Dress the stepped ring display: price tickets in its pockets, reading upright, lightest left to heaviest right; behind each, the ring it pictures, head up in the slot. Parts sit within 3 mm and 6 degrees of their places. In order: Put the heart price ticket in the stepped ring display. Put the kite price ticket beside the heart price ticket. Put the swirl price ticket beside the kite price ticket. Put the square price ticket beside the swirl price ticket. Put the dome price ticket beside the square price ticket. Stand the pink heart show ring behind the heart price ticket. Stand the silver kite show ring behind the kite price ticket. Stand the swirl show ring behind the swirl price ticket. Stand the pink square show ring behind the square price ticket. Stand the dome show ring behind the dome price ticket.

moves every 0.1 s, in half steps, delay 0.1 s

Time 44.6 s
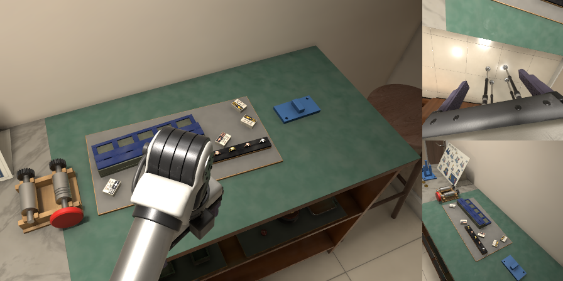C552 R491641308500600500568500573110e470611225

hold
B502501496
B509504484
B517507469
B525509455
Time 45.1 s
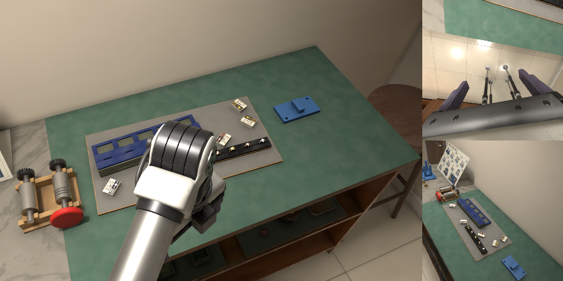C552 R492640312500600501571500571110e469611228

B531511444
B536513437
B537514433
B537514433
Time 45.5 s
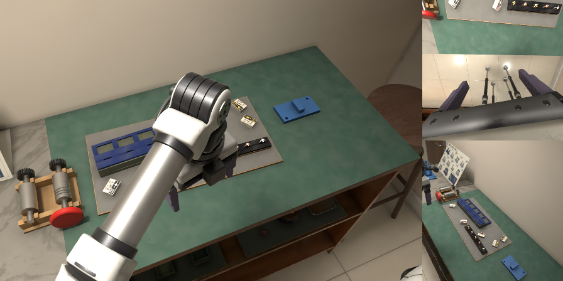C552 R497641330500600500580500560110e461611252

B535513436
B531511444
B524509455
B517506469
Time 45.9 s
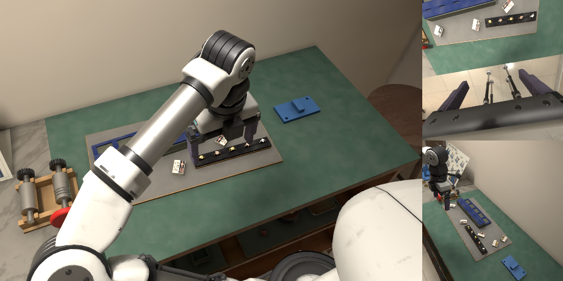C552 R508641355500600500591500542110e456611283

B509503484
hold
hold
hold
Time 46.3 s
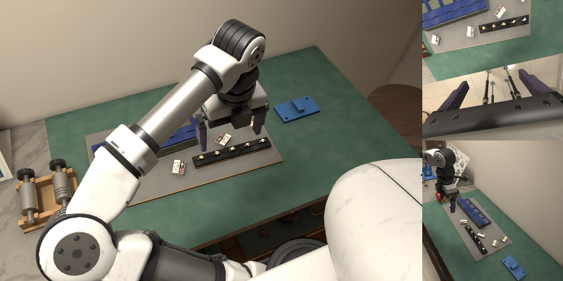C552 R511641360500600500593500538110e456611293

hold
hold
hold
R500500500500500500460
R500496508500496500460
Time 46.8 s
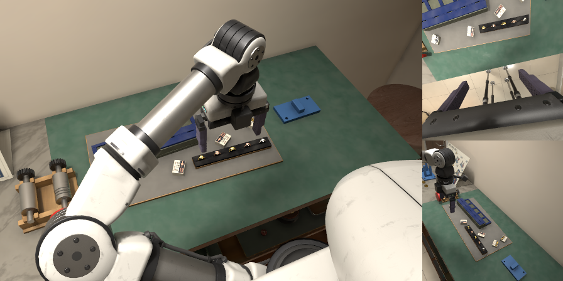C552 R511641360500600500593500538110e457611293

R499498521500492500460
R500516539500488500500
R498538556500482500460
R499562566500476500469e496524555
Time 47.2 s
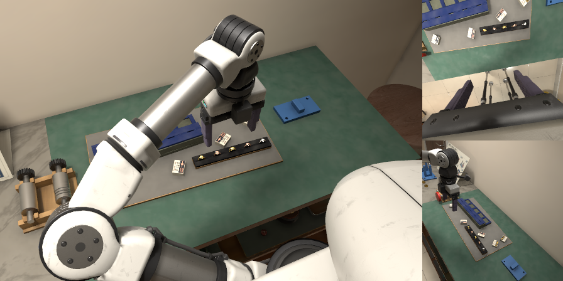C552 R511642364500600500590500543083e457610296

R498582571500474500500e492542564
R499592575500474500500
R499592575501474502500
R499590575502474501500
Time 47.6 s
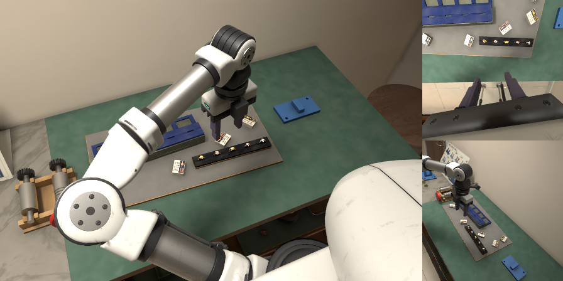C552 R510656377500600499582500557052e457616309

R499592575502474499500
R499594575502474499500
R499592575502474501500
R500588570502476501500
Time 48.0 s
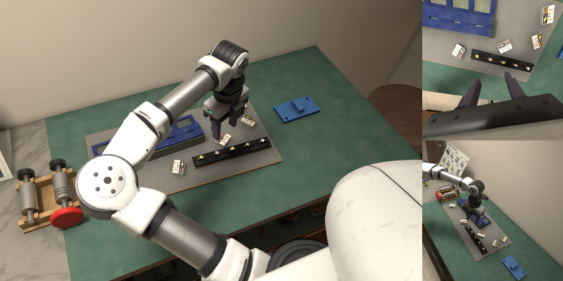C552 R510678396500600499568501574052e459623322

R500582562502478499500
R499562544502484499500
R499540527502490501500
R499518513
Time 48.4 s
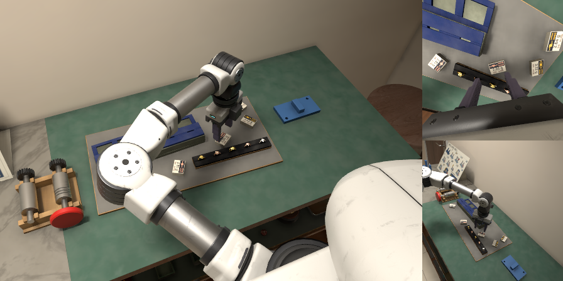C552 R510695409500600499555500583052e462631333

R501506504
R500500500500500500500
R500500500
hold
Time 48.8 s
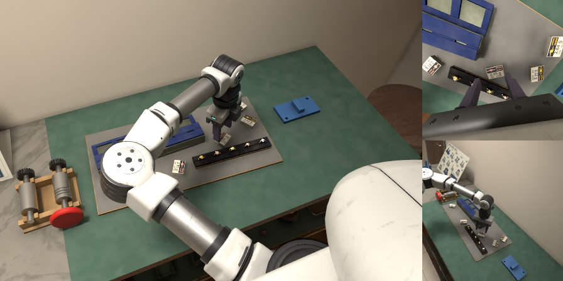C552 R510697411500600500554500584052e463632334

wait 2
R503504505
R506510509500498500500
R506520507
R502528501
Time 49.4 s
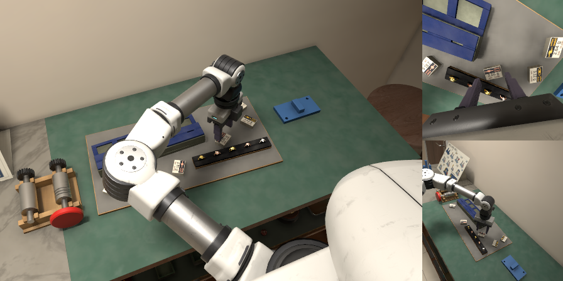C552 R511699412500600500553500585052e464633335

R500532500
R500532500
R500528500
R502520499500500500490
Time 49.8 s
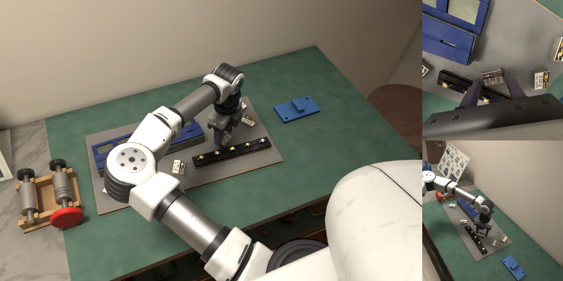C552 R511705412500600500553500585052e463636336

R502510499
R500504500
hold
hold
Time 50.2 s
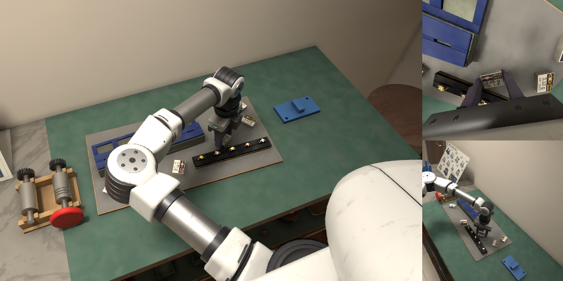C552 R511708412500600500553500585044e463637337

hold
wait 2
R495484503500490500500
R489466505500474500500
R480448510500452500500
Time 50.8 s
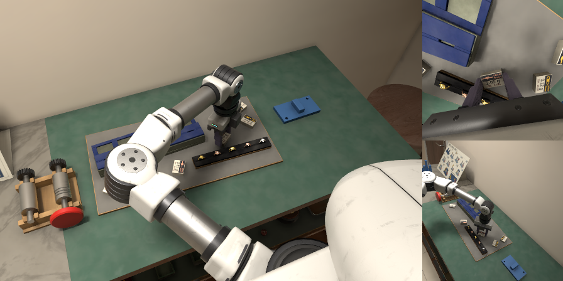C552 R510705412500600500548500588044e463636336

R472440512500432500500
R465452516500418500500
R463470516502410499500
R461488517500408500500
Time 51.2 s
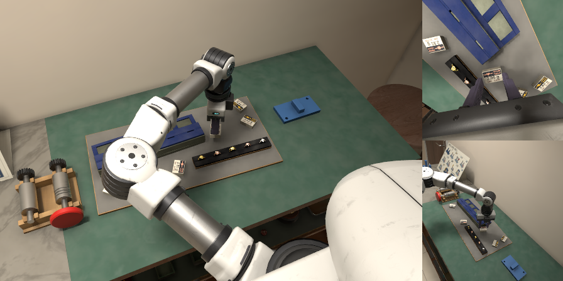C552 R505695415500600500505500600042e464630335

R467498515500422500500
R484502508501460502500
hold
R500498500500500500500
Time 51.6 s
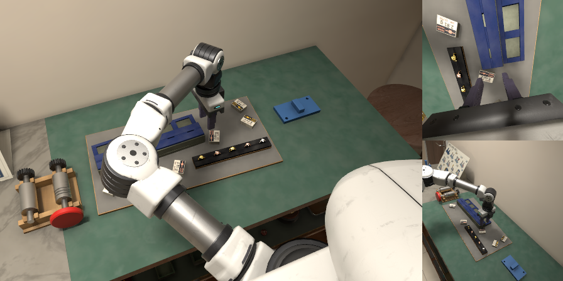C552 R499694418500600500454500589042e465628335

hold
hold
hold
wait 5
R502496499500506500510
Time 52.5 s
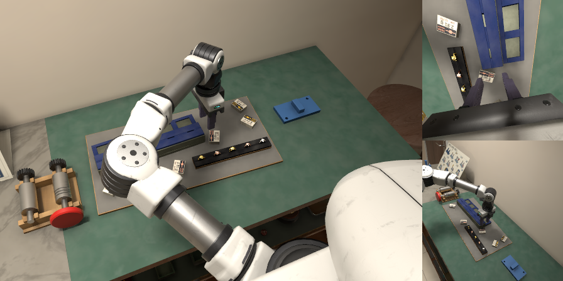C552 R499694418500600500454500589042e465627335

R505494497500516500500
R513500493500530500500
R518514489500544500500
R520534489500550500500
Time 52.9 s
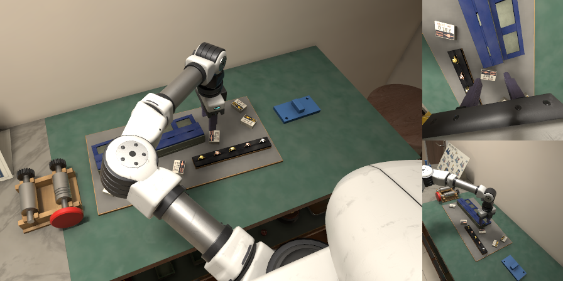C552 R501694416500600500469500595052e464628334

R518548489500548500500
R514544492500536500500
R511528495500522500500
R505514497500510500500
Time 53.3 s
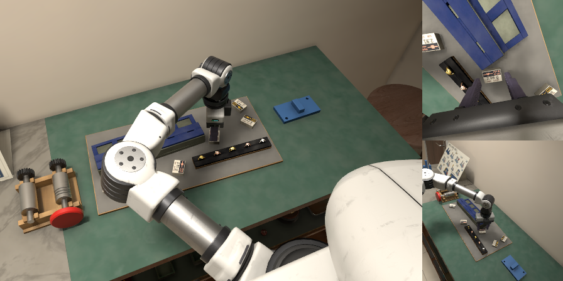C552 R504702414500600500500500600052e463633335

hold
hold
hold
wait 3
R501506502
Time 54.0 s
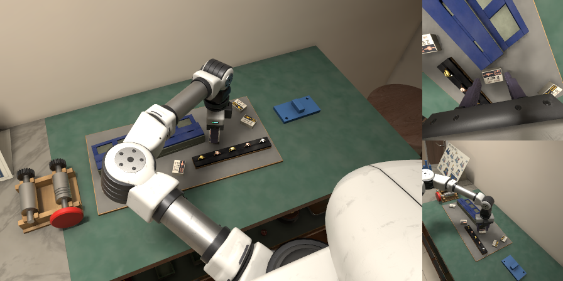C552 R505703414500600500502500600052e463634335

R501512502
R500518500
R500520500500500500490
R500514500
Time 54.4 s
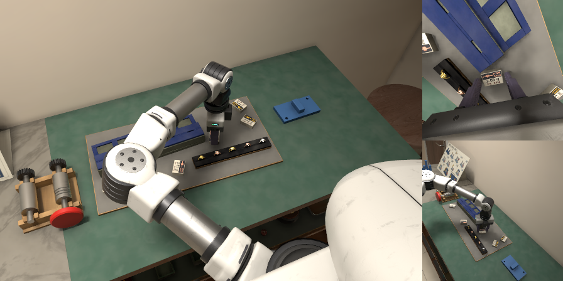C552 R505706414500600500502500600052e463635335

R500506500
hold
hold
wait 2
R500486500
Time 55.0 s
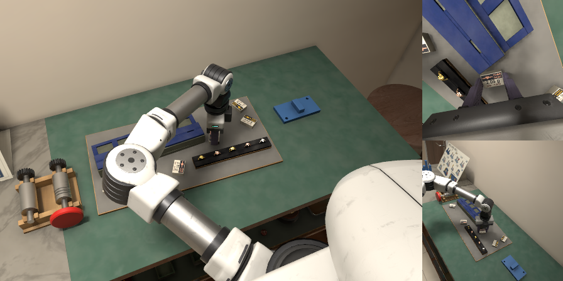C552 R505707414500600500502500600044e463636336

R500468500
R498448501500498500500
R496438501500492500500
R489450505500474500500
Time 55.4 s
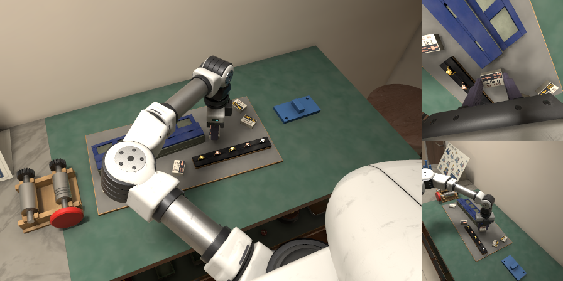C552 R504699414500600500501500600044e463633335

R482472509500454500500
R471488516500432500500
R465498517500416500500
R463502518500410500500
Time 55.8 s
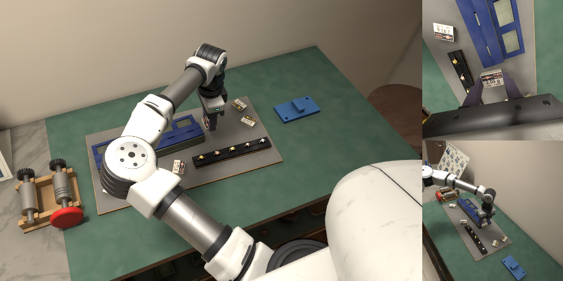C552 R500694417500600500461500592044e464628334

R463500518500408500500
R463500518501408502500
R461500519501408502500
R463500518502408501500
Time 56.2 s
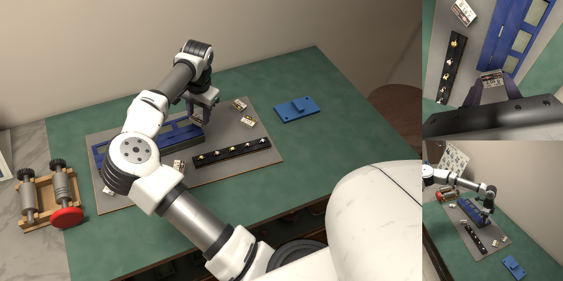C552 R492694421500600500411500546044e465626335

R463500518502410501500
R465502516500414500500
R469506515500424500500
R476522511501444502500
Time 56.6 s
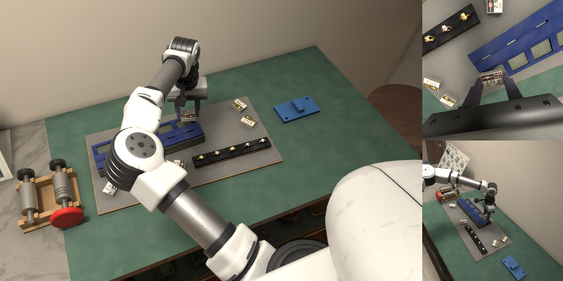C552 R485694424500600500401500488044e467625336

R487536506501466502500
R495536503500484500500
R499526502
R499514498
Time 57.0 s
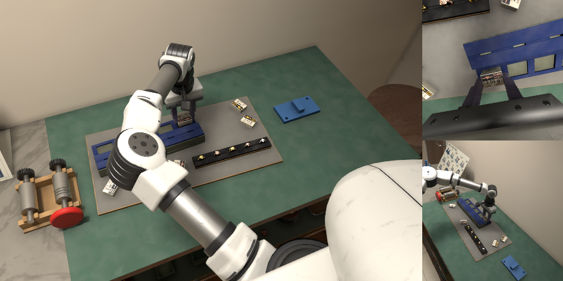C552 R481700426500600500409500459044e467627338

R499504498
hold
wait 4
R501502502
R501504504
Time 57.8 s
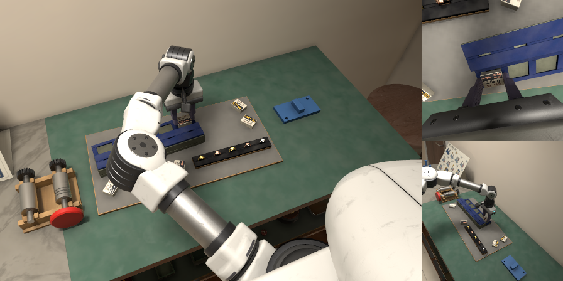C552 R481702426500600500409500459044e467628338

R501506502
R500508500
R500508500
R500508500
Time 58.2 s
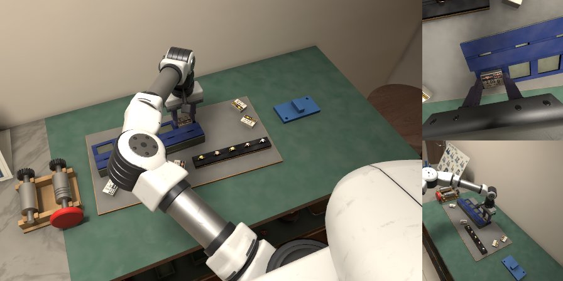C552 R481703426500600500409500459044e467629339

R500506500
R500504500
hold
R500502500
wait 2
R500502500500500500505
hold
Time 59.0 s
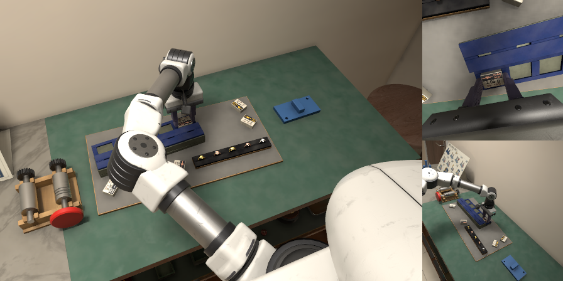C552 R481704426500600500409500459044e467630339

hold
hold
hold
hold
R500484500
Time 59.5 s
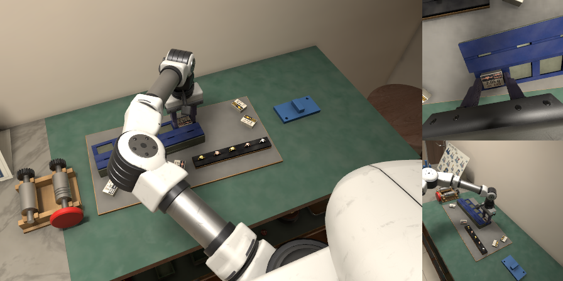C552 R481705426500600500409500459049e467630339

R497468497500498500500
R485454481500492500500
R469452463500484500504
R451470441500476500500
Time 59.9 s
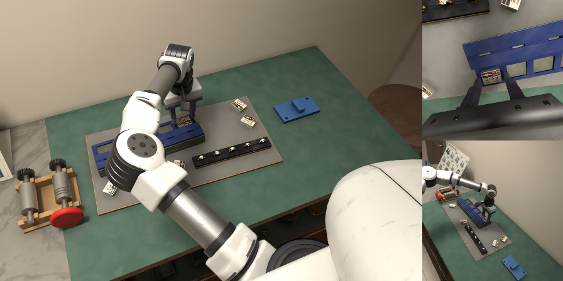C552 R481700426500600500409500458049e466626336

R436488422500468500500e456492419
R426498410500464500500e451506408
R423500407500462500500e453514403
R425500404500462500500
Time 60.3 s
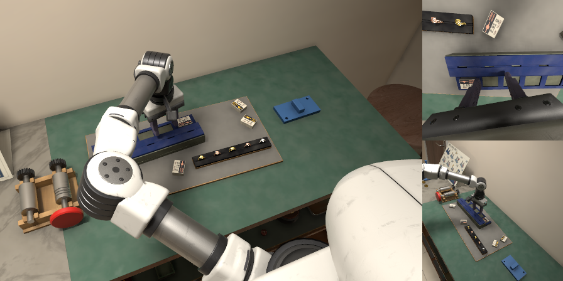C552 R467695409500600500422500438053e458623320

R423502405499462498500
R423500407498462499500
R423502407498462501500e483514411
R429504411498464501500e486522415
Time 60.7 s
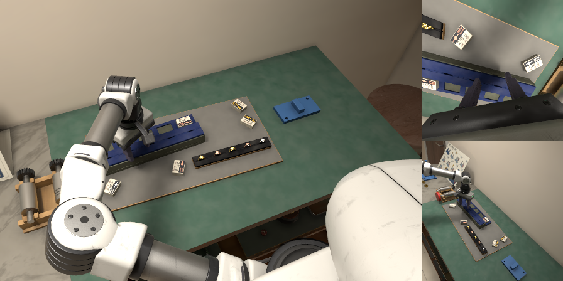C552 R450695388500600500443501418053e452623299

R436510422500468500500e493514427
R454524444500478500500
R474538464500486500500
R487538483
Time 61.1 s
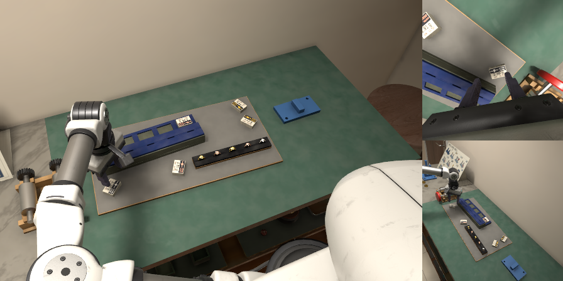C552 R437696373500600501462501408053e450627283

R495526495
R500514500
hold
hold
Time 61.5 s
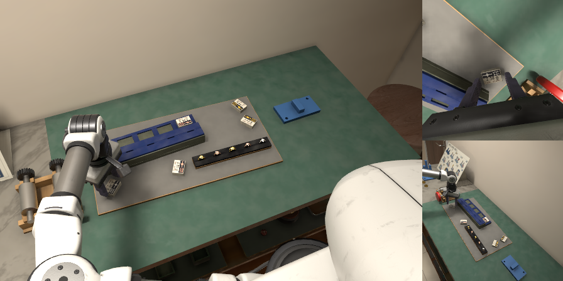C552 R434703369500600500466500406053e449629281

hold
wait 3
R501506502
R499512504
R499518502
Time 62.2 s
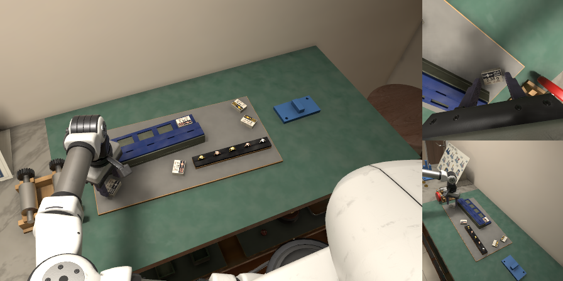C552 R435704370500600500466500406053e449629282

R498520501498500501489
R500516500
R500508500
hold
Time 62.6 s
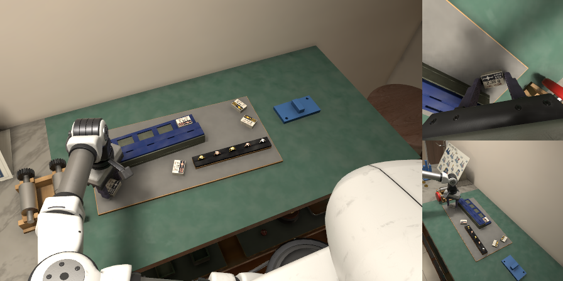C552 R434708370500600500466500406053e448631283

hold
hold
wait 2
R500484500
R501466502
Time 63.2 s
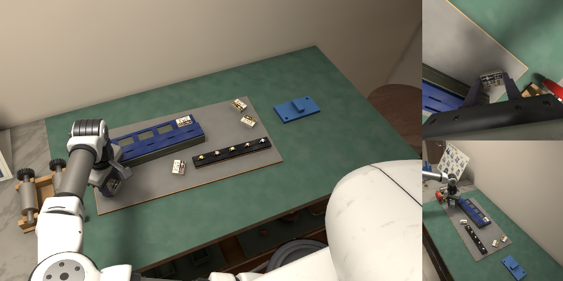C552 R434708370500600500466500406044e448631283

R505446511500504500500
R514438523500510500500
R531446546500522500500
R542464565500530500500
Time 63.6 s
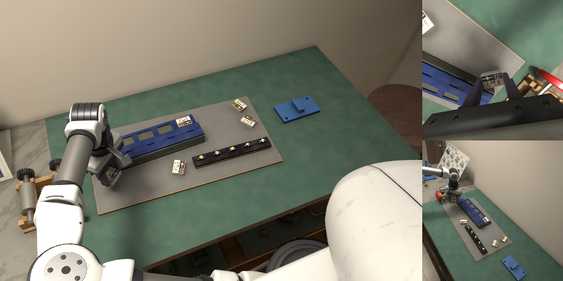C552 R436697372500600500462500407044e450626284

R550484580499536498500
R554496585500538500500
R556500586500540500500
R559500588500540500500
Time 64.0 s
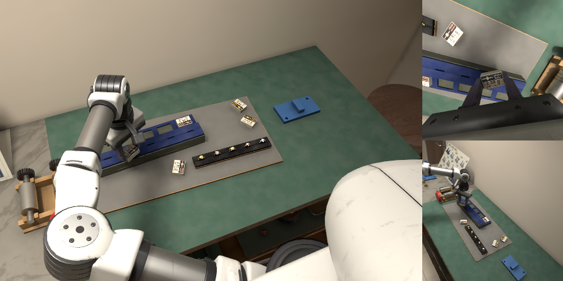C552 R448693391500600500437500422044e451626299

R559500588500540500500
R556502586502540499500
R553506581502538499500
R546512573500532500500
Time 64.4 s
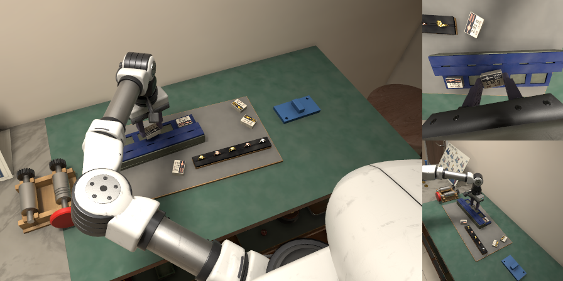C552 R460693410500600500416500445044e455629318

R534528551500524500500
R520542530500514500500
R508540514502506501500
R503528505502502501500
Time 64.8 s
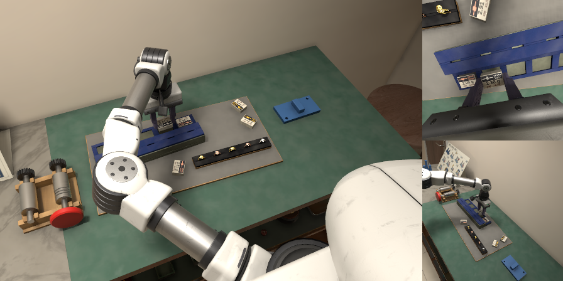C552 R467699420500600499409500459044e460634330

hold
hold
R500500500
hold
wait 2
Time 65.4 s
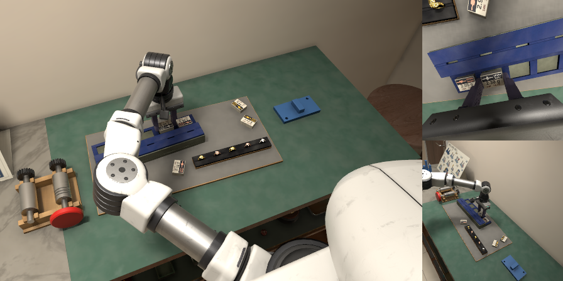C552 R467702420500600500409500459044e460636330

hold
R498500501
R498504499
R499506498
R500508500
R500510500
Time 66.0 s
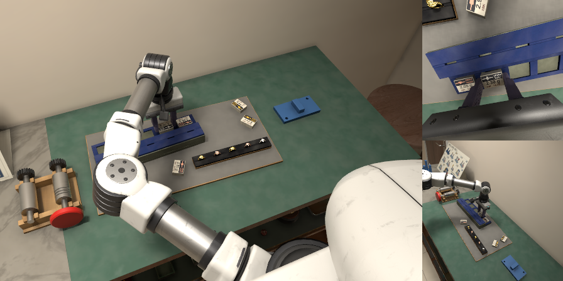C552 R467703420500600500409500459044e459636330

R500510500
R500506500
R500504500
hold
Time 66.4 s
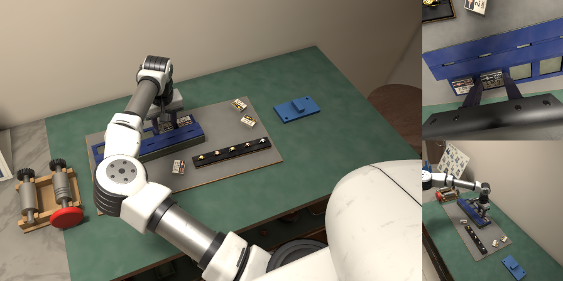C552 R467705420500600500409500459044e459637330

hold
R500502500499500498505
hold
R500502500500500500500
hold
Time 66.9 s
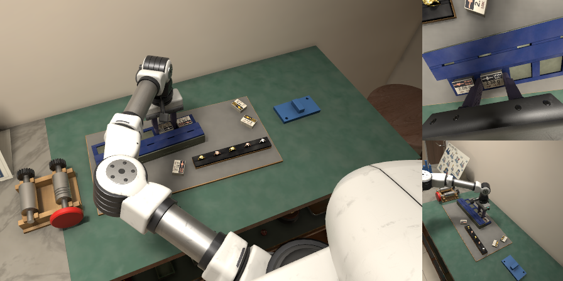C552 R467705420500600500409500459044e459637330

hold
hold
R500500500
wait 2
R500484500
R502470501
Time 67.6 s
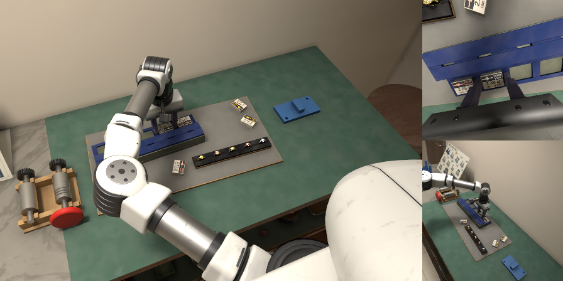C552 R467705420500600500409500459049e459637330

R512468507500508500500
R526476514500516500504
R552488525500530500500
R576496536500546500500
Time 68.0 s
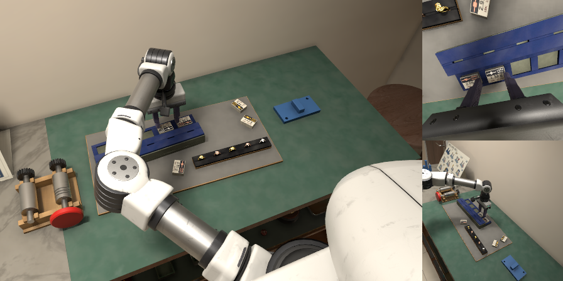C552 R470699421500600500407500464049e461635332

R592500544500556500500
R597502547500558500500
R600504548500560500500
R600506548500562500500
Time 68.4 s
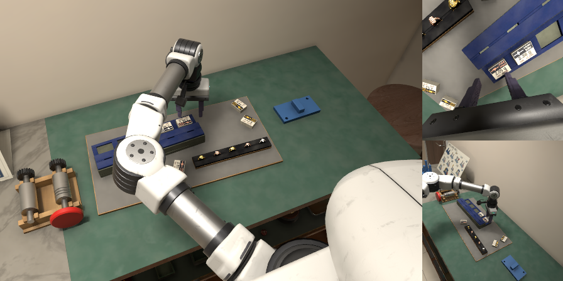C552 R489699430500600500400500503053e468636342

R600510548500562500500
R600514548500560500500
R595516545500556500500
R585514540500550500500
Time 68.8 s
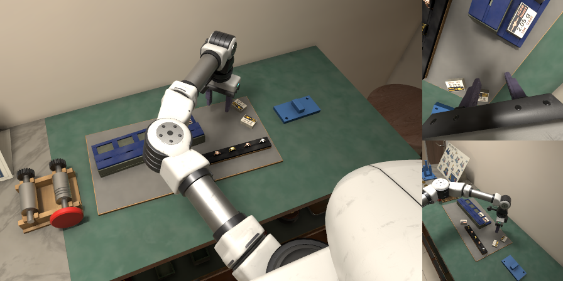C552 R511701440500600500412500548053e481639355

R561510527500536500500
R536506517500522500500
R517504508
R505502503
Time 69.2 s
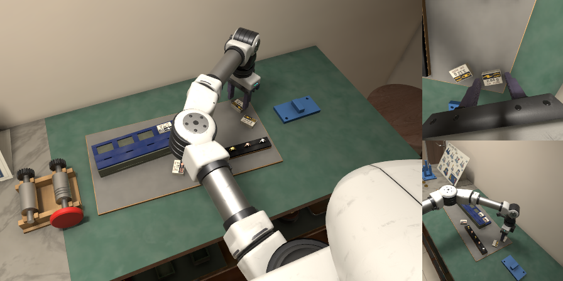C552 R524703447500600500429500571053e491642363

hold
hold
R500500500500502500500
hold
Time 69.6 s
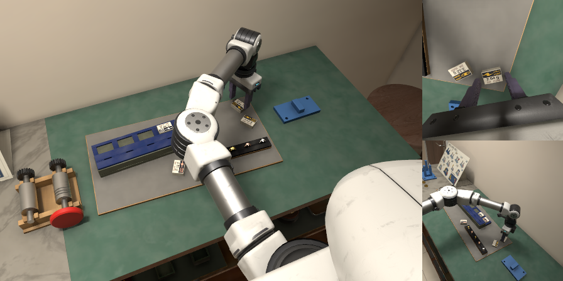C552 R525703447500600500430500571053e492642364

hold
R500506500
R500512500
R500518500
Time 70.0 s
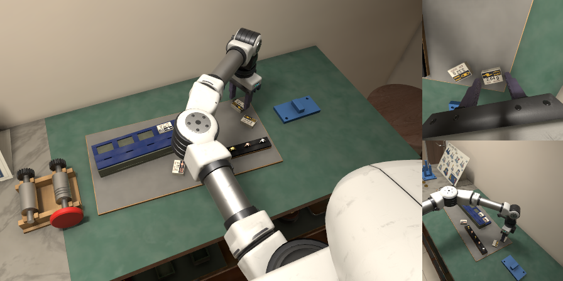C552 R525704447500600500430500572053e492642364

R500520500501502498489
R500514500
R500506500500500500500
hold
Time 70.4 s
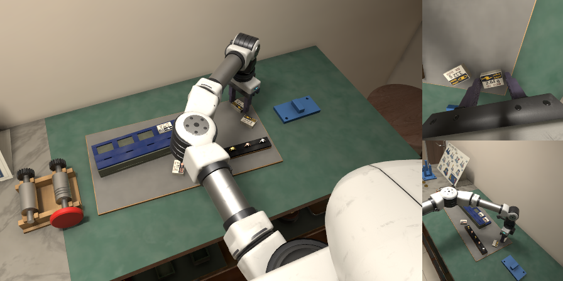C552 R525708447501600500431500572051e491644363

hold
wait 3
R498492499500498500500
R490482494500494500500
R469470485500486500500
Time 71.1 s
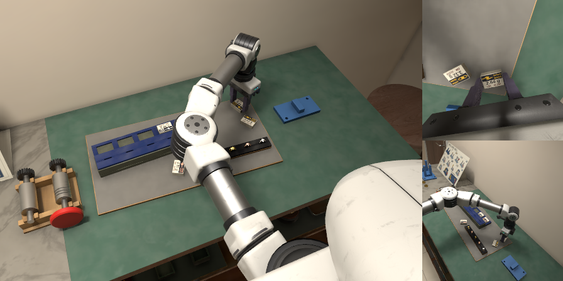C552 R525707447500600500430500572044e491644363

R446464475500474500500
R422460463500462500500
R403460455500454500500
R396470453500450500500
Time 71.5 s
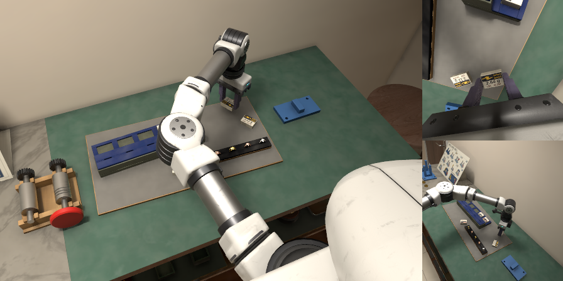C552 R517701443500600500421500561044e483639357

R396480451500448500500
R395490449498448501500
R394496450498450501500
R394500452500450500500
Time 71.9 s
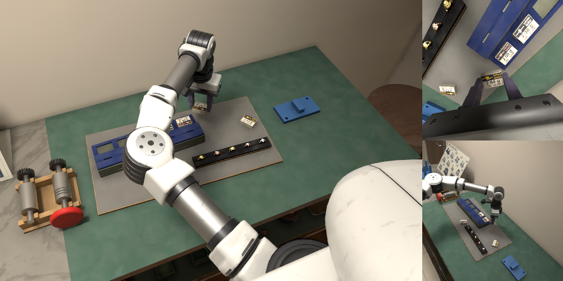C552 R494695433500600500404500527044e469635344

R396502451500448500500
R398502451500448500500
R400506452500452500500
R415518460498460501500
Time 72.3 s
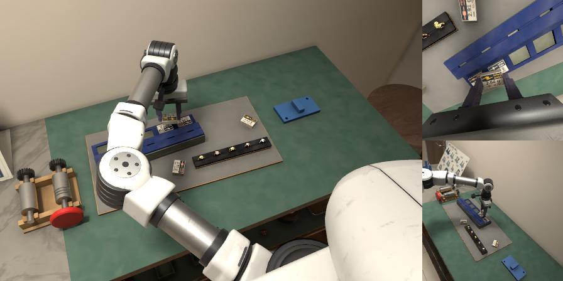C552 R468695421500600500401500483044e460633331

R434532470498468501500
R462532483500482500500
R483526492501492502500
R495514497
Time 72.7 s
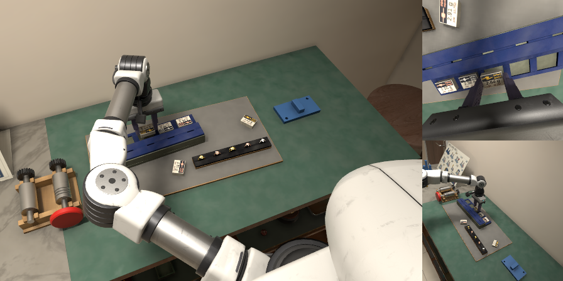C552 R453700414501600500408500460044e456636324

R499504498500500500500
R500500500
hold
hold
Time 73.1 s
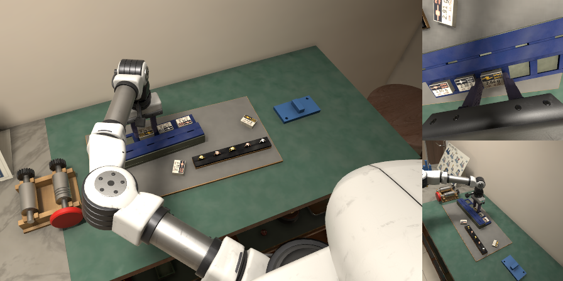C552 R453702414500600500409500459044e456637324

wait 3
R500502500
R500506500
R500508500
R500508500
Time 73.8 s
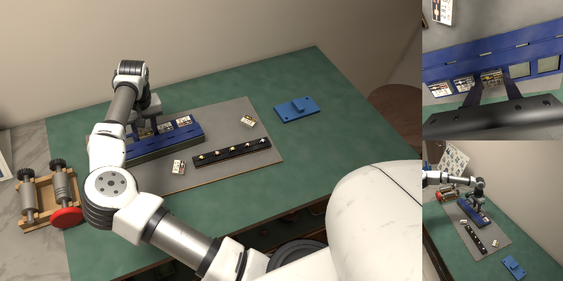C552 R453703414500600500409500459044e456637324

R500508500
R500506500
R500504500
hold
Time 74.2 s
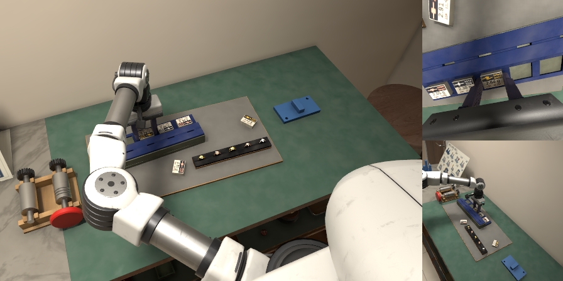C552 R453705414500600500409500459044e456638324

hold
R500502500500500500505
hold
hold
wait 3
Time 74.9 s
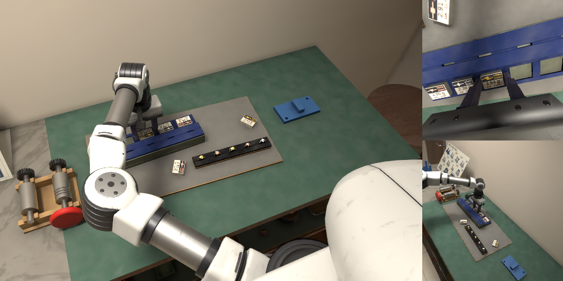C552 R453705414500600500409500459049e456638324

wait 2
R498484501
R499468498500498500500
R510458491500490500500
R521460478500478500504
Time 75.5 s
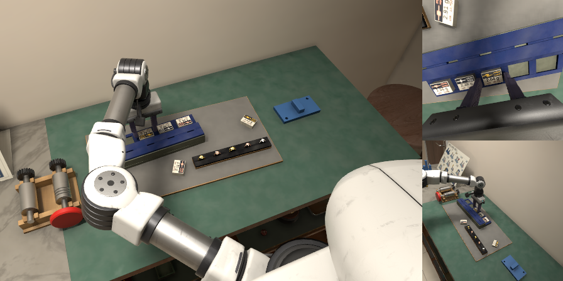C552 R453701414500600500409500459049e456636324

R537474461500456500500
R555490444500436500500
R567498433500424500500
R572500427500418500500
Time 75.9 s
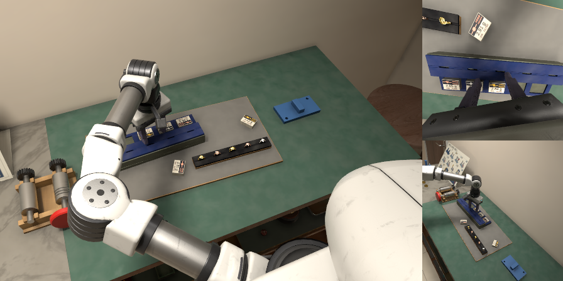C552 R461696405500600500426500433052e454629316

R570502428499420498500e489484445
R564506436499428498500e488504454
R548520454499446498500e492506471
R530532471500468500500e494508487
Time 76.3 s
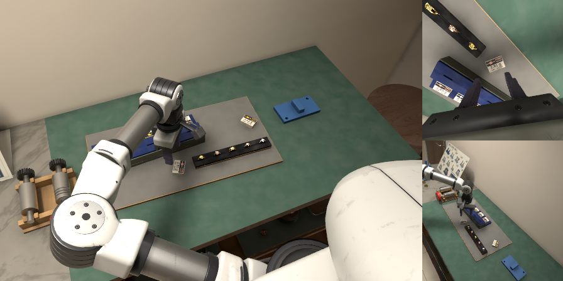C552 R477697389500600500480500402053e452625304

R513534486498486501500e495510497
R503528497
R500514500
R500504500
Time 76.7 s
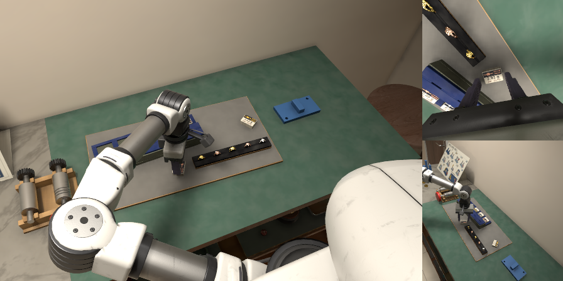C552 R479703386500600500490500400053e451626303

hold
hold
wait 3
R500506500500498500500
R500512500
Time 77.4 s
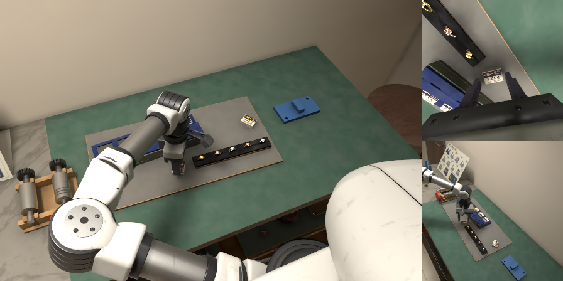C552 R479703386500600500490500400053e451627303

R500518500
R500520500502500499489
R500516500
R499508498500500500500
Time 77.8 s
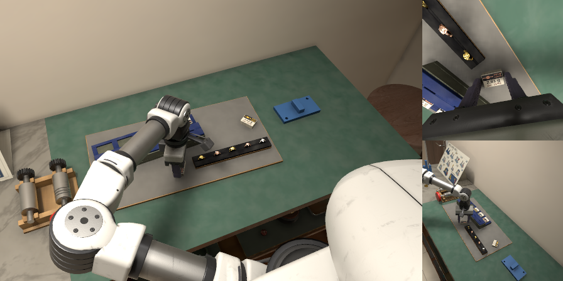C552 R479707386500600500491500400053e451628303

R500502500
hold
hold
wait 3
R500486500
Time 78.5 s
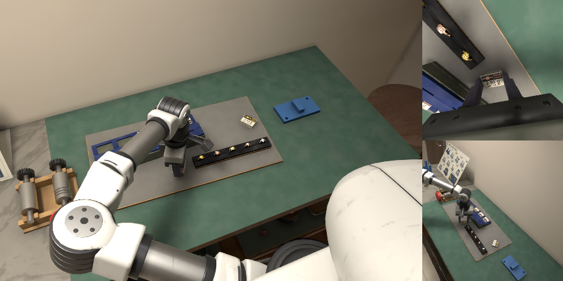C552 R479708386500600500491500400044e451629303

R496468501500502500500
R482446509500514500500
R463436518500526500500
R440448530500544500500
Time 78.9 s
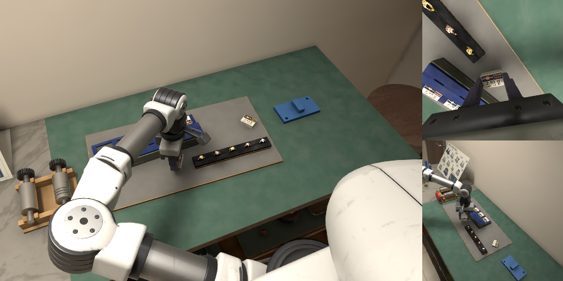C552 R476699388500600500484500401044e451626302

R422466539500558500500
R413484546500566500500
R409496547500570500500
R407502547498570501500
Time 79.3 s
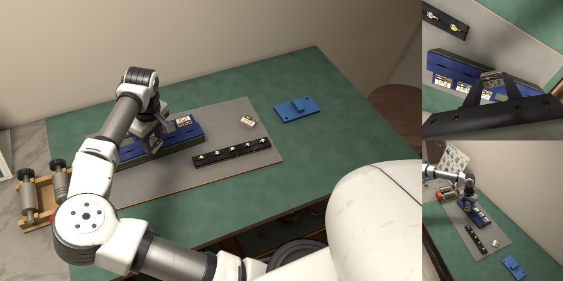C552 R459693397501600500443501418044e452628306

R411502546500568500500
R425506538501558502500
R442512530501544502500
R466528519501526502500
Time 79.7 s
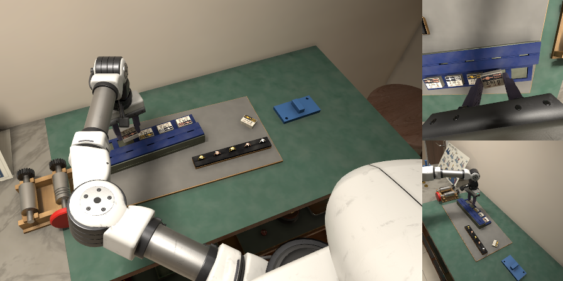C552 R442693406501600500412500452044e453634315

R486542508501512502500
R496540501
R500528500
R500514500
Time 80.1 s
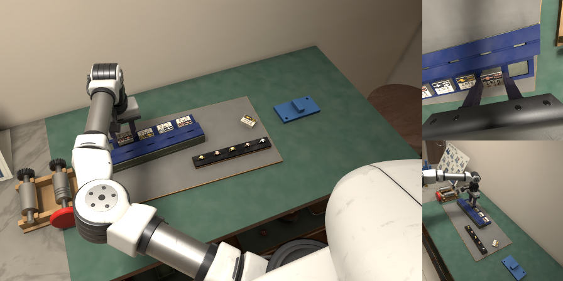C552 R439700407500600500408500460044e453639319

hold
hold
R500500500
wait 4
R500504500
R500506500
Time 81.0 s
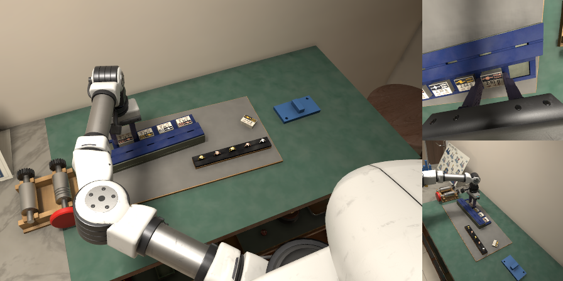C552 R439702407500600500409500459044e453640319

R500508500
R499508498
R499508498
R500506500
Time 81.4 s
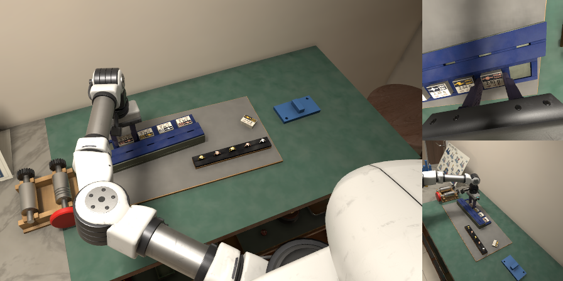C552 R439704407500600500409500459044e453641318

R500504500
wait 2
R500502500500498500505
hold
R500502500500500500500
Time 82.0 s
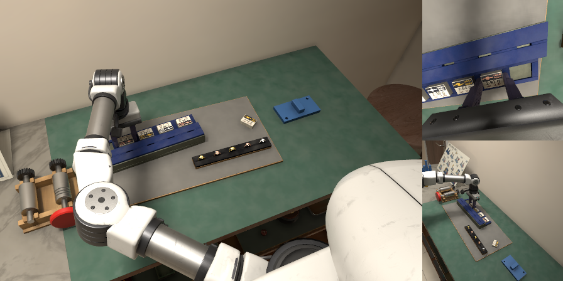C552 R439705407500600500409500459044e453641318

hold
hold
hold
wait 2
R501486502
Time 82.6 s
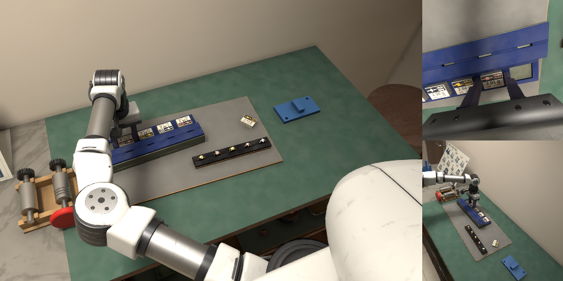C552 R439705407500600500409500459049e453641318

R505470503
R522462505500496500500
R542464512500492500492
R572478520500488500500
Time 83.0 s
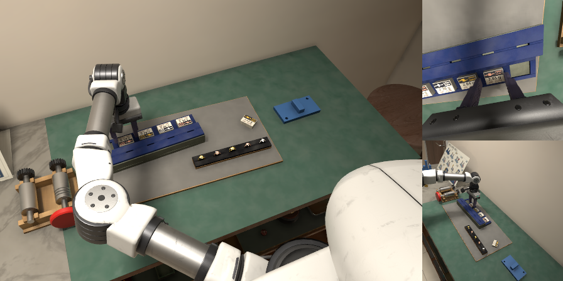C552 R441700408500600500409500458049e453638318

R595492524500484500500
R609500527500482500500
R613500528500480500500
R613500530500480500500
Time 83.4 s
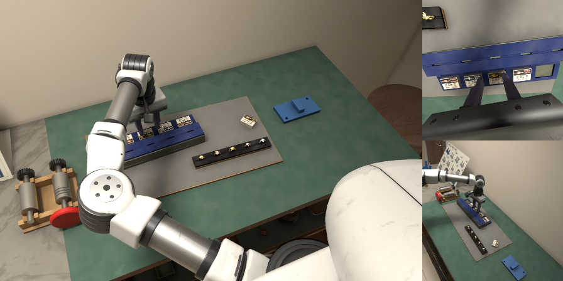C552 R460697413500600500415500448041e456635322

R613500530500480500500
R613500528499480498500
R613500528499480498500
R613500530502480499500
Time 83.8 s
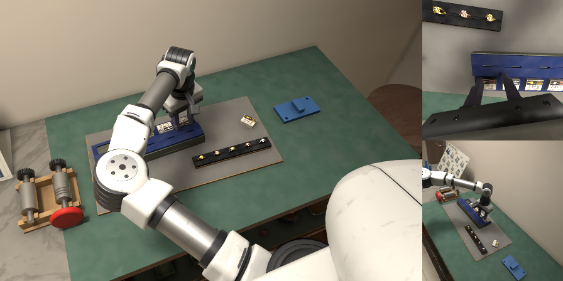C552 R482697418500600500423500437041e461633332

R613500530502480499500
R613500530500480500500
R613502528500482500500e551506559
R606514526500482500500
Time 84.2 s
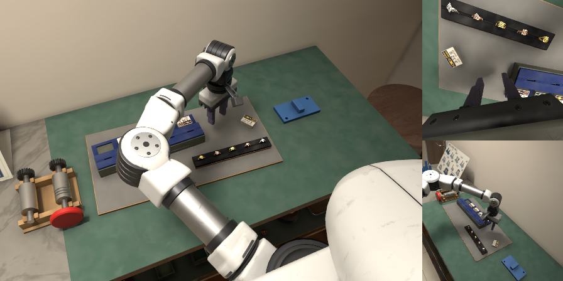C552 R506697424500600500433500426041e471631344

R593528523500484500500
R569530519502488499500
R542524512502492499500
R520512505
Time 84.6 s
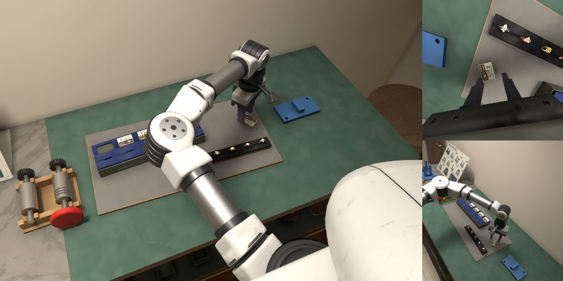C552 R530702430500600500444500417041e481634354

hold
hold
hold
hold
hold
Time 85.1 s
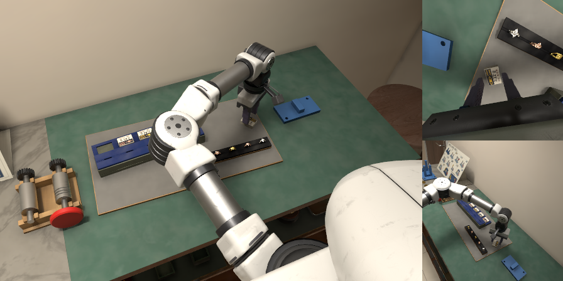C552 R532703430500600500445500416041e482635356

hold
R498508499
R498514499
R499520498
R500520500500500500489
R500516500
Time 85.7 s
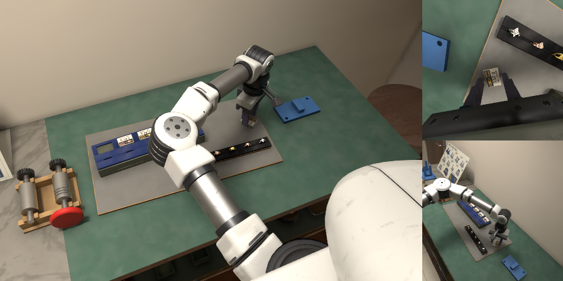C552 R532705430500600500445500416041e482636356

hold
hold
R500502500
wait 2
R498494499498502501500
R489482497498506501500
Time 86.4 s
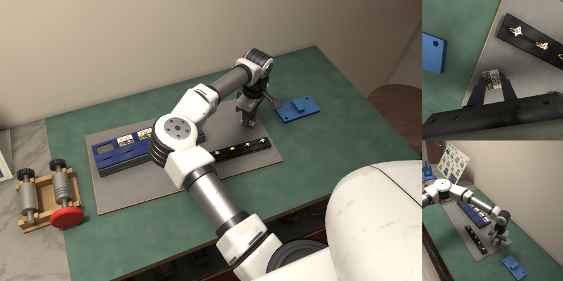C552 R532708430500600500445500416032e482637356

R469468492500518500500
R442462484502532499500
R416458479500548500500
R398458473499558498500
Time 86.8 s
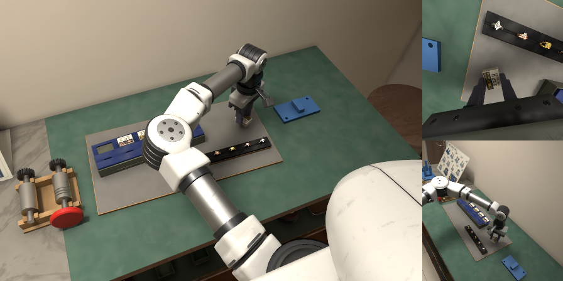C552 R527703429500600500437500422032e478635352

R391464471498562499500
R388468470498564501500
R388480470500566500500
R388492470500566500500
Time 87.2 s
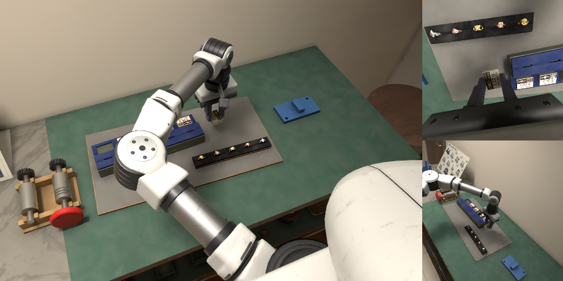C552 R505695423500600500410500456032e466632339

R388500470500564500500
R388500470500564500500
R387500470498564501500
R387500470498564501500
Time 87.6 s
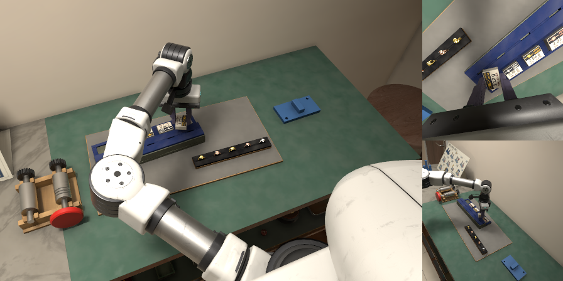C552 R477693416500600501400500510032e458635327

R388500470500566500500
R388500470500566500500
R388500470500564500500
R391502471500564500500
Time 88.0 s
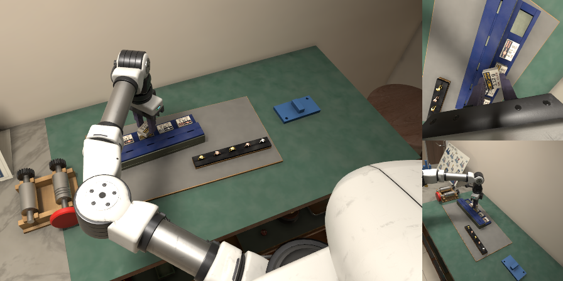C552 R455693410500600500414500550032e454637319

R397506471500560500500
R408512475498554501500
R431528481498540501500
R458540490500526500500
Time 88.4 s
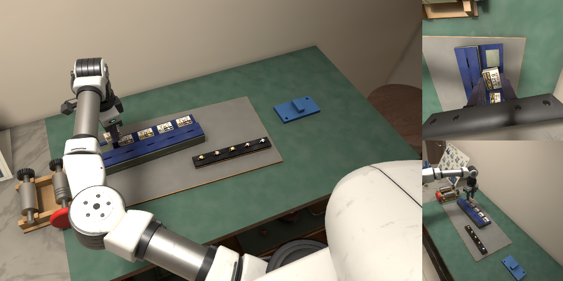C552 R430694403501600500449500586032e452640316

R482538496501512502500
R495528497
R500514500
hold
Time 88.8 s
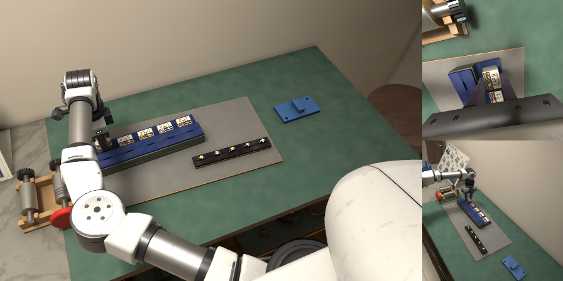C552 R424701402500600500459500591032e452644316

hold
hold
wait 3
R501502498
R501504496
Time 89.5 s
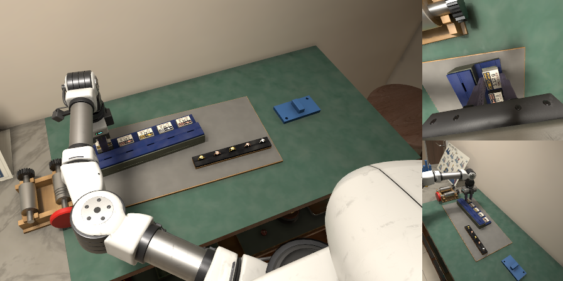C552 R424702402500600500459500591032e452645316

R501506496
R501508498
R500508500
R500508500
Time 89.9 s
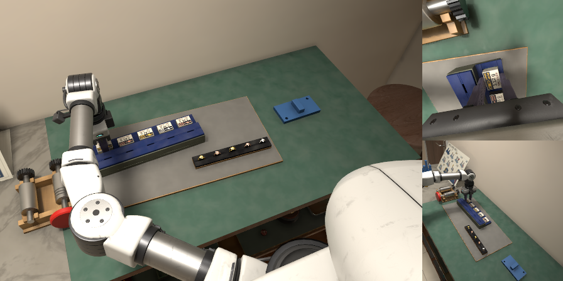C552 R424703401500600500459500591032e451645315

R500506500
R500504500
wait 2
R500502500500500500504
hold
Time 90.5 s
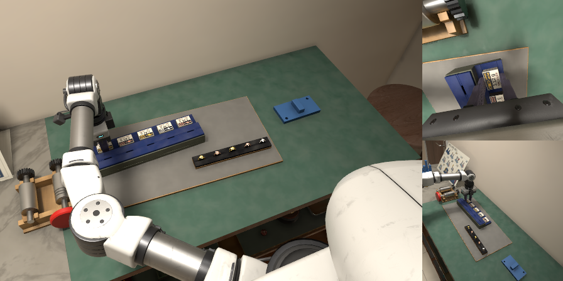C552 R424704401500600500459500591032e451646315

hold
R500502500
hold
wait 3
R500484500
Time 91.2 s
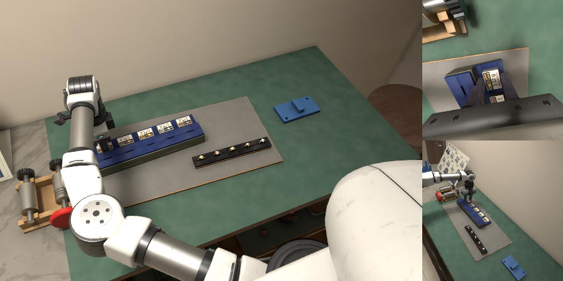C552 R424705401500600500459500591036e451646315

R500468500
R502458499
R511460501500496500493
R532476502500488500500
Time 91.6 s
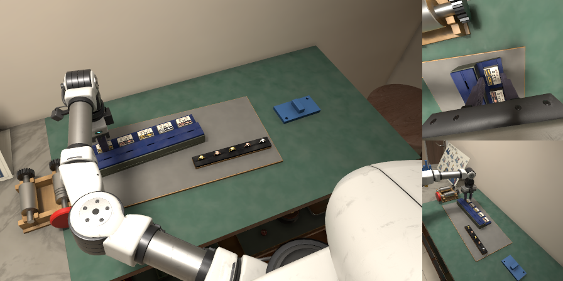C552 R425699401500600500459500591036e451643315

R554492502500478500500
R580500504500466500500
R598500503500460500500
R608500502500456500500
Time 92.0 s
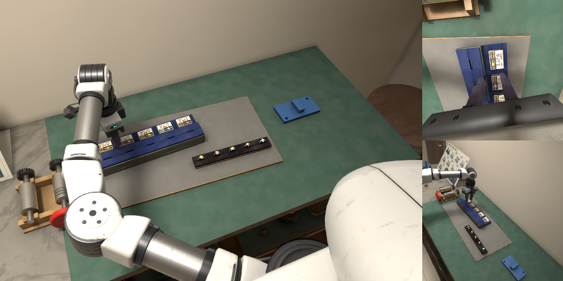C552 R436696402500600500445500583028e451640313

R611498504501456498500e500496500
R611500506501456498500
R609500504499454498500
R609500504500454500500
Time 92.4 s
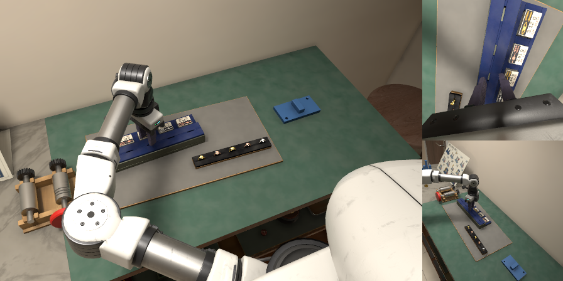C552 R457696402500600500423500564029e451639312

R609500504500456500500
R611500504499456498500
R609500504499454498500
R609502504500454500500
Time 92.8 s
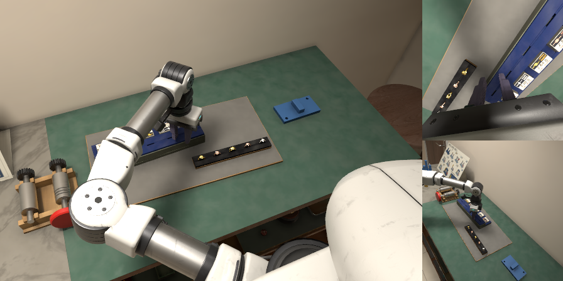C552 R481696403500600500406500535029e454635318

R609506504500456500500
R611510504500456500500
R609512504500456500500
R602514504502458499500
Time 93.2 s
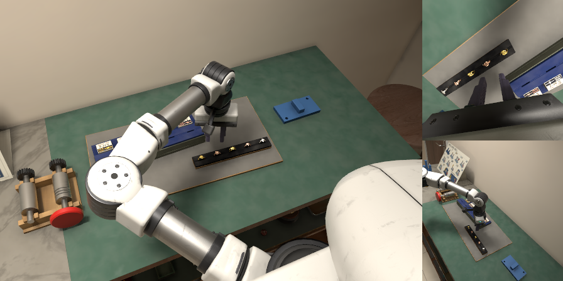C552 R505697404500600500400500502029e459632328

R590514503502462499500
R565510503499472498500
R540506502499482498500
R518504499
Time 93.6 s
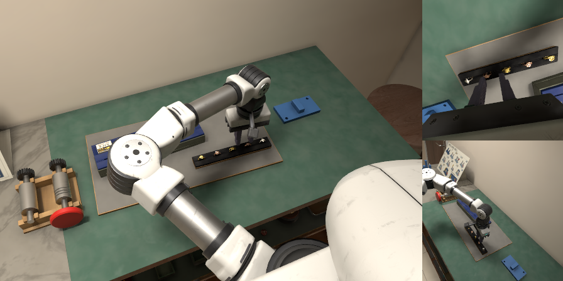C552 R527700404500600500404500471029e466631338

hold
hold
hold
hold
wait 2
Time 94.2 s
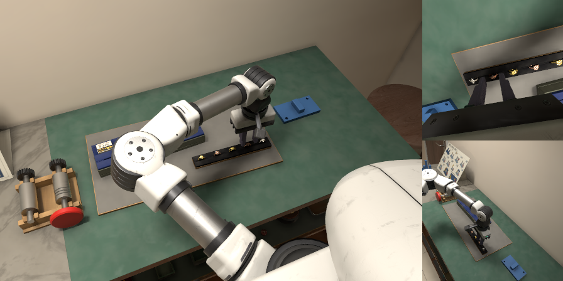C552 R529700404500600500406500467029e467631339

R500508500
R500514500
R500520500
R500524500500500500489
R499518498
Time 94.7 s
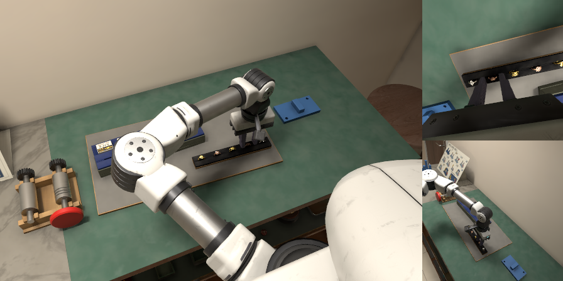C552 R529702404500600500406500467029e467632340

R500508500
hold
hold
hold
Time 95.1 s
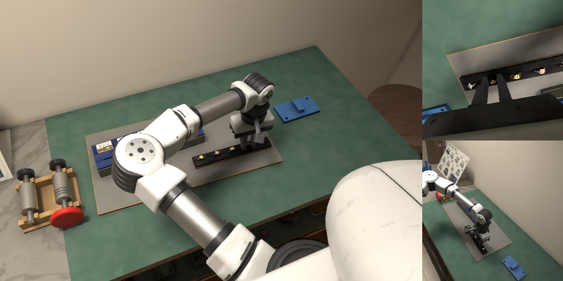C552 R529705404500600500406500467020e467633340

hold
R498486501500502500500
R496468501500508500500
R486454502500526500500
R476450504500546500500
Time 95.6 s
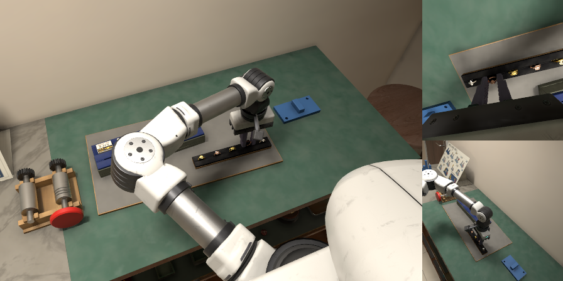C552 R529702404500600500405500470020e467632340

R467466507500566500500
R461486508500582500500
R457498509500590500500e484526488
R457500511500592500500e484528488
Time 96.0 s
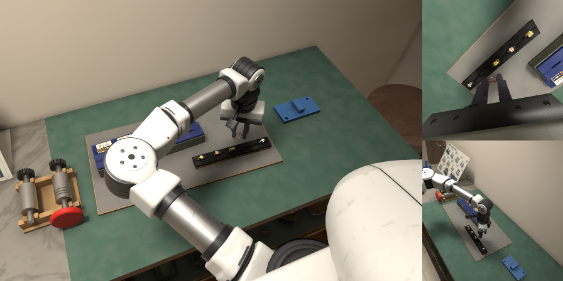C552 R521695406500600500403500525020e464632336

R455500510498592501500
R455500510500594500500
R457500509500594500500
R457500509500592500500
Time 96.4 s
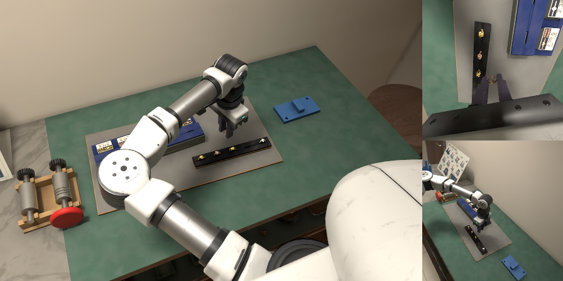C552 R511695408500600500442500582020e461637333

R457500509500592500500
R457500509500592500500
R455500510500592500500
R455500508500592500500
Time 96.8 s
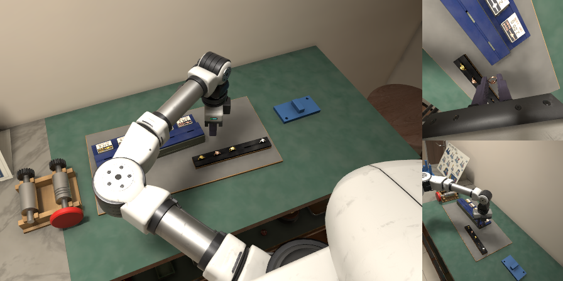C552 R502695410500600500508500600020e459640331

R456500507498592501500
R457500509498592501500
R459502511500586500500
R463502508500578500500
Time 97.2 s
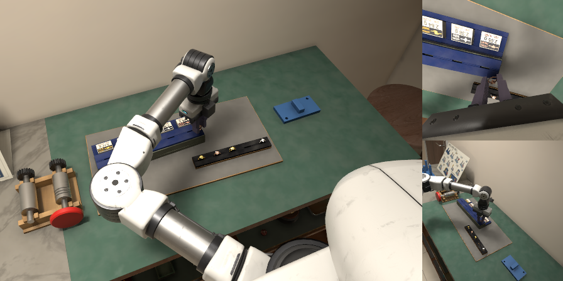C552 R492695412500600500569500572020e458642329

R474502505500558500500
R484504502500534500500
R492504502501516502500
hold
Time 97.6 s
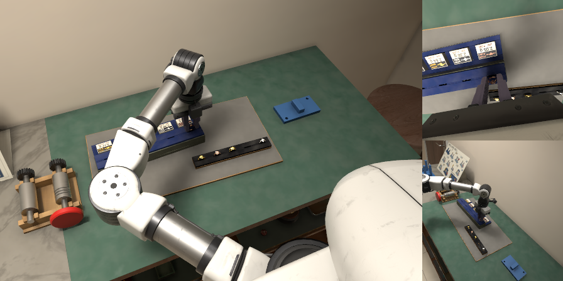C552 R487695413500600500591500542020e457643329

hold
hold
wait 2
R500500500499500498500
hold
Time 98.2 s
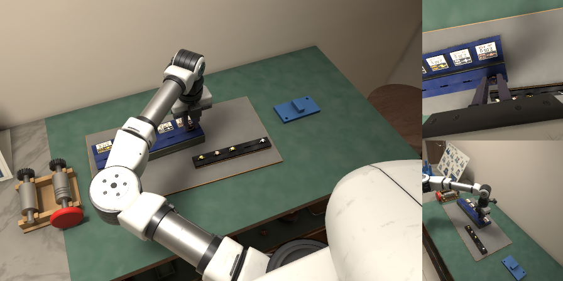C552 R487695413500600500591500541020e457643329

hold
R500502500
R498504499500502500500
R498508499
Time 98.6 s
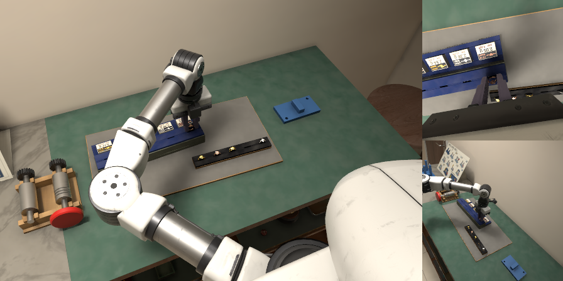C552 R487696413500600500591500541020e457644329

R499510498
R500510500
R500508500
R500506500
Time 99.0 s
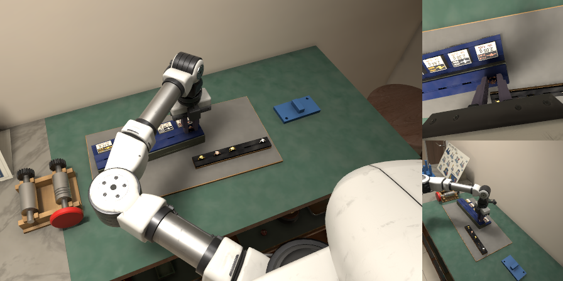C552 R487698413500600500592500540020e457645328

R500504500
R500502500
hold
hold
R500502500500500500505
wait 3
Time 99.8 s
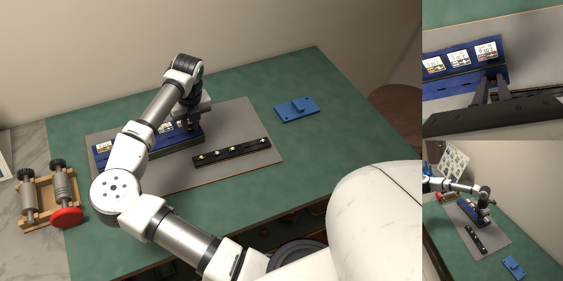C552 R487698413500600500592500540020e457645328

hold
hold
hold
hold
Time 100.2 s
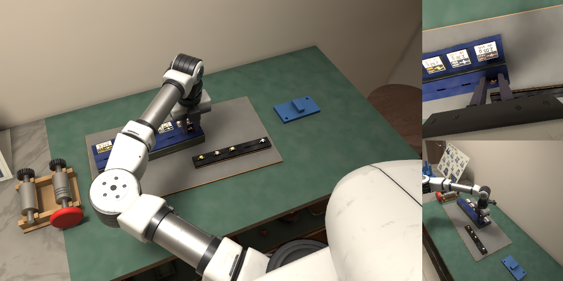C552 R487699413500600500592500540025e457645328

hold
hold
hold
R500484500
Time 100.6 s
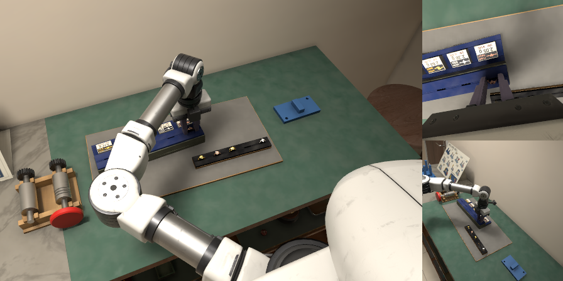C552 R487699413500600500592500540025e457645328

R502470499
R504468499
R508478500500500500503
R529488499
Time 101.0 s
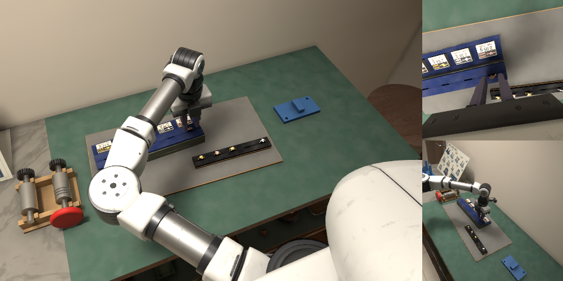C552 R487693413500600500592500540025e457643328

R553498496500502500500
R577504494500504500500
R593510492500504500500e516510529
R601516492500504500500
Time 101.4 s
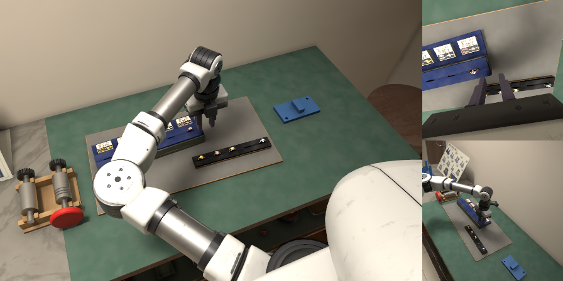C552 R498693412500600500592500539028e459642331

R605518491500506500500
R605520491
R603520491500504500500
R595518491500504500500
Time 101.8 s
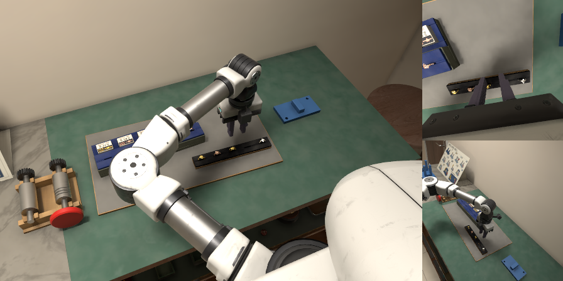C552 R520696410500600500593500536028e464643340

R585516492499504498500
R562514494
R540508496500502500500
R518504499
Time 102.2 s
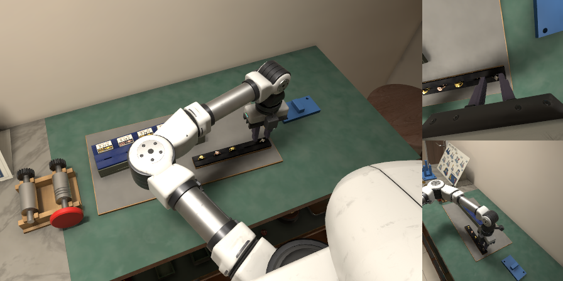C552 R539700408500600500594500534028e471645348

hold
hold
hold
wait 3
R500506500
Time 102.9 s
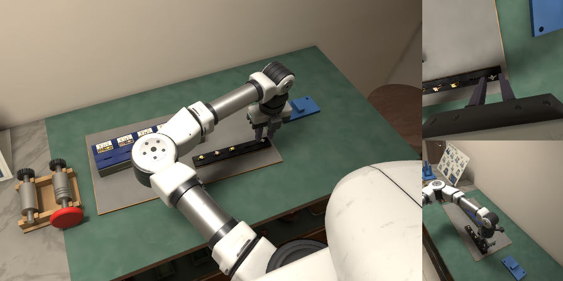C552 R541701408500600500594500533028e473645349

R499514498
R499520498
R498522501502500499490
R500516500
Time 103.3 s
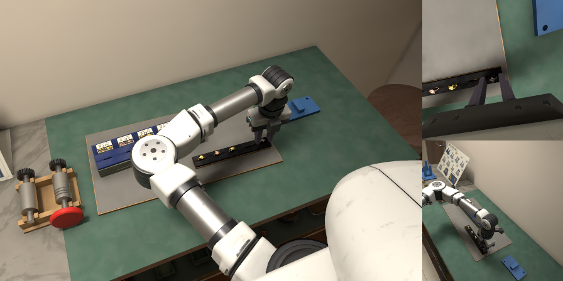C552 R541703408500600500594500533028e472646349

R500508500
hold
hold
hold
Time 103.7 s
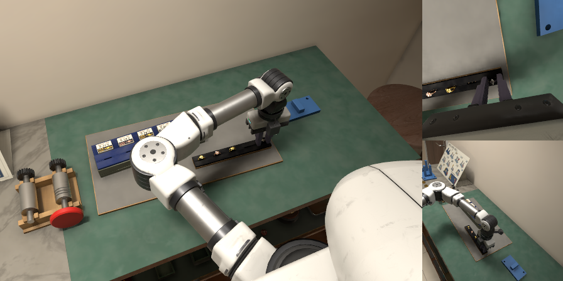C552 R540705408500600501594500533020e472647349

hold
R500492500
R498482501
R485470500
R467462499
R440458499498498499500
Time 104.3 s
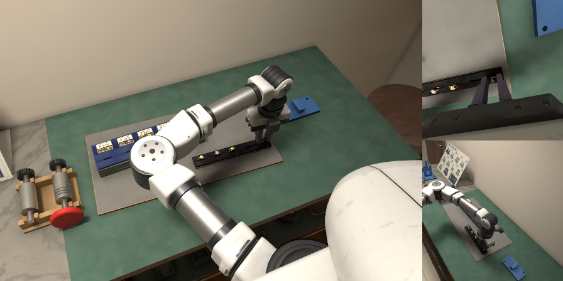C552 R540703408500600501594500533020e471645348

R413458498498496499500
R394462497500496500500
R384468498501496502500
R381480496500496500500
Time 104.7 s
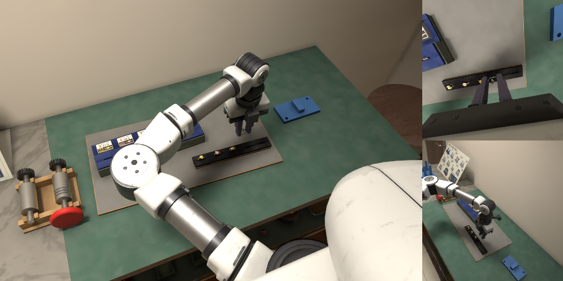C552 R522693408500600500594499535020e464641338

R384492498500496500500
R384500498500496500500
R384502498498496501500
R389512496498496501500
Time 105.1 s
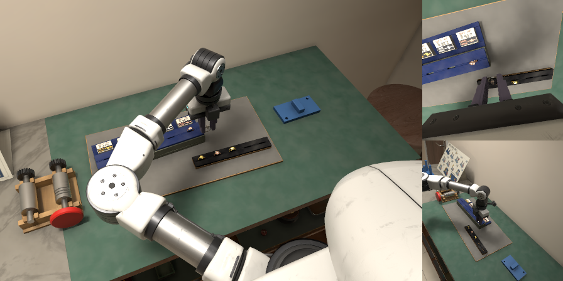C552 R499690407500600500593499537020e456641326

R402522497501496502500
R429524498
R456522499
R481514499
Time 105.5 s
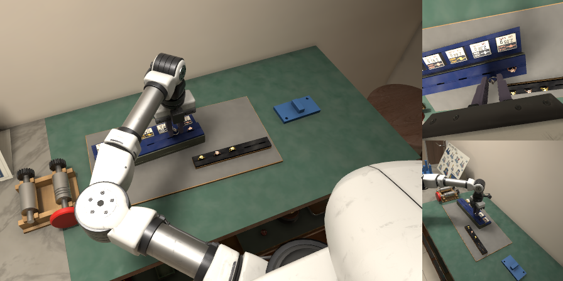C552 R476693407500600500592500540020e453643320

R494506500500498500500
R500500500
hold
hold
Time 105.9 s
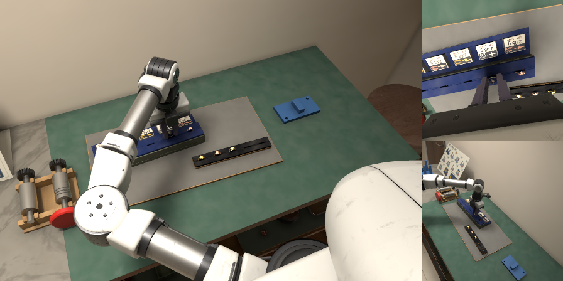C552 R472696407500600500591500541020e453644319

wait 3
R501504502
R501506502500502500500
R500508500
R500508500
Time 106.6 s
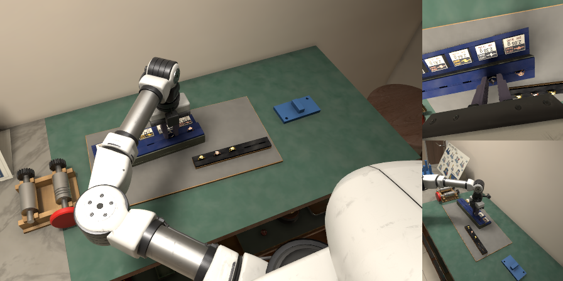C552 R473696407500600500591500540020e453645319

R500508500e500510500
R500506500e498510501
R500504500
hold
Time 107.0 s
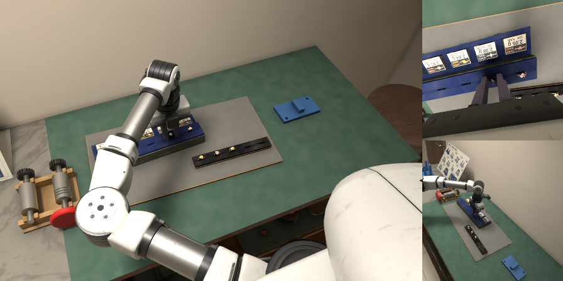C552 R473698407500600500592500540020e453647319

R502504499
hold
R500500500
hold
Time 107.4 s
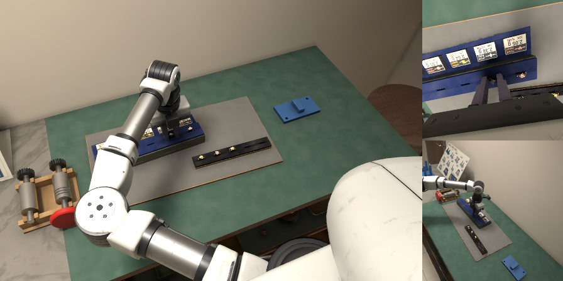C552 R473698407500600500592500540020e453647319

R500500500500500500505
hold
hold
hold
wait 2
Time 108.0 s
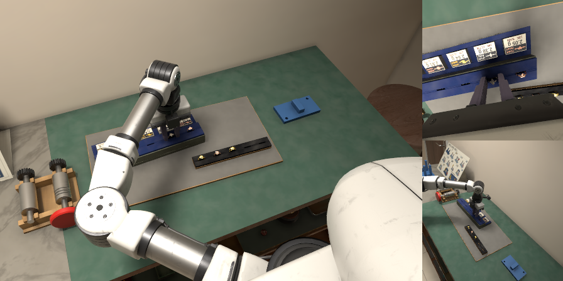C552 R473698407500600500592500540025e453647319

hold
hold
R500484500
R500470500
R502466499
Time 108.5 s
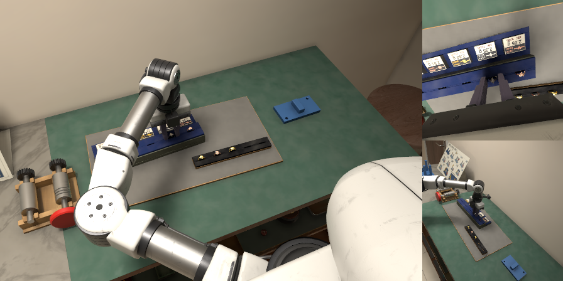C552 R473696407500600500592500540025e453646319

R507472496500500500503
R521488486500502500500
R537504476500504500500
R555520465500506500500
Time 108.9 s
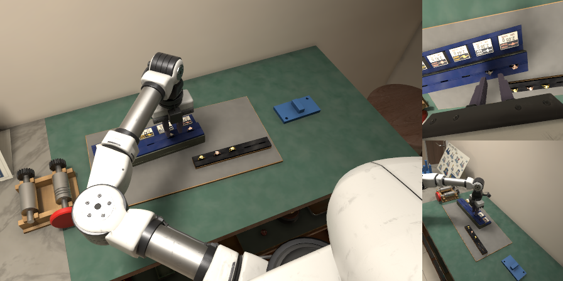C552 R476692405500600500592500539025e453643319

R567528457500506500500
R569532455500506500500
R561530459499506498500
R546524471499506498500
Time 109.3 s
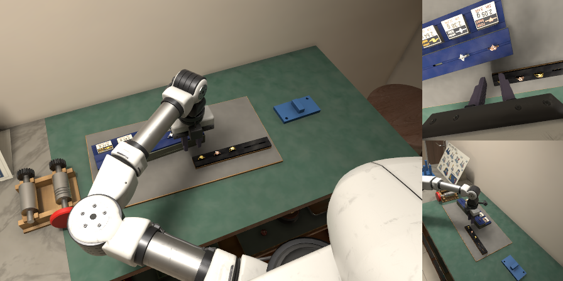C552 R488697397499600501593500536028e451645315

R528514482
R513506493
R503502497
hold
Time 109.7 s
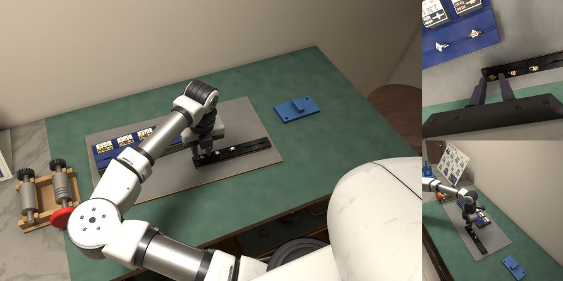C552 R495701392500600500594500533028e450647314

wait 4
R500506500
R498514501
R498522501
R500524500500500500490
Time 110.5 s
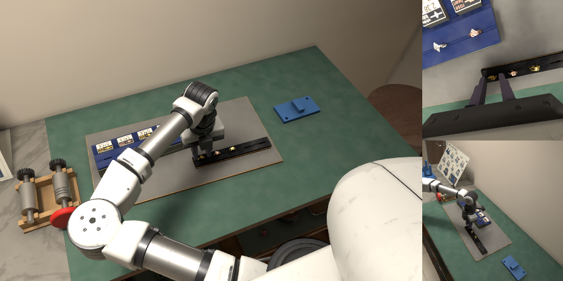C552 R495702392500600500594500533028e450648314

R500516500
R500506500
hold
hold
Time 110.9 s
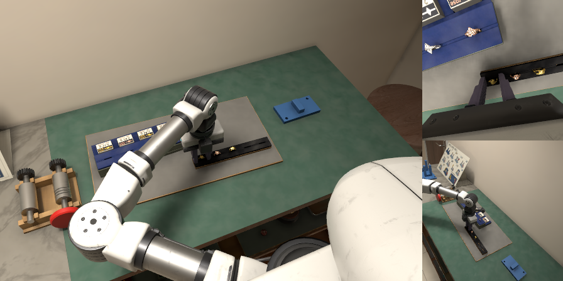C552 R495705392500600500594500533022e450650314

hold
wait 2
R500492500
R498482501
R486472502
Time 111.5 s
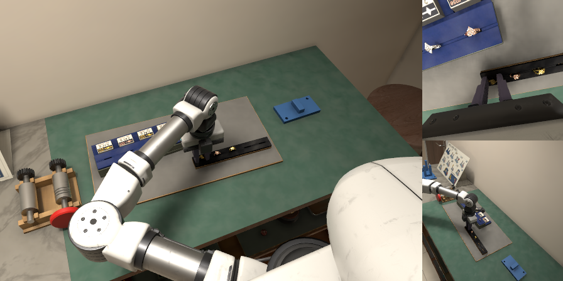C552 R495705392500600500594500533020e450649314

R472464505500498500500
R447460512498496501500
R422460519498494501500
R408470520500494500500
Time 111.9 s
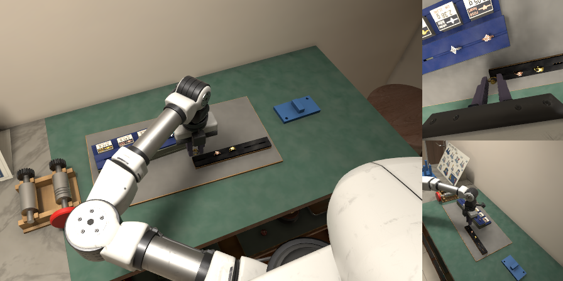C552 R489697394500600500594500534020e450645312

R402480522500494500500
R404492521500494500500
R414504519501494502500
R437514513501496502500
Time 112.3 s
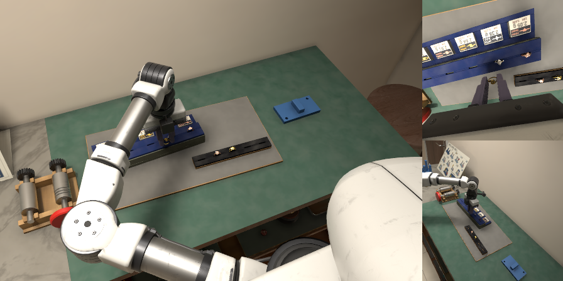C552 R468693399501600500592499539020e450643311

R461518508
R483514505
hold
hold
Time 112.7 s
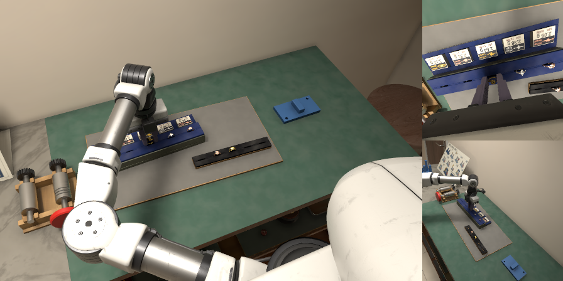C552 R458696401500600500592500540020e450645311

hold
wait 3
R498500501
R498504501500498500500
R498506501
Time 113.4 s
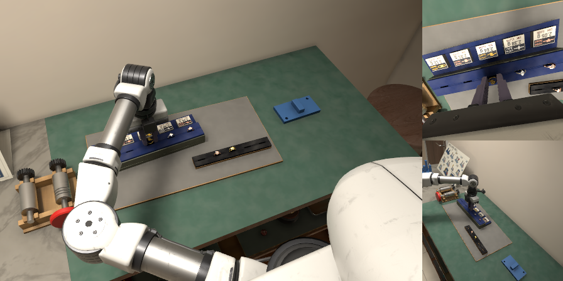C552 R458696401500600500591500540020e450645311

R500508500
R500508500
R500510500
R500508500
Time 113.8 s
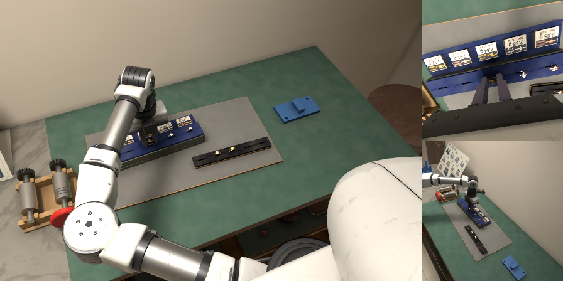C552 R458697401500600500591500541020e450645311

R500506500
hold
hold
R500500500500500500505
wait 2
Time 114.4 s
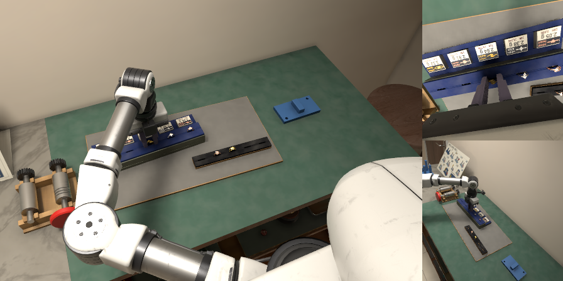C552 R458698401500600500591500541020e450646311

hold
hold
hold
hold
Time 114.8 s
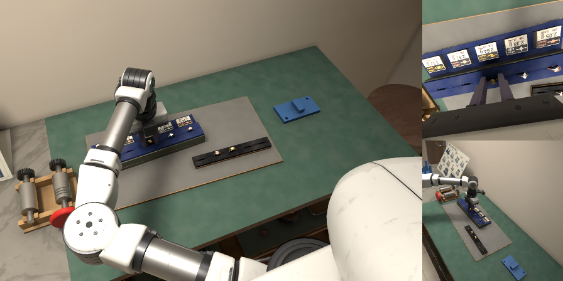C552 R458698401500600500591500541025e450646311

R500486500
R500472500
R502470499e501494504
R510478499500500500503e501498504
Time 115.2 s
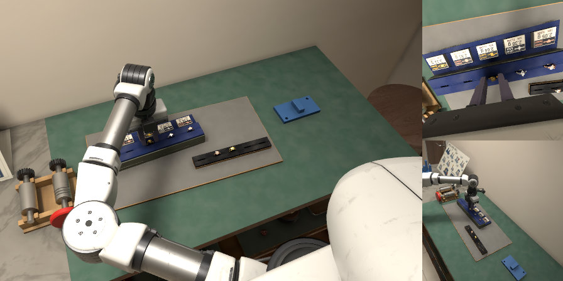C552 R458695401500600500591500541025e450644311

R534490497500502500500
R561496496500504500500
R587500493500504500500
R606506493500506500500
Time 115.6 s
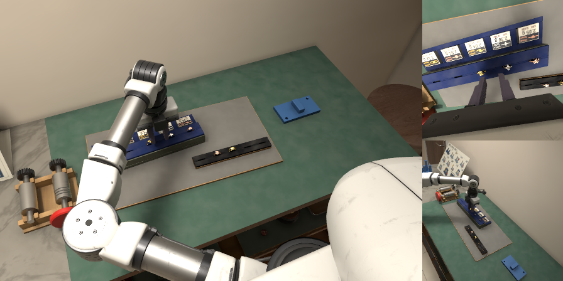C552 R468692400500600500592500540028e450644312

R615514490500506500500
R617522490499506498500
R609528490499506498500
R597530491500506500500
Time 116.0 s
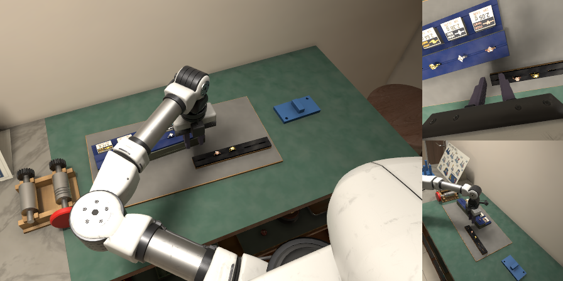C552 R493696398500600500594500535028e452645317

R573524493
R545514496499502498500
R518506499
hold
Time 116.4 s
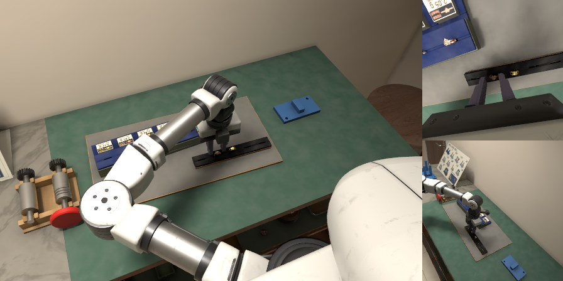C552 R506700396500600500594500533028e454646323

hold
R500500500
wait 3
R500506500
R500514500
R500520500
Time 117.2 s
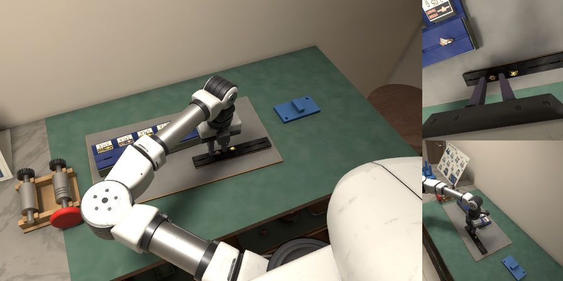C552 R506701396500600500594500533028e454647323

R500522500500500500490
R502516499
R500508500
hold
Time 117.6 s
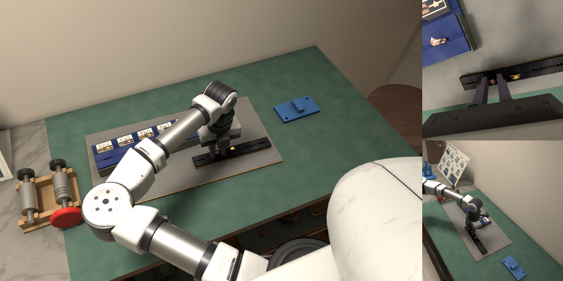C552 R506705396500600500594500533020e454649323

hold
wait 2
R500494500
R498484499
R487470499
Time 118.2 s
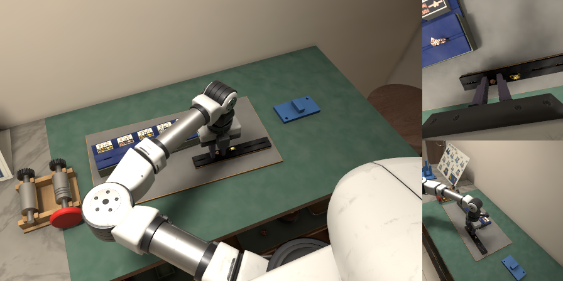C552 R506705396500600500594500533020e454649323

R471460499
R444458498500498500500
R418460497500496500500
R402462497500496500500
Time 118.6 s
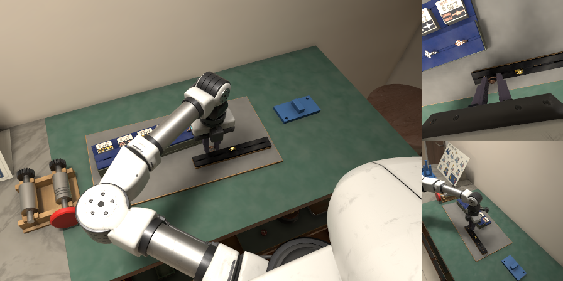C552 R500697396500600500594500534020e453645319

R394468497500496500500
R391480496500496500500
R391492496501496502500
R391498496501496502500e493506473
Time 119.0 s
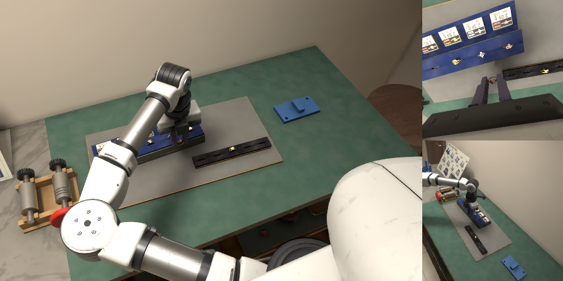C552 R477690395501600500593499536020e450642310

R393502495500496500500e494508479
R400512496500496500500e496508485
R410520497499496502500e497510490
R435526499499496502500
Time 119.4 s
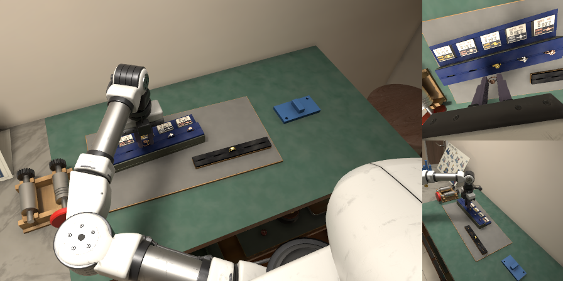C552 R454691395501600500592499539020e448644305

R460524498
R481514499
hold
hold
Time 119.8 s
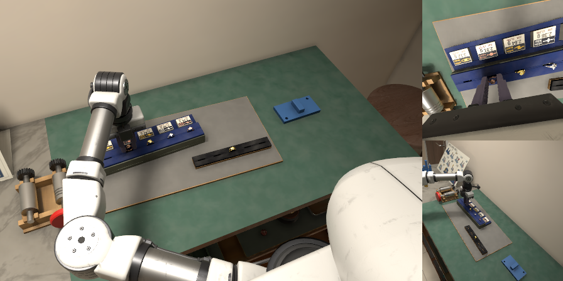C552 R444695394500600500591500541020e448646305

hold
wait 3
R500502500
R501504502
R501506502
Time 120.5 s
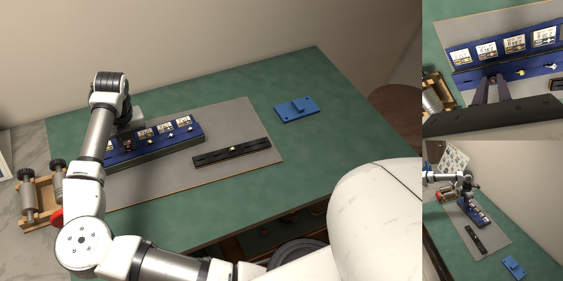C552 R444695394500600500591500541020e448646305

R500508500
R500508500
R500508500
R500506500
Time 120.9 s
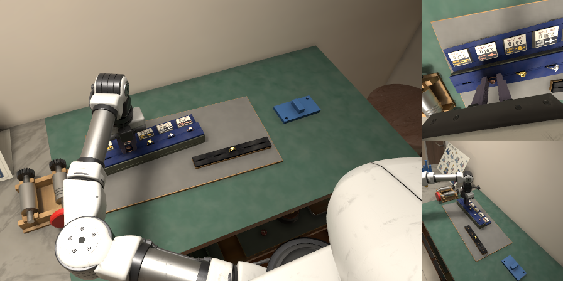C552 R444697395500600500591500541020e448647305

R500504500
R500502500
R500502500
hold
hold
hold
R500500500
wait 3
R500500500502500499505
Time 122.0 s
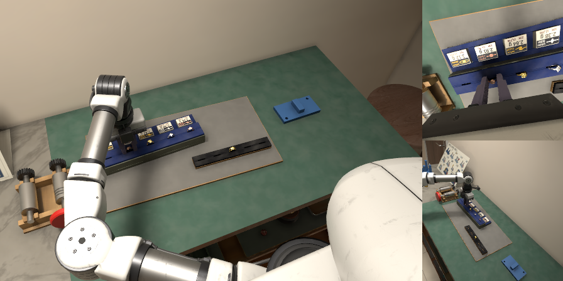C552 R444698395500600500591500541020e448647305

hold
hold
hold
hold
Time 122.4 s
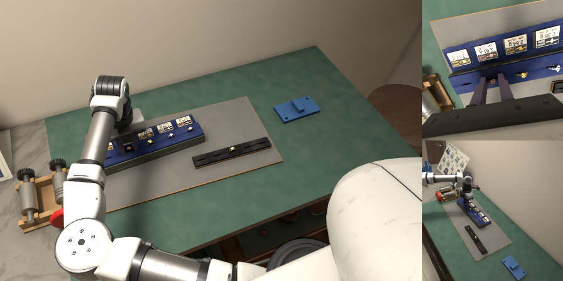C552 R444698395500600501591500541025e448647304

hold
hold
R500484500
R500470500
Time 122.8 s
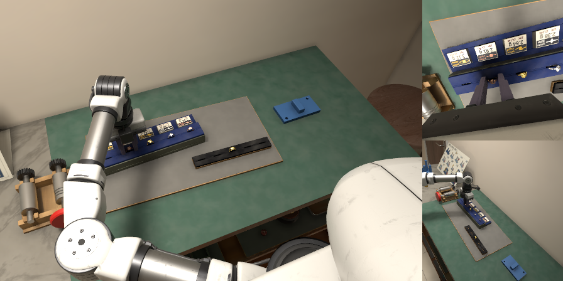C552 R444698395500600500591500541025e448647304

R506466500
R519472501498500501503
R545484505
R570496506500502500500
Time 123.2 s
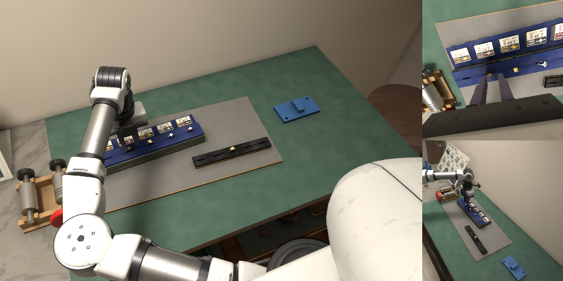C552 R447691395500600500591500541025e448644305

R593502508500504500500
R606504509500504500500
R612510510499504498500
R612514510499504498500
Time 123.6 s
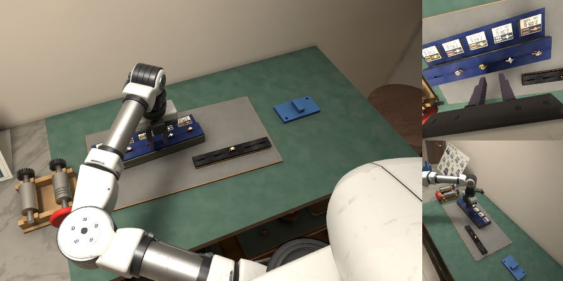C552 R468692396499600500592501538028e449643308

R612518510
R612520510500504500500
R612520510
R610520510501504498500e520516553
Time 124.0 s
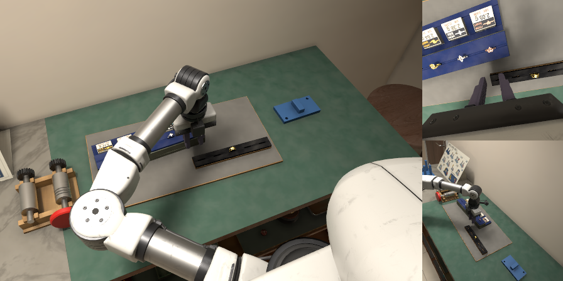C552 R493696398499600500593501536028e452644317

R603518508501504498500
R593518506500504500500
R568514505
R542508503
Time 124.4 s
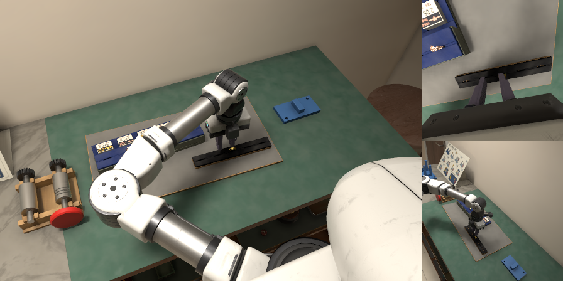C552 R514700400499600500594500533028e457646329

R519504503
hold
R500500500
hold
hold
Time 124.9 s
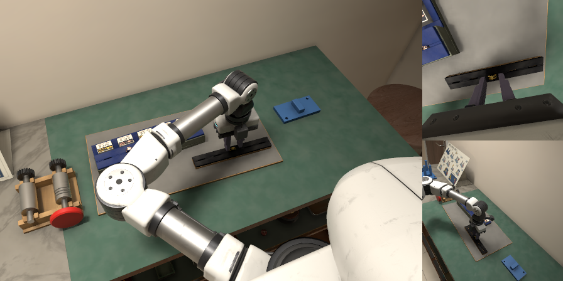C552 R518701400500600500594500533028e459646332

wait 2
R500506500
R500514500500502500500
R500520500
R499522498500500500490
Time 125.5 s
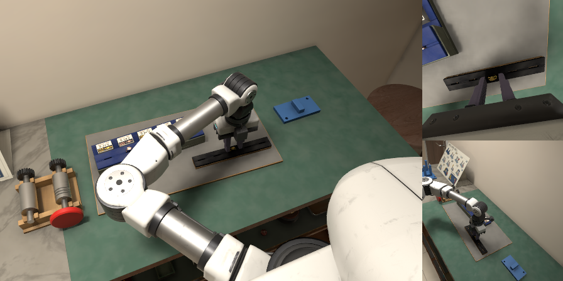C552 R518703400500600500595500533028e459647332

R499516498
R500508500
hold
hold
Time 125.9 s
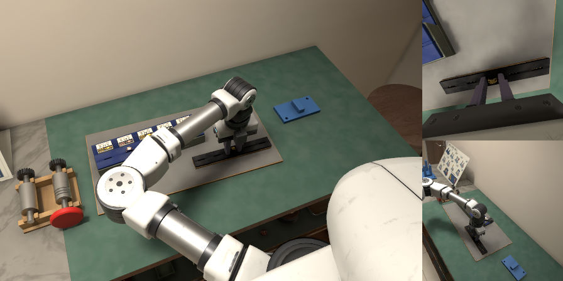C552 R518705400500600500594500533020e459649332

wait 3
R500492500
R498480501500498500500
R489470499500490500500
R476462496500476500500
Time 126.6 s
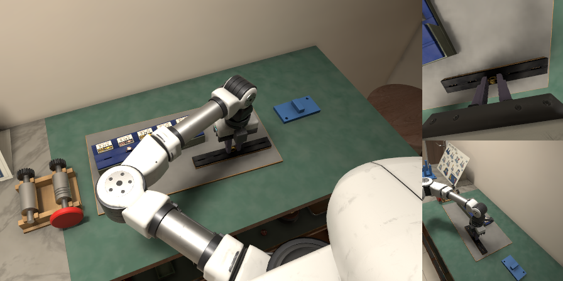C552 R518703400500600500594500533020e459648332

R453458494500452500500
R436458492500432500500
R423462489500418500500
R416468487500412500500
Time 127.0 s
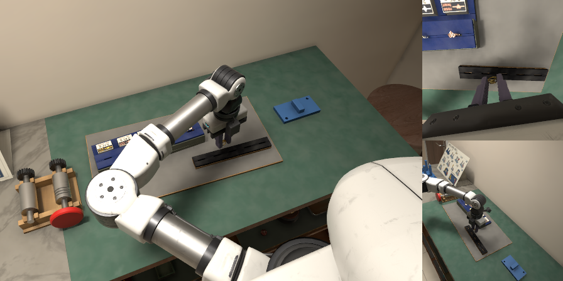C552 R508695399500600500578500563020e456643326

R412480488500408500500
R414492488500408500500
R414498488500408500500e487496458
R414500488500410500500e487500458
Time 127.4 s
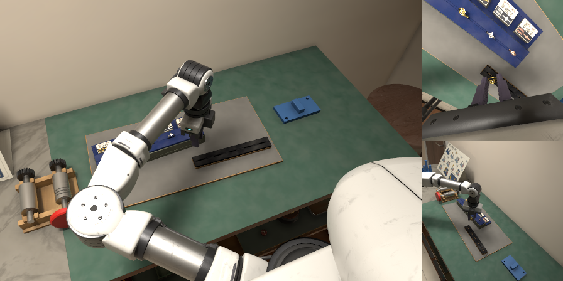C552 R492690397500600500529500596020e452639315

R412500486501410502500
R412500486499408502500
R414500488500408500500
R414500488500408500500
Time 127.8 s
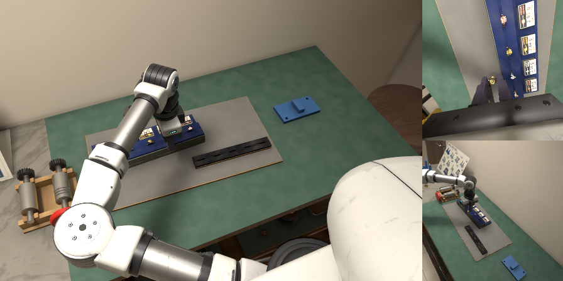C552 R471690394500600500453500588020e449638306

R414500488501408502500
R414500488501410502500
R414500488501410502500
R416502487501410502500
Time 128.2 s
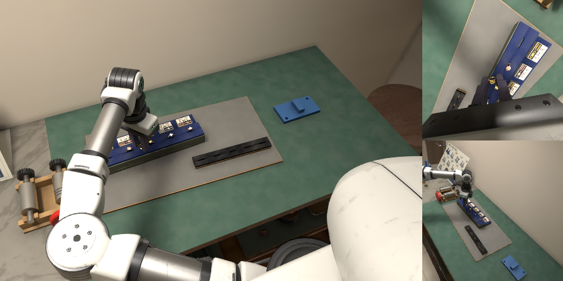C552 R454690391500600500411500545020e448636301

R420512488500414500500
R429520490500424500500
R448524493501444502500
R468524496501466502500
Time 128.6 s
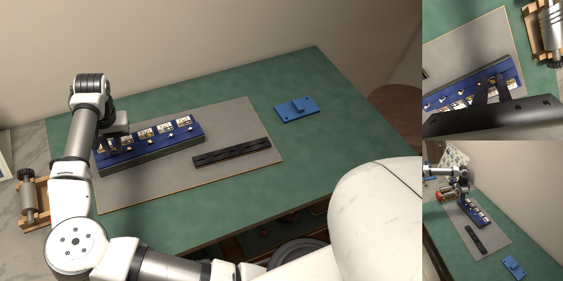C552 R434692389501600500403501475020e448636300

R485514498501484502500
hold
hold
hold
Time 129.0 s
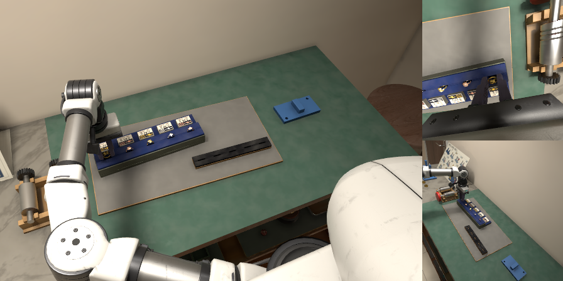C552 R430695388500600500409500459020e448638300

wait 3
R500502500
R500504500
R500508500
R500510500
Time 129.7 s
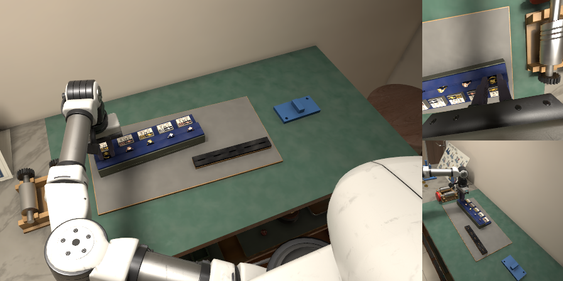C552 R430696388500600500409500459020e448638299

R500510500
R500508500
R500506500
R500504500
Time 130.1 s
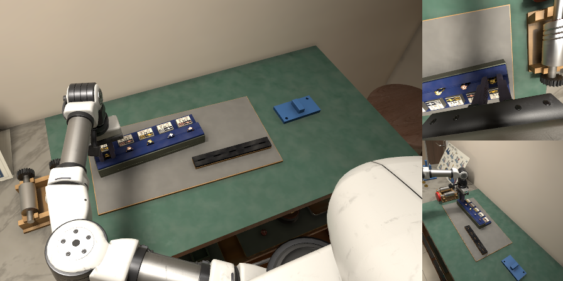C552 R430698388500600500409500459020e448639299

R500502500
hold
hold
R500502500499500498505
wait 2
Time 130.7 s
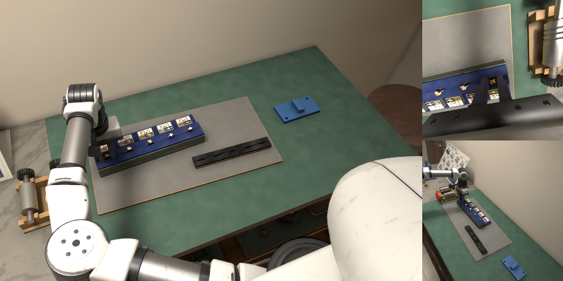C552 R430698388500600500409501459020e448639300

hold
hold
hold
hold
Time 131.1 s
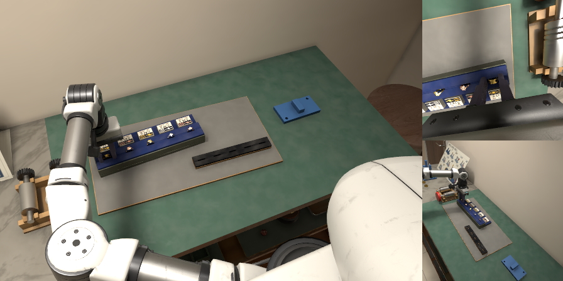C552 R430699388501600500409501459025e448639300

hold
hold
hold
R500486500
R500472500
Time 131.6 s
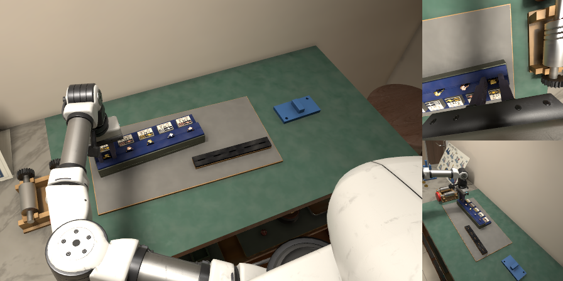C552 R430699388500600500409501459025e448639300

R498458499
R496450493
R487446481
R477444469500500500515
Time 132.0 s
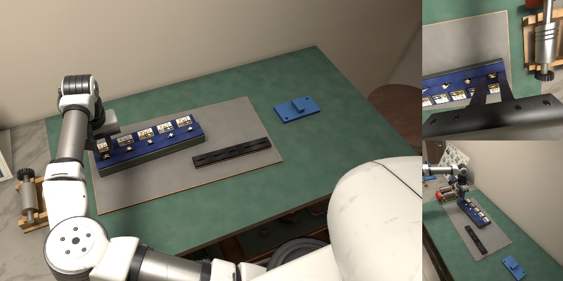C552 R430692388500600500409500459025e448635299

R470446458
R467450455
R473462462
R481472476
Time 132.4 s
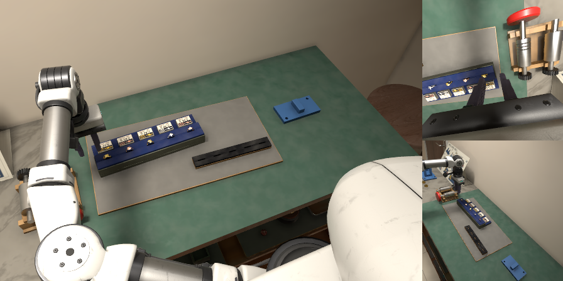C552 R424678379500600500409500459039e449630293

R491486490
hold
hold
hold
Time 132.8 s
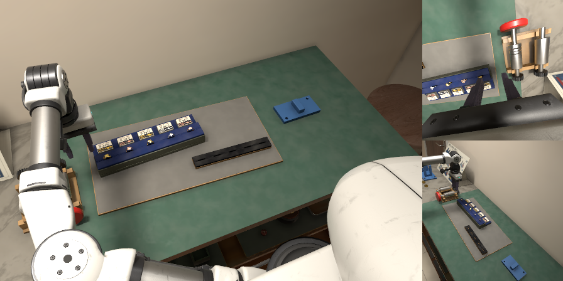C552 R421675376500600500409501460040e449628291

hold
hold
hold
hold
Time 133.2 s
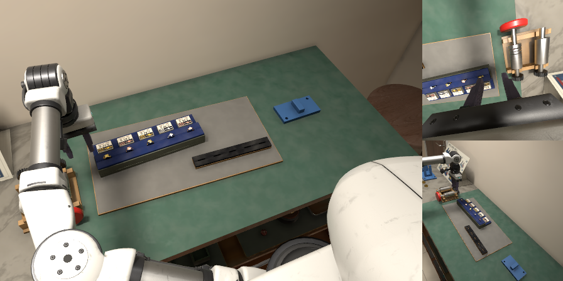C552 R421675376500600500409500459040e449628291

hold
hold
hold
hold
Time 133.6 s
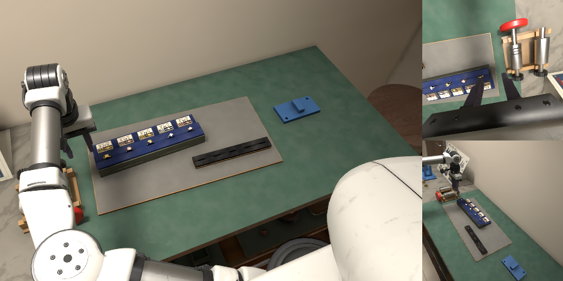C552 R421675376500600500409500459040e449628291

done
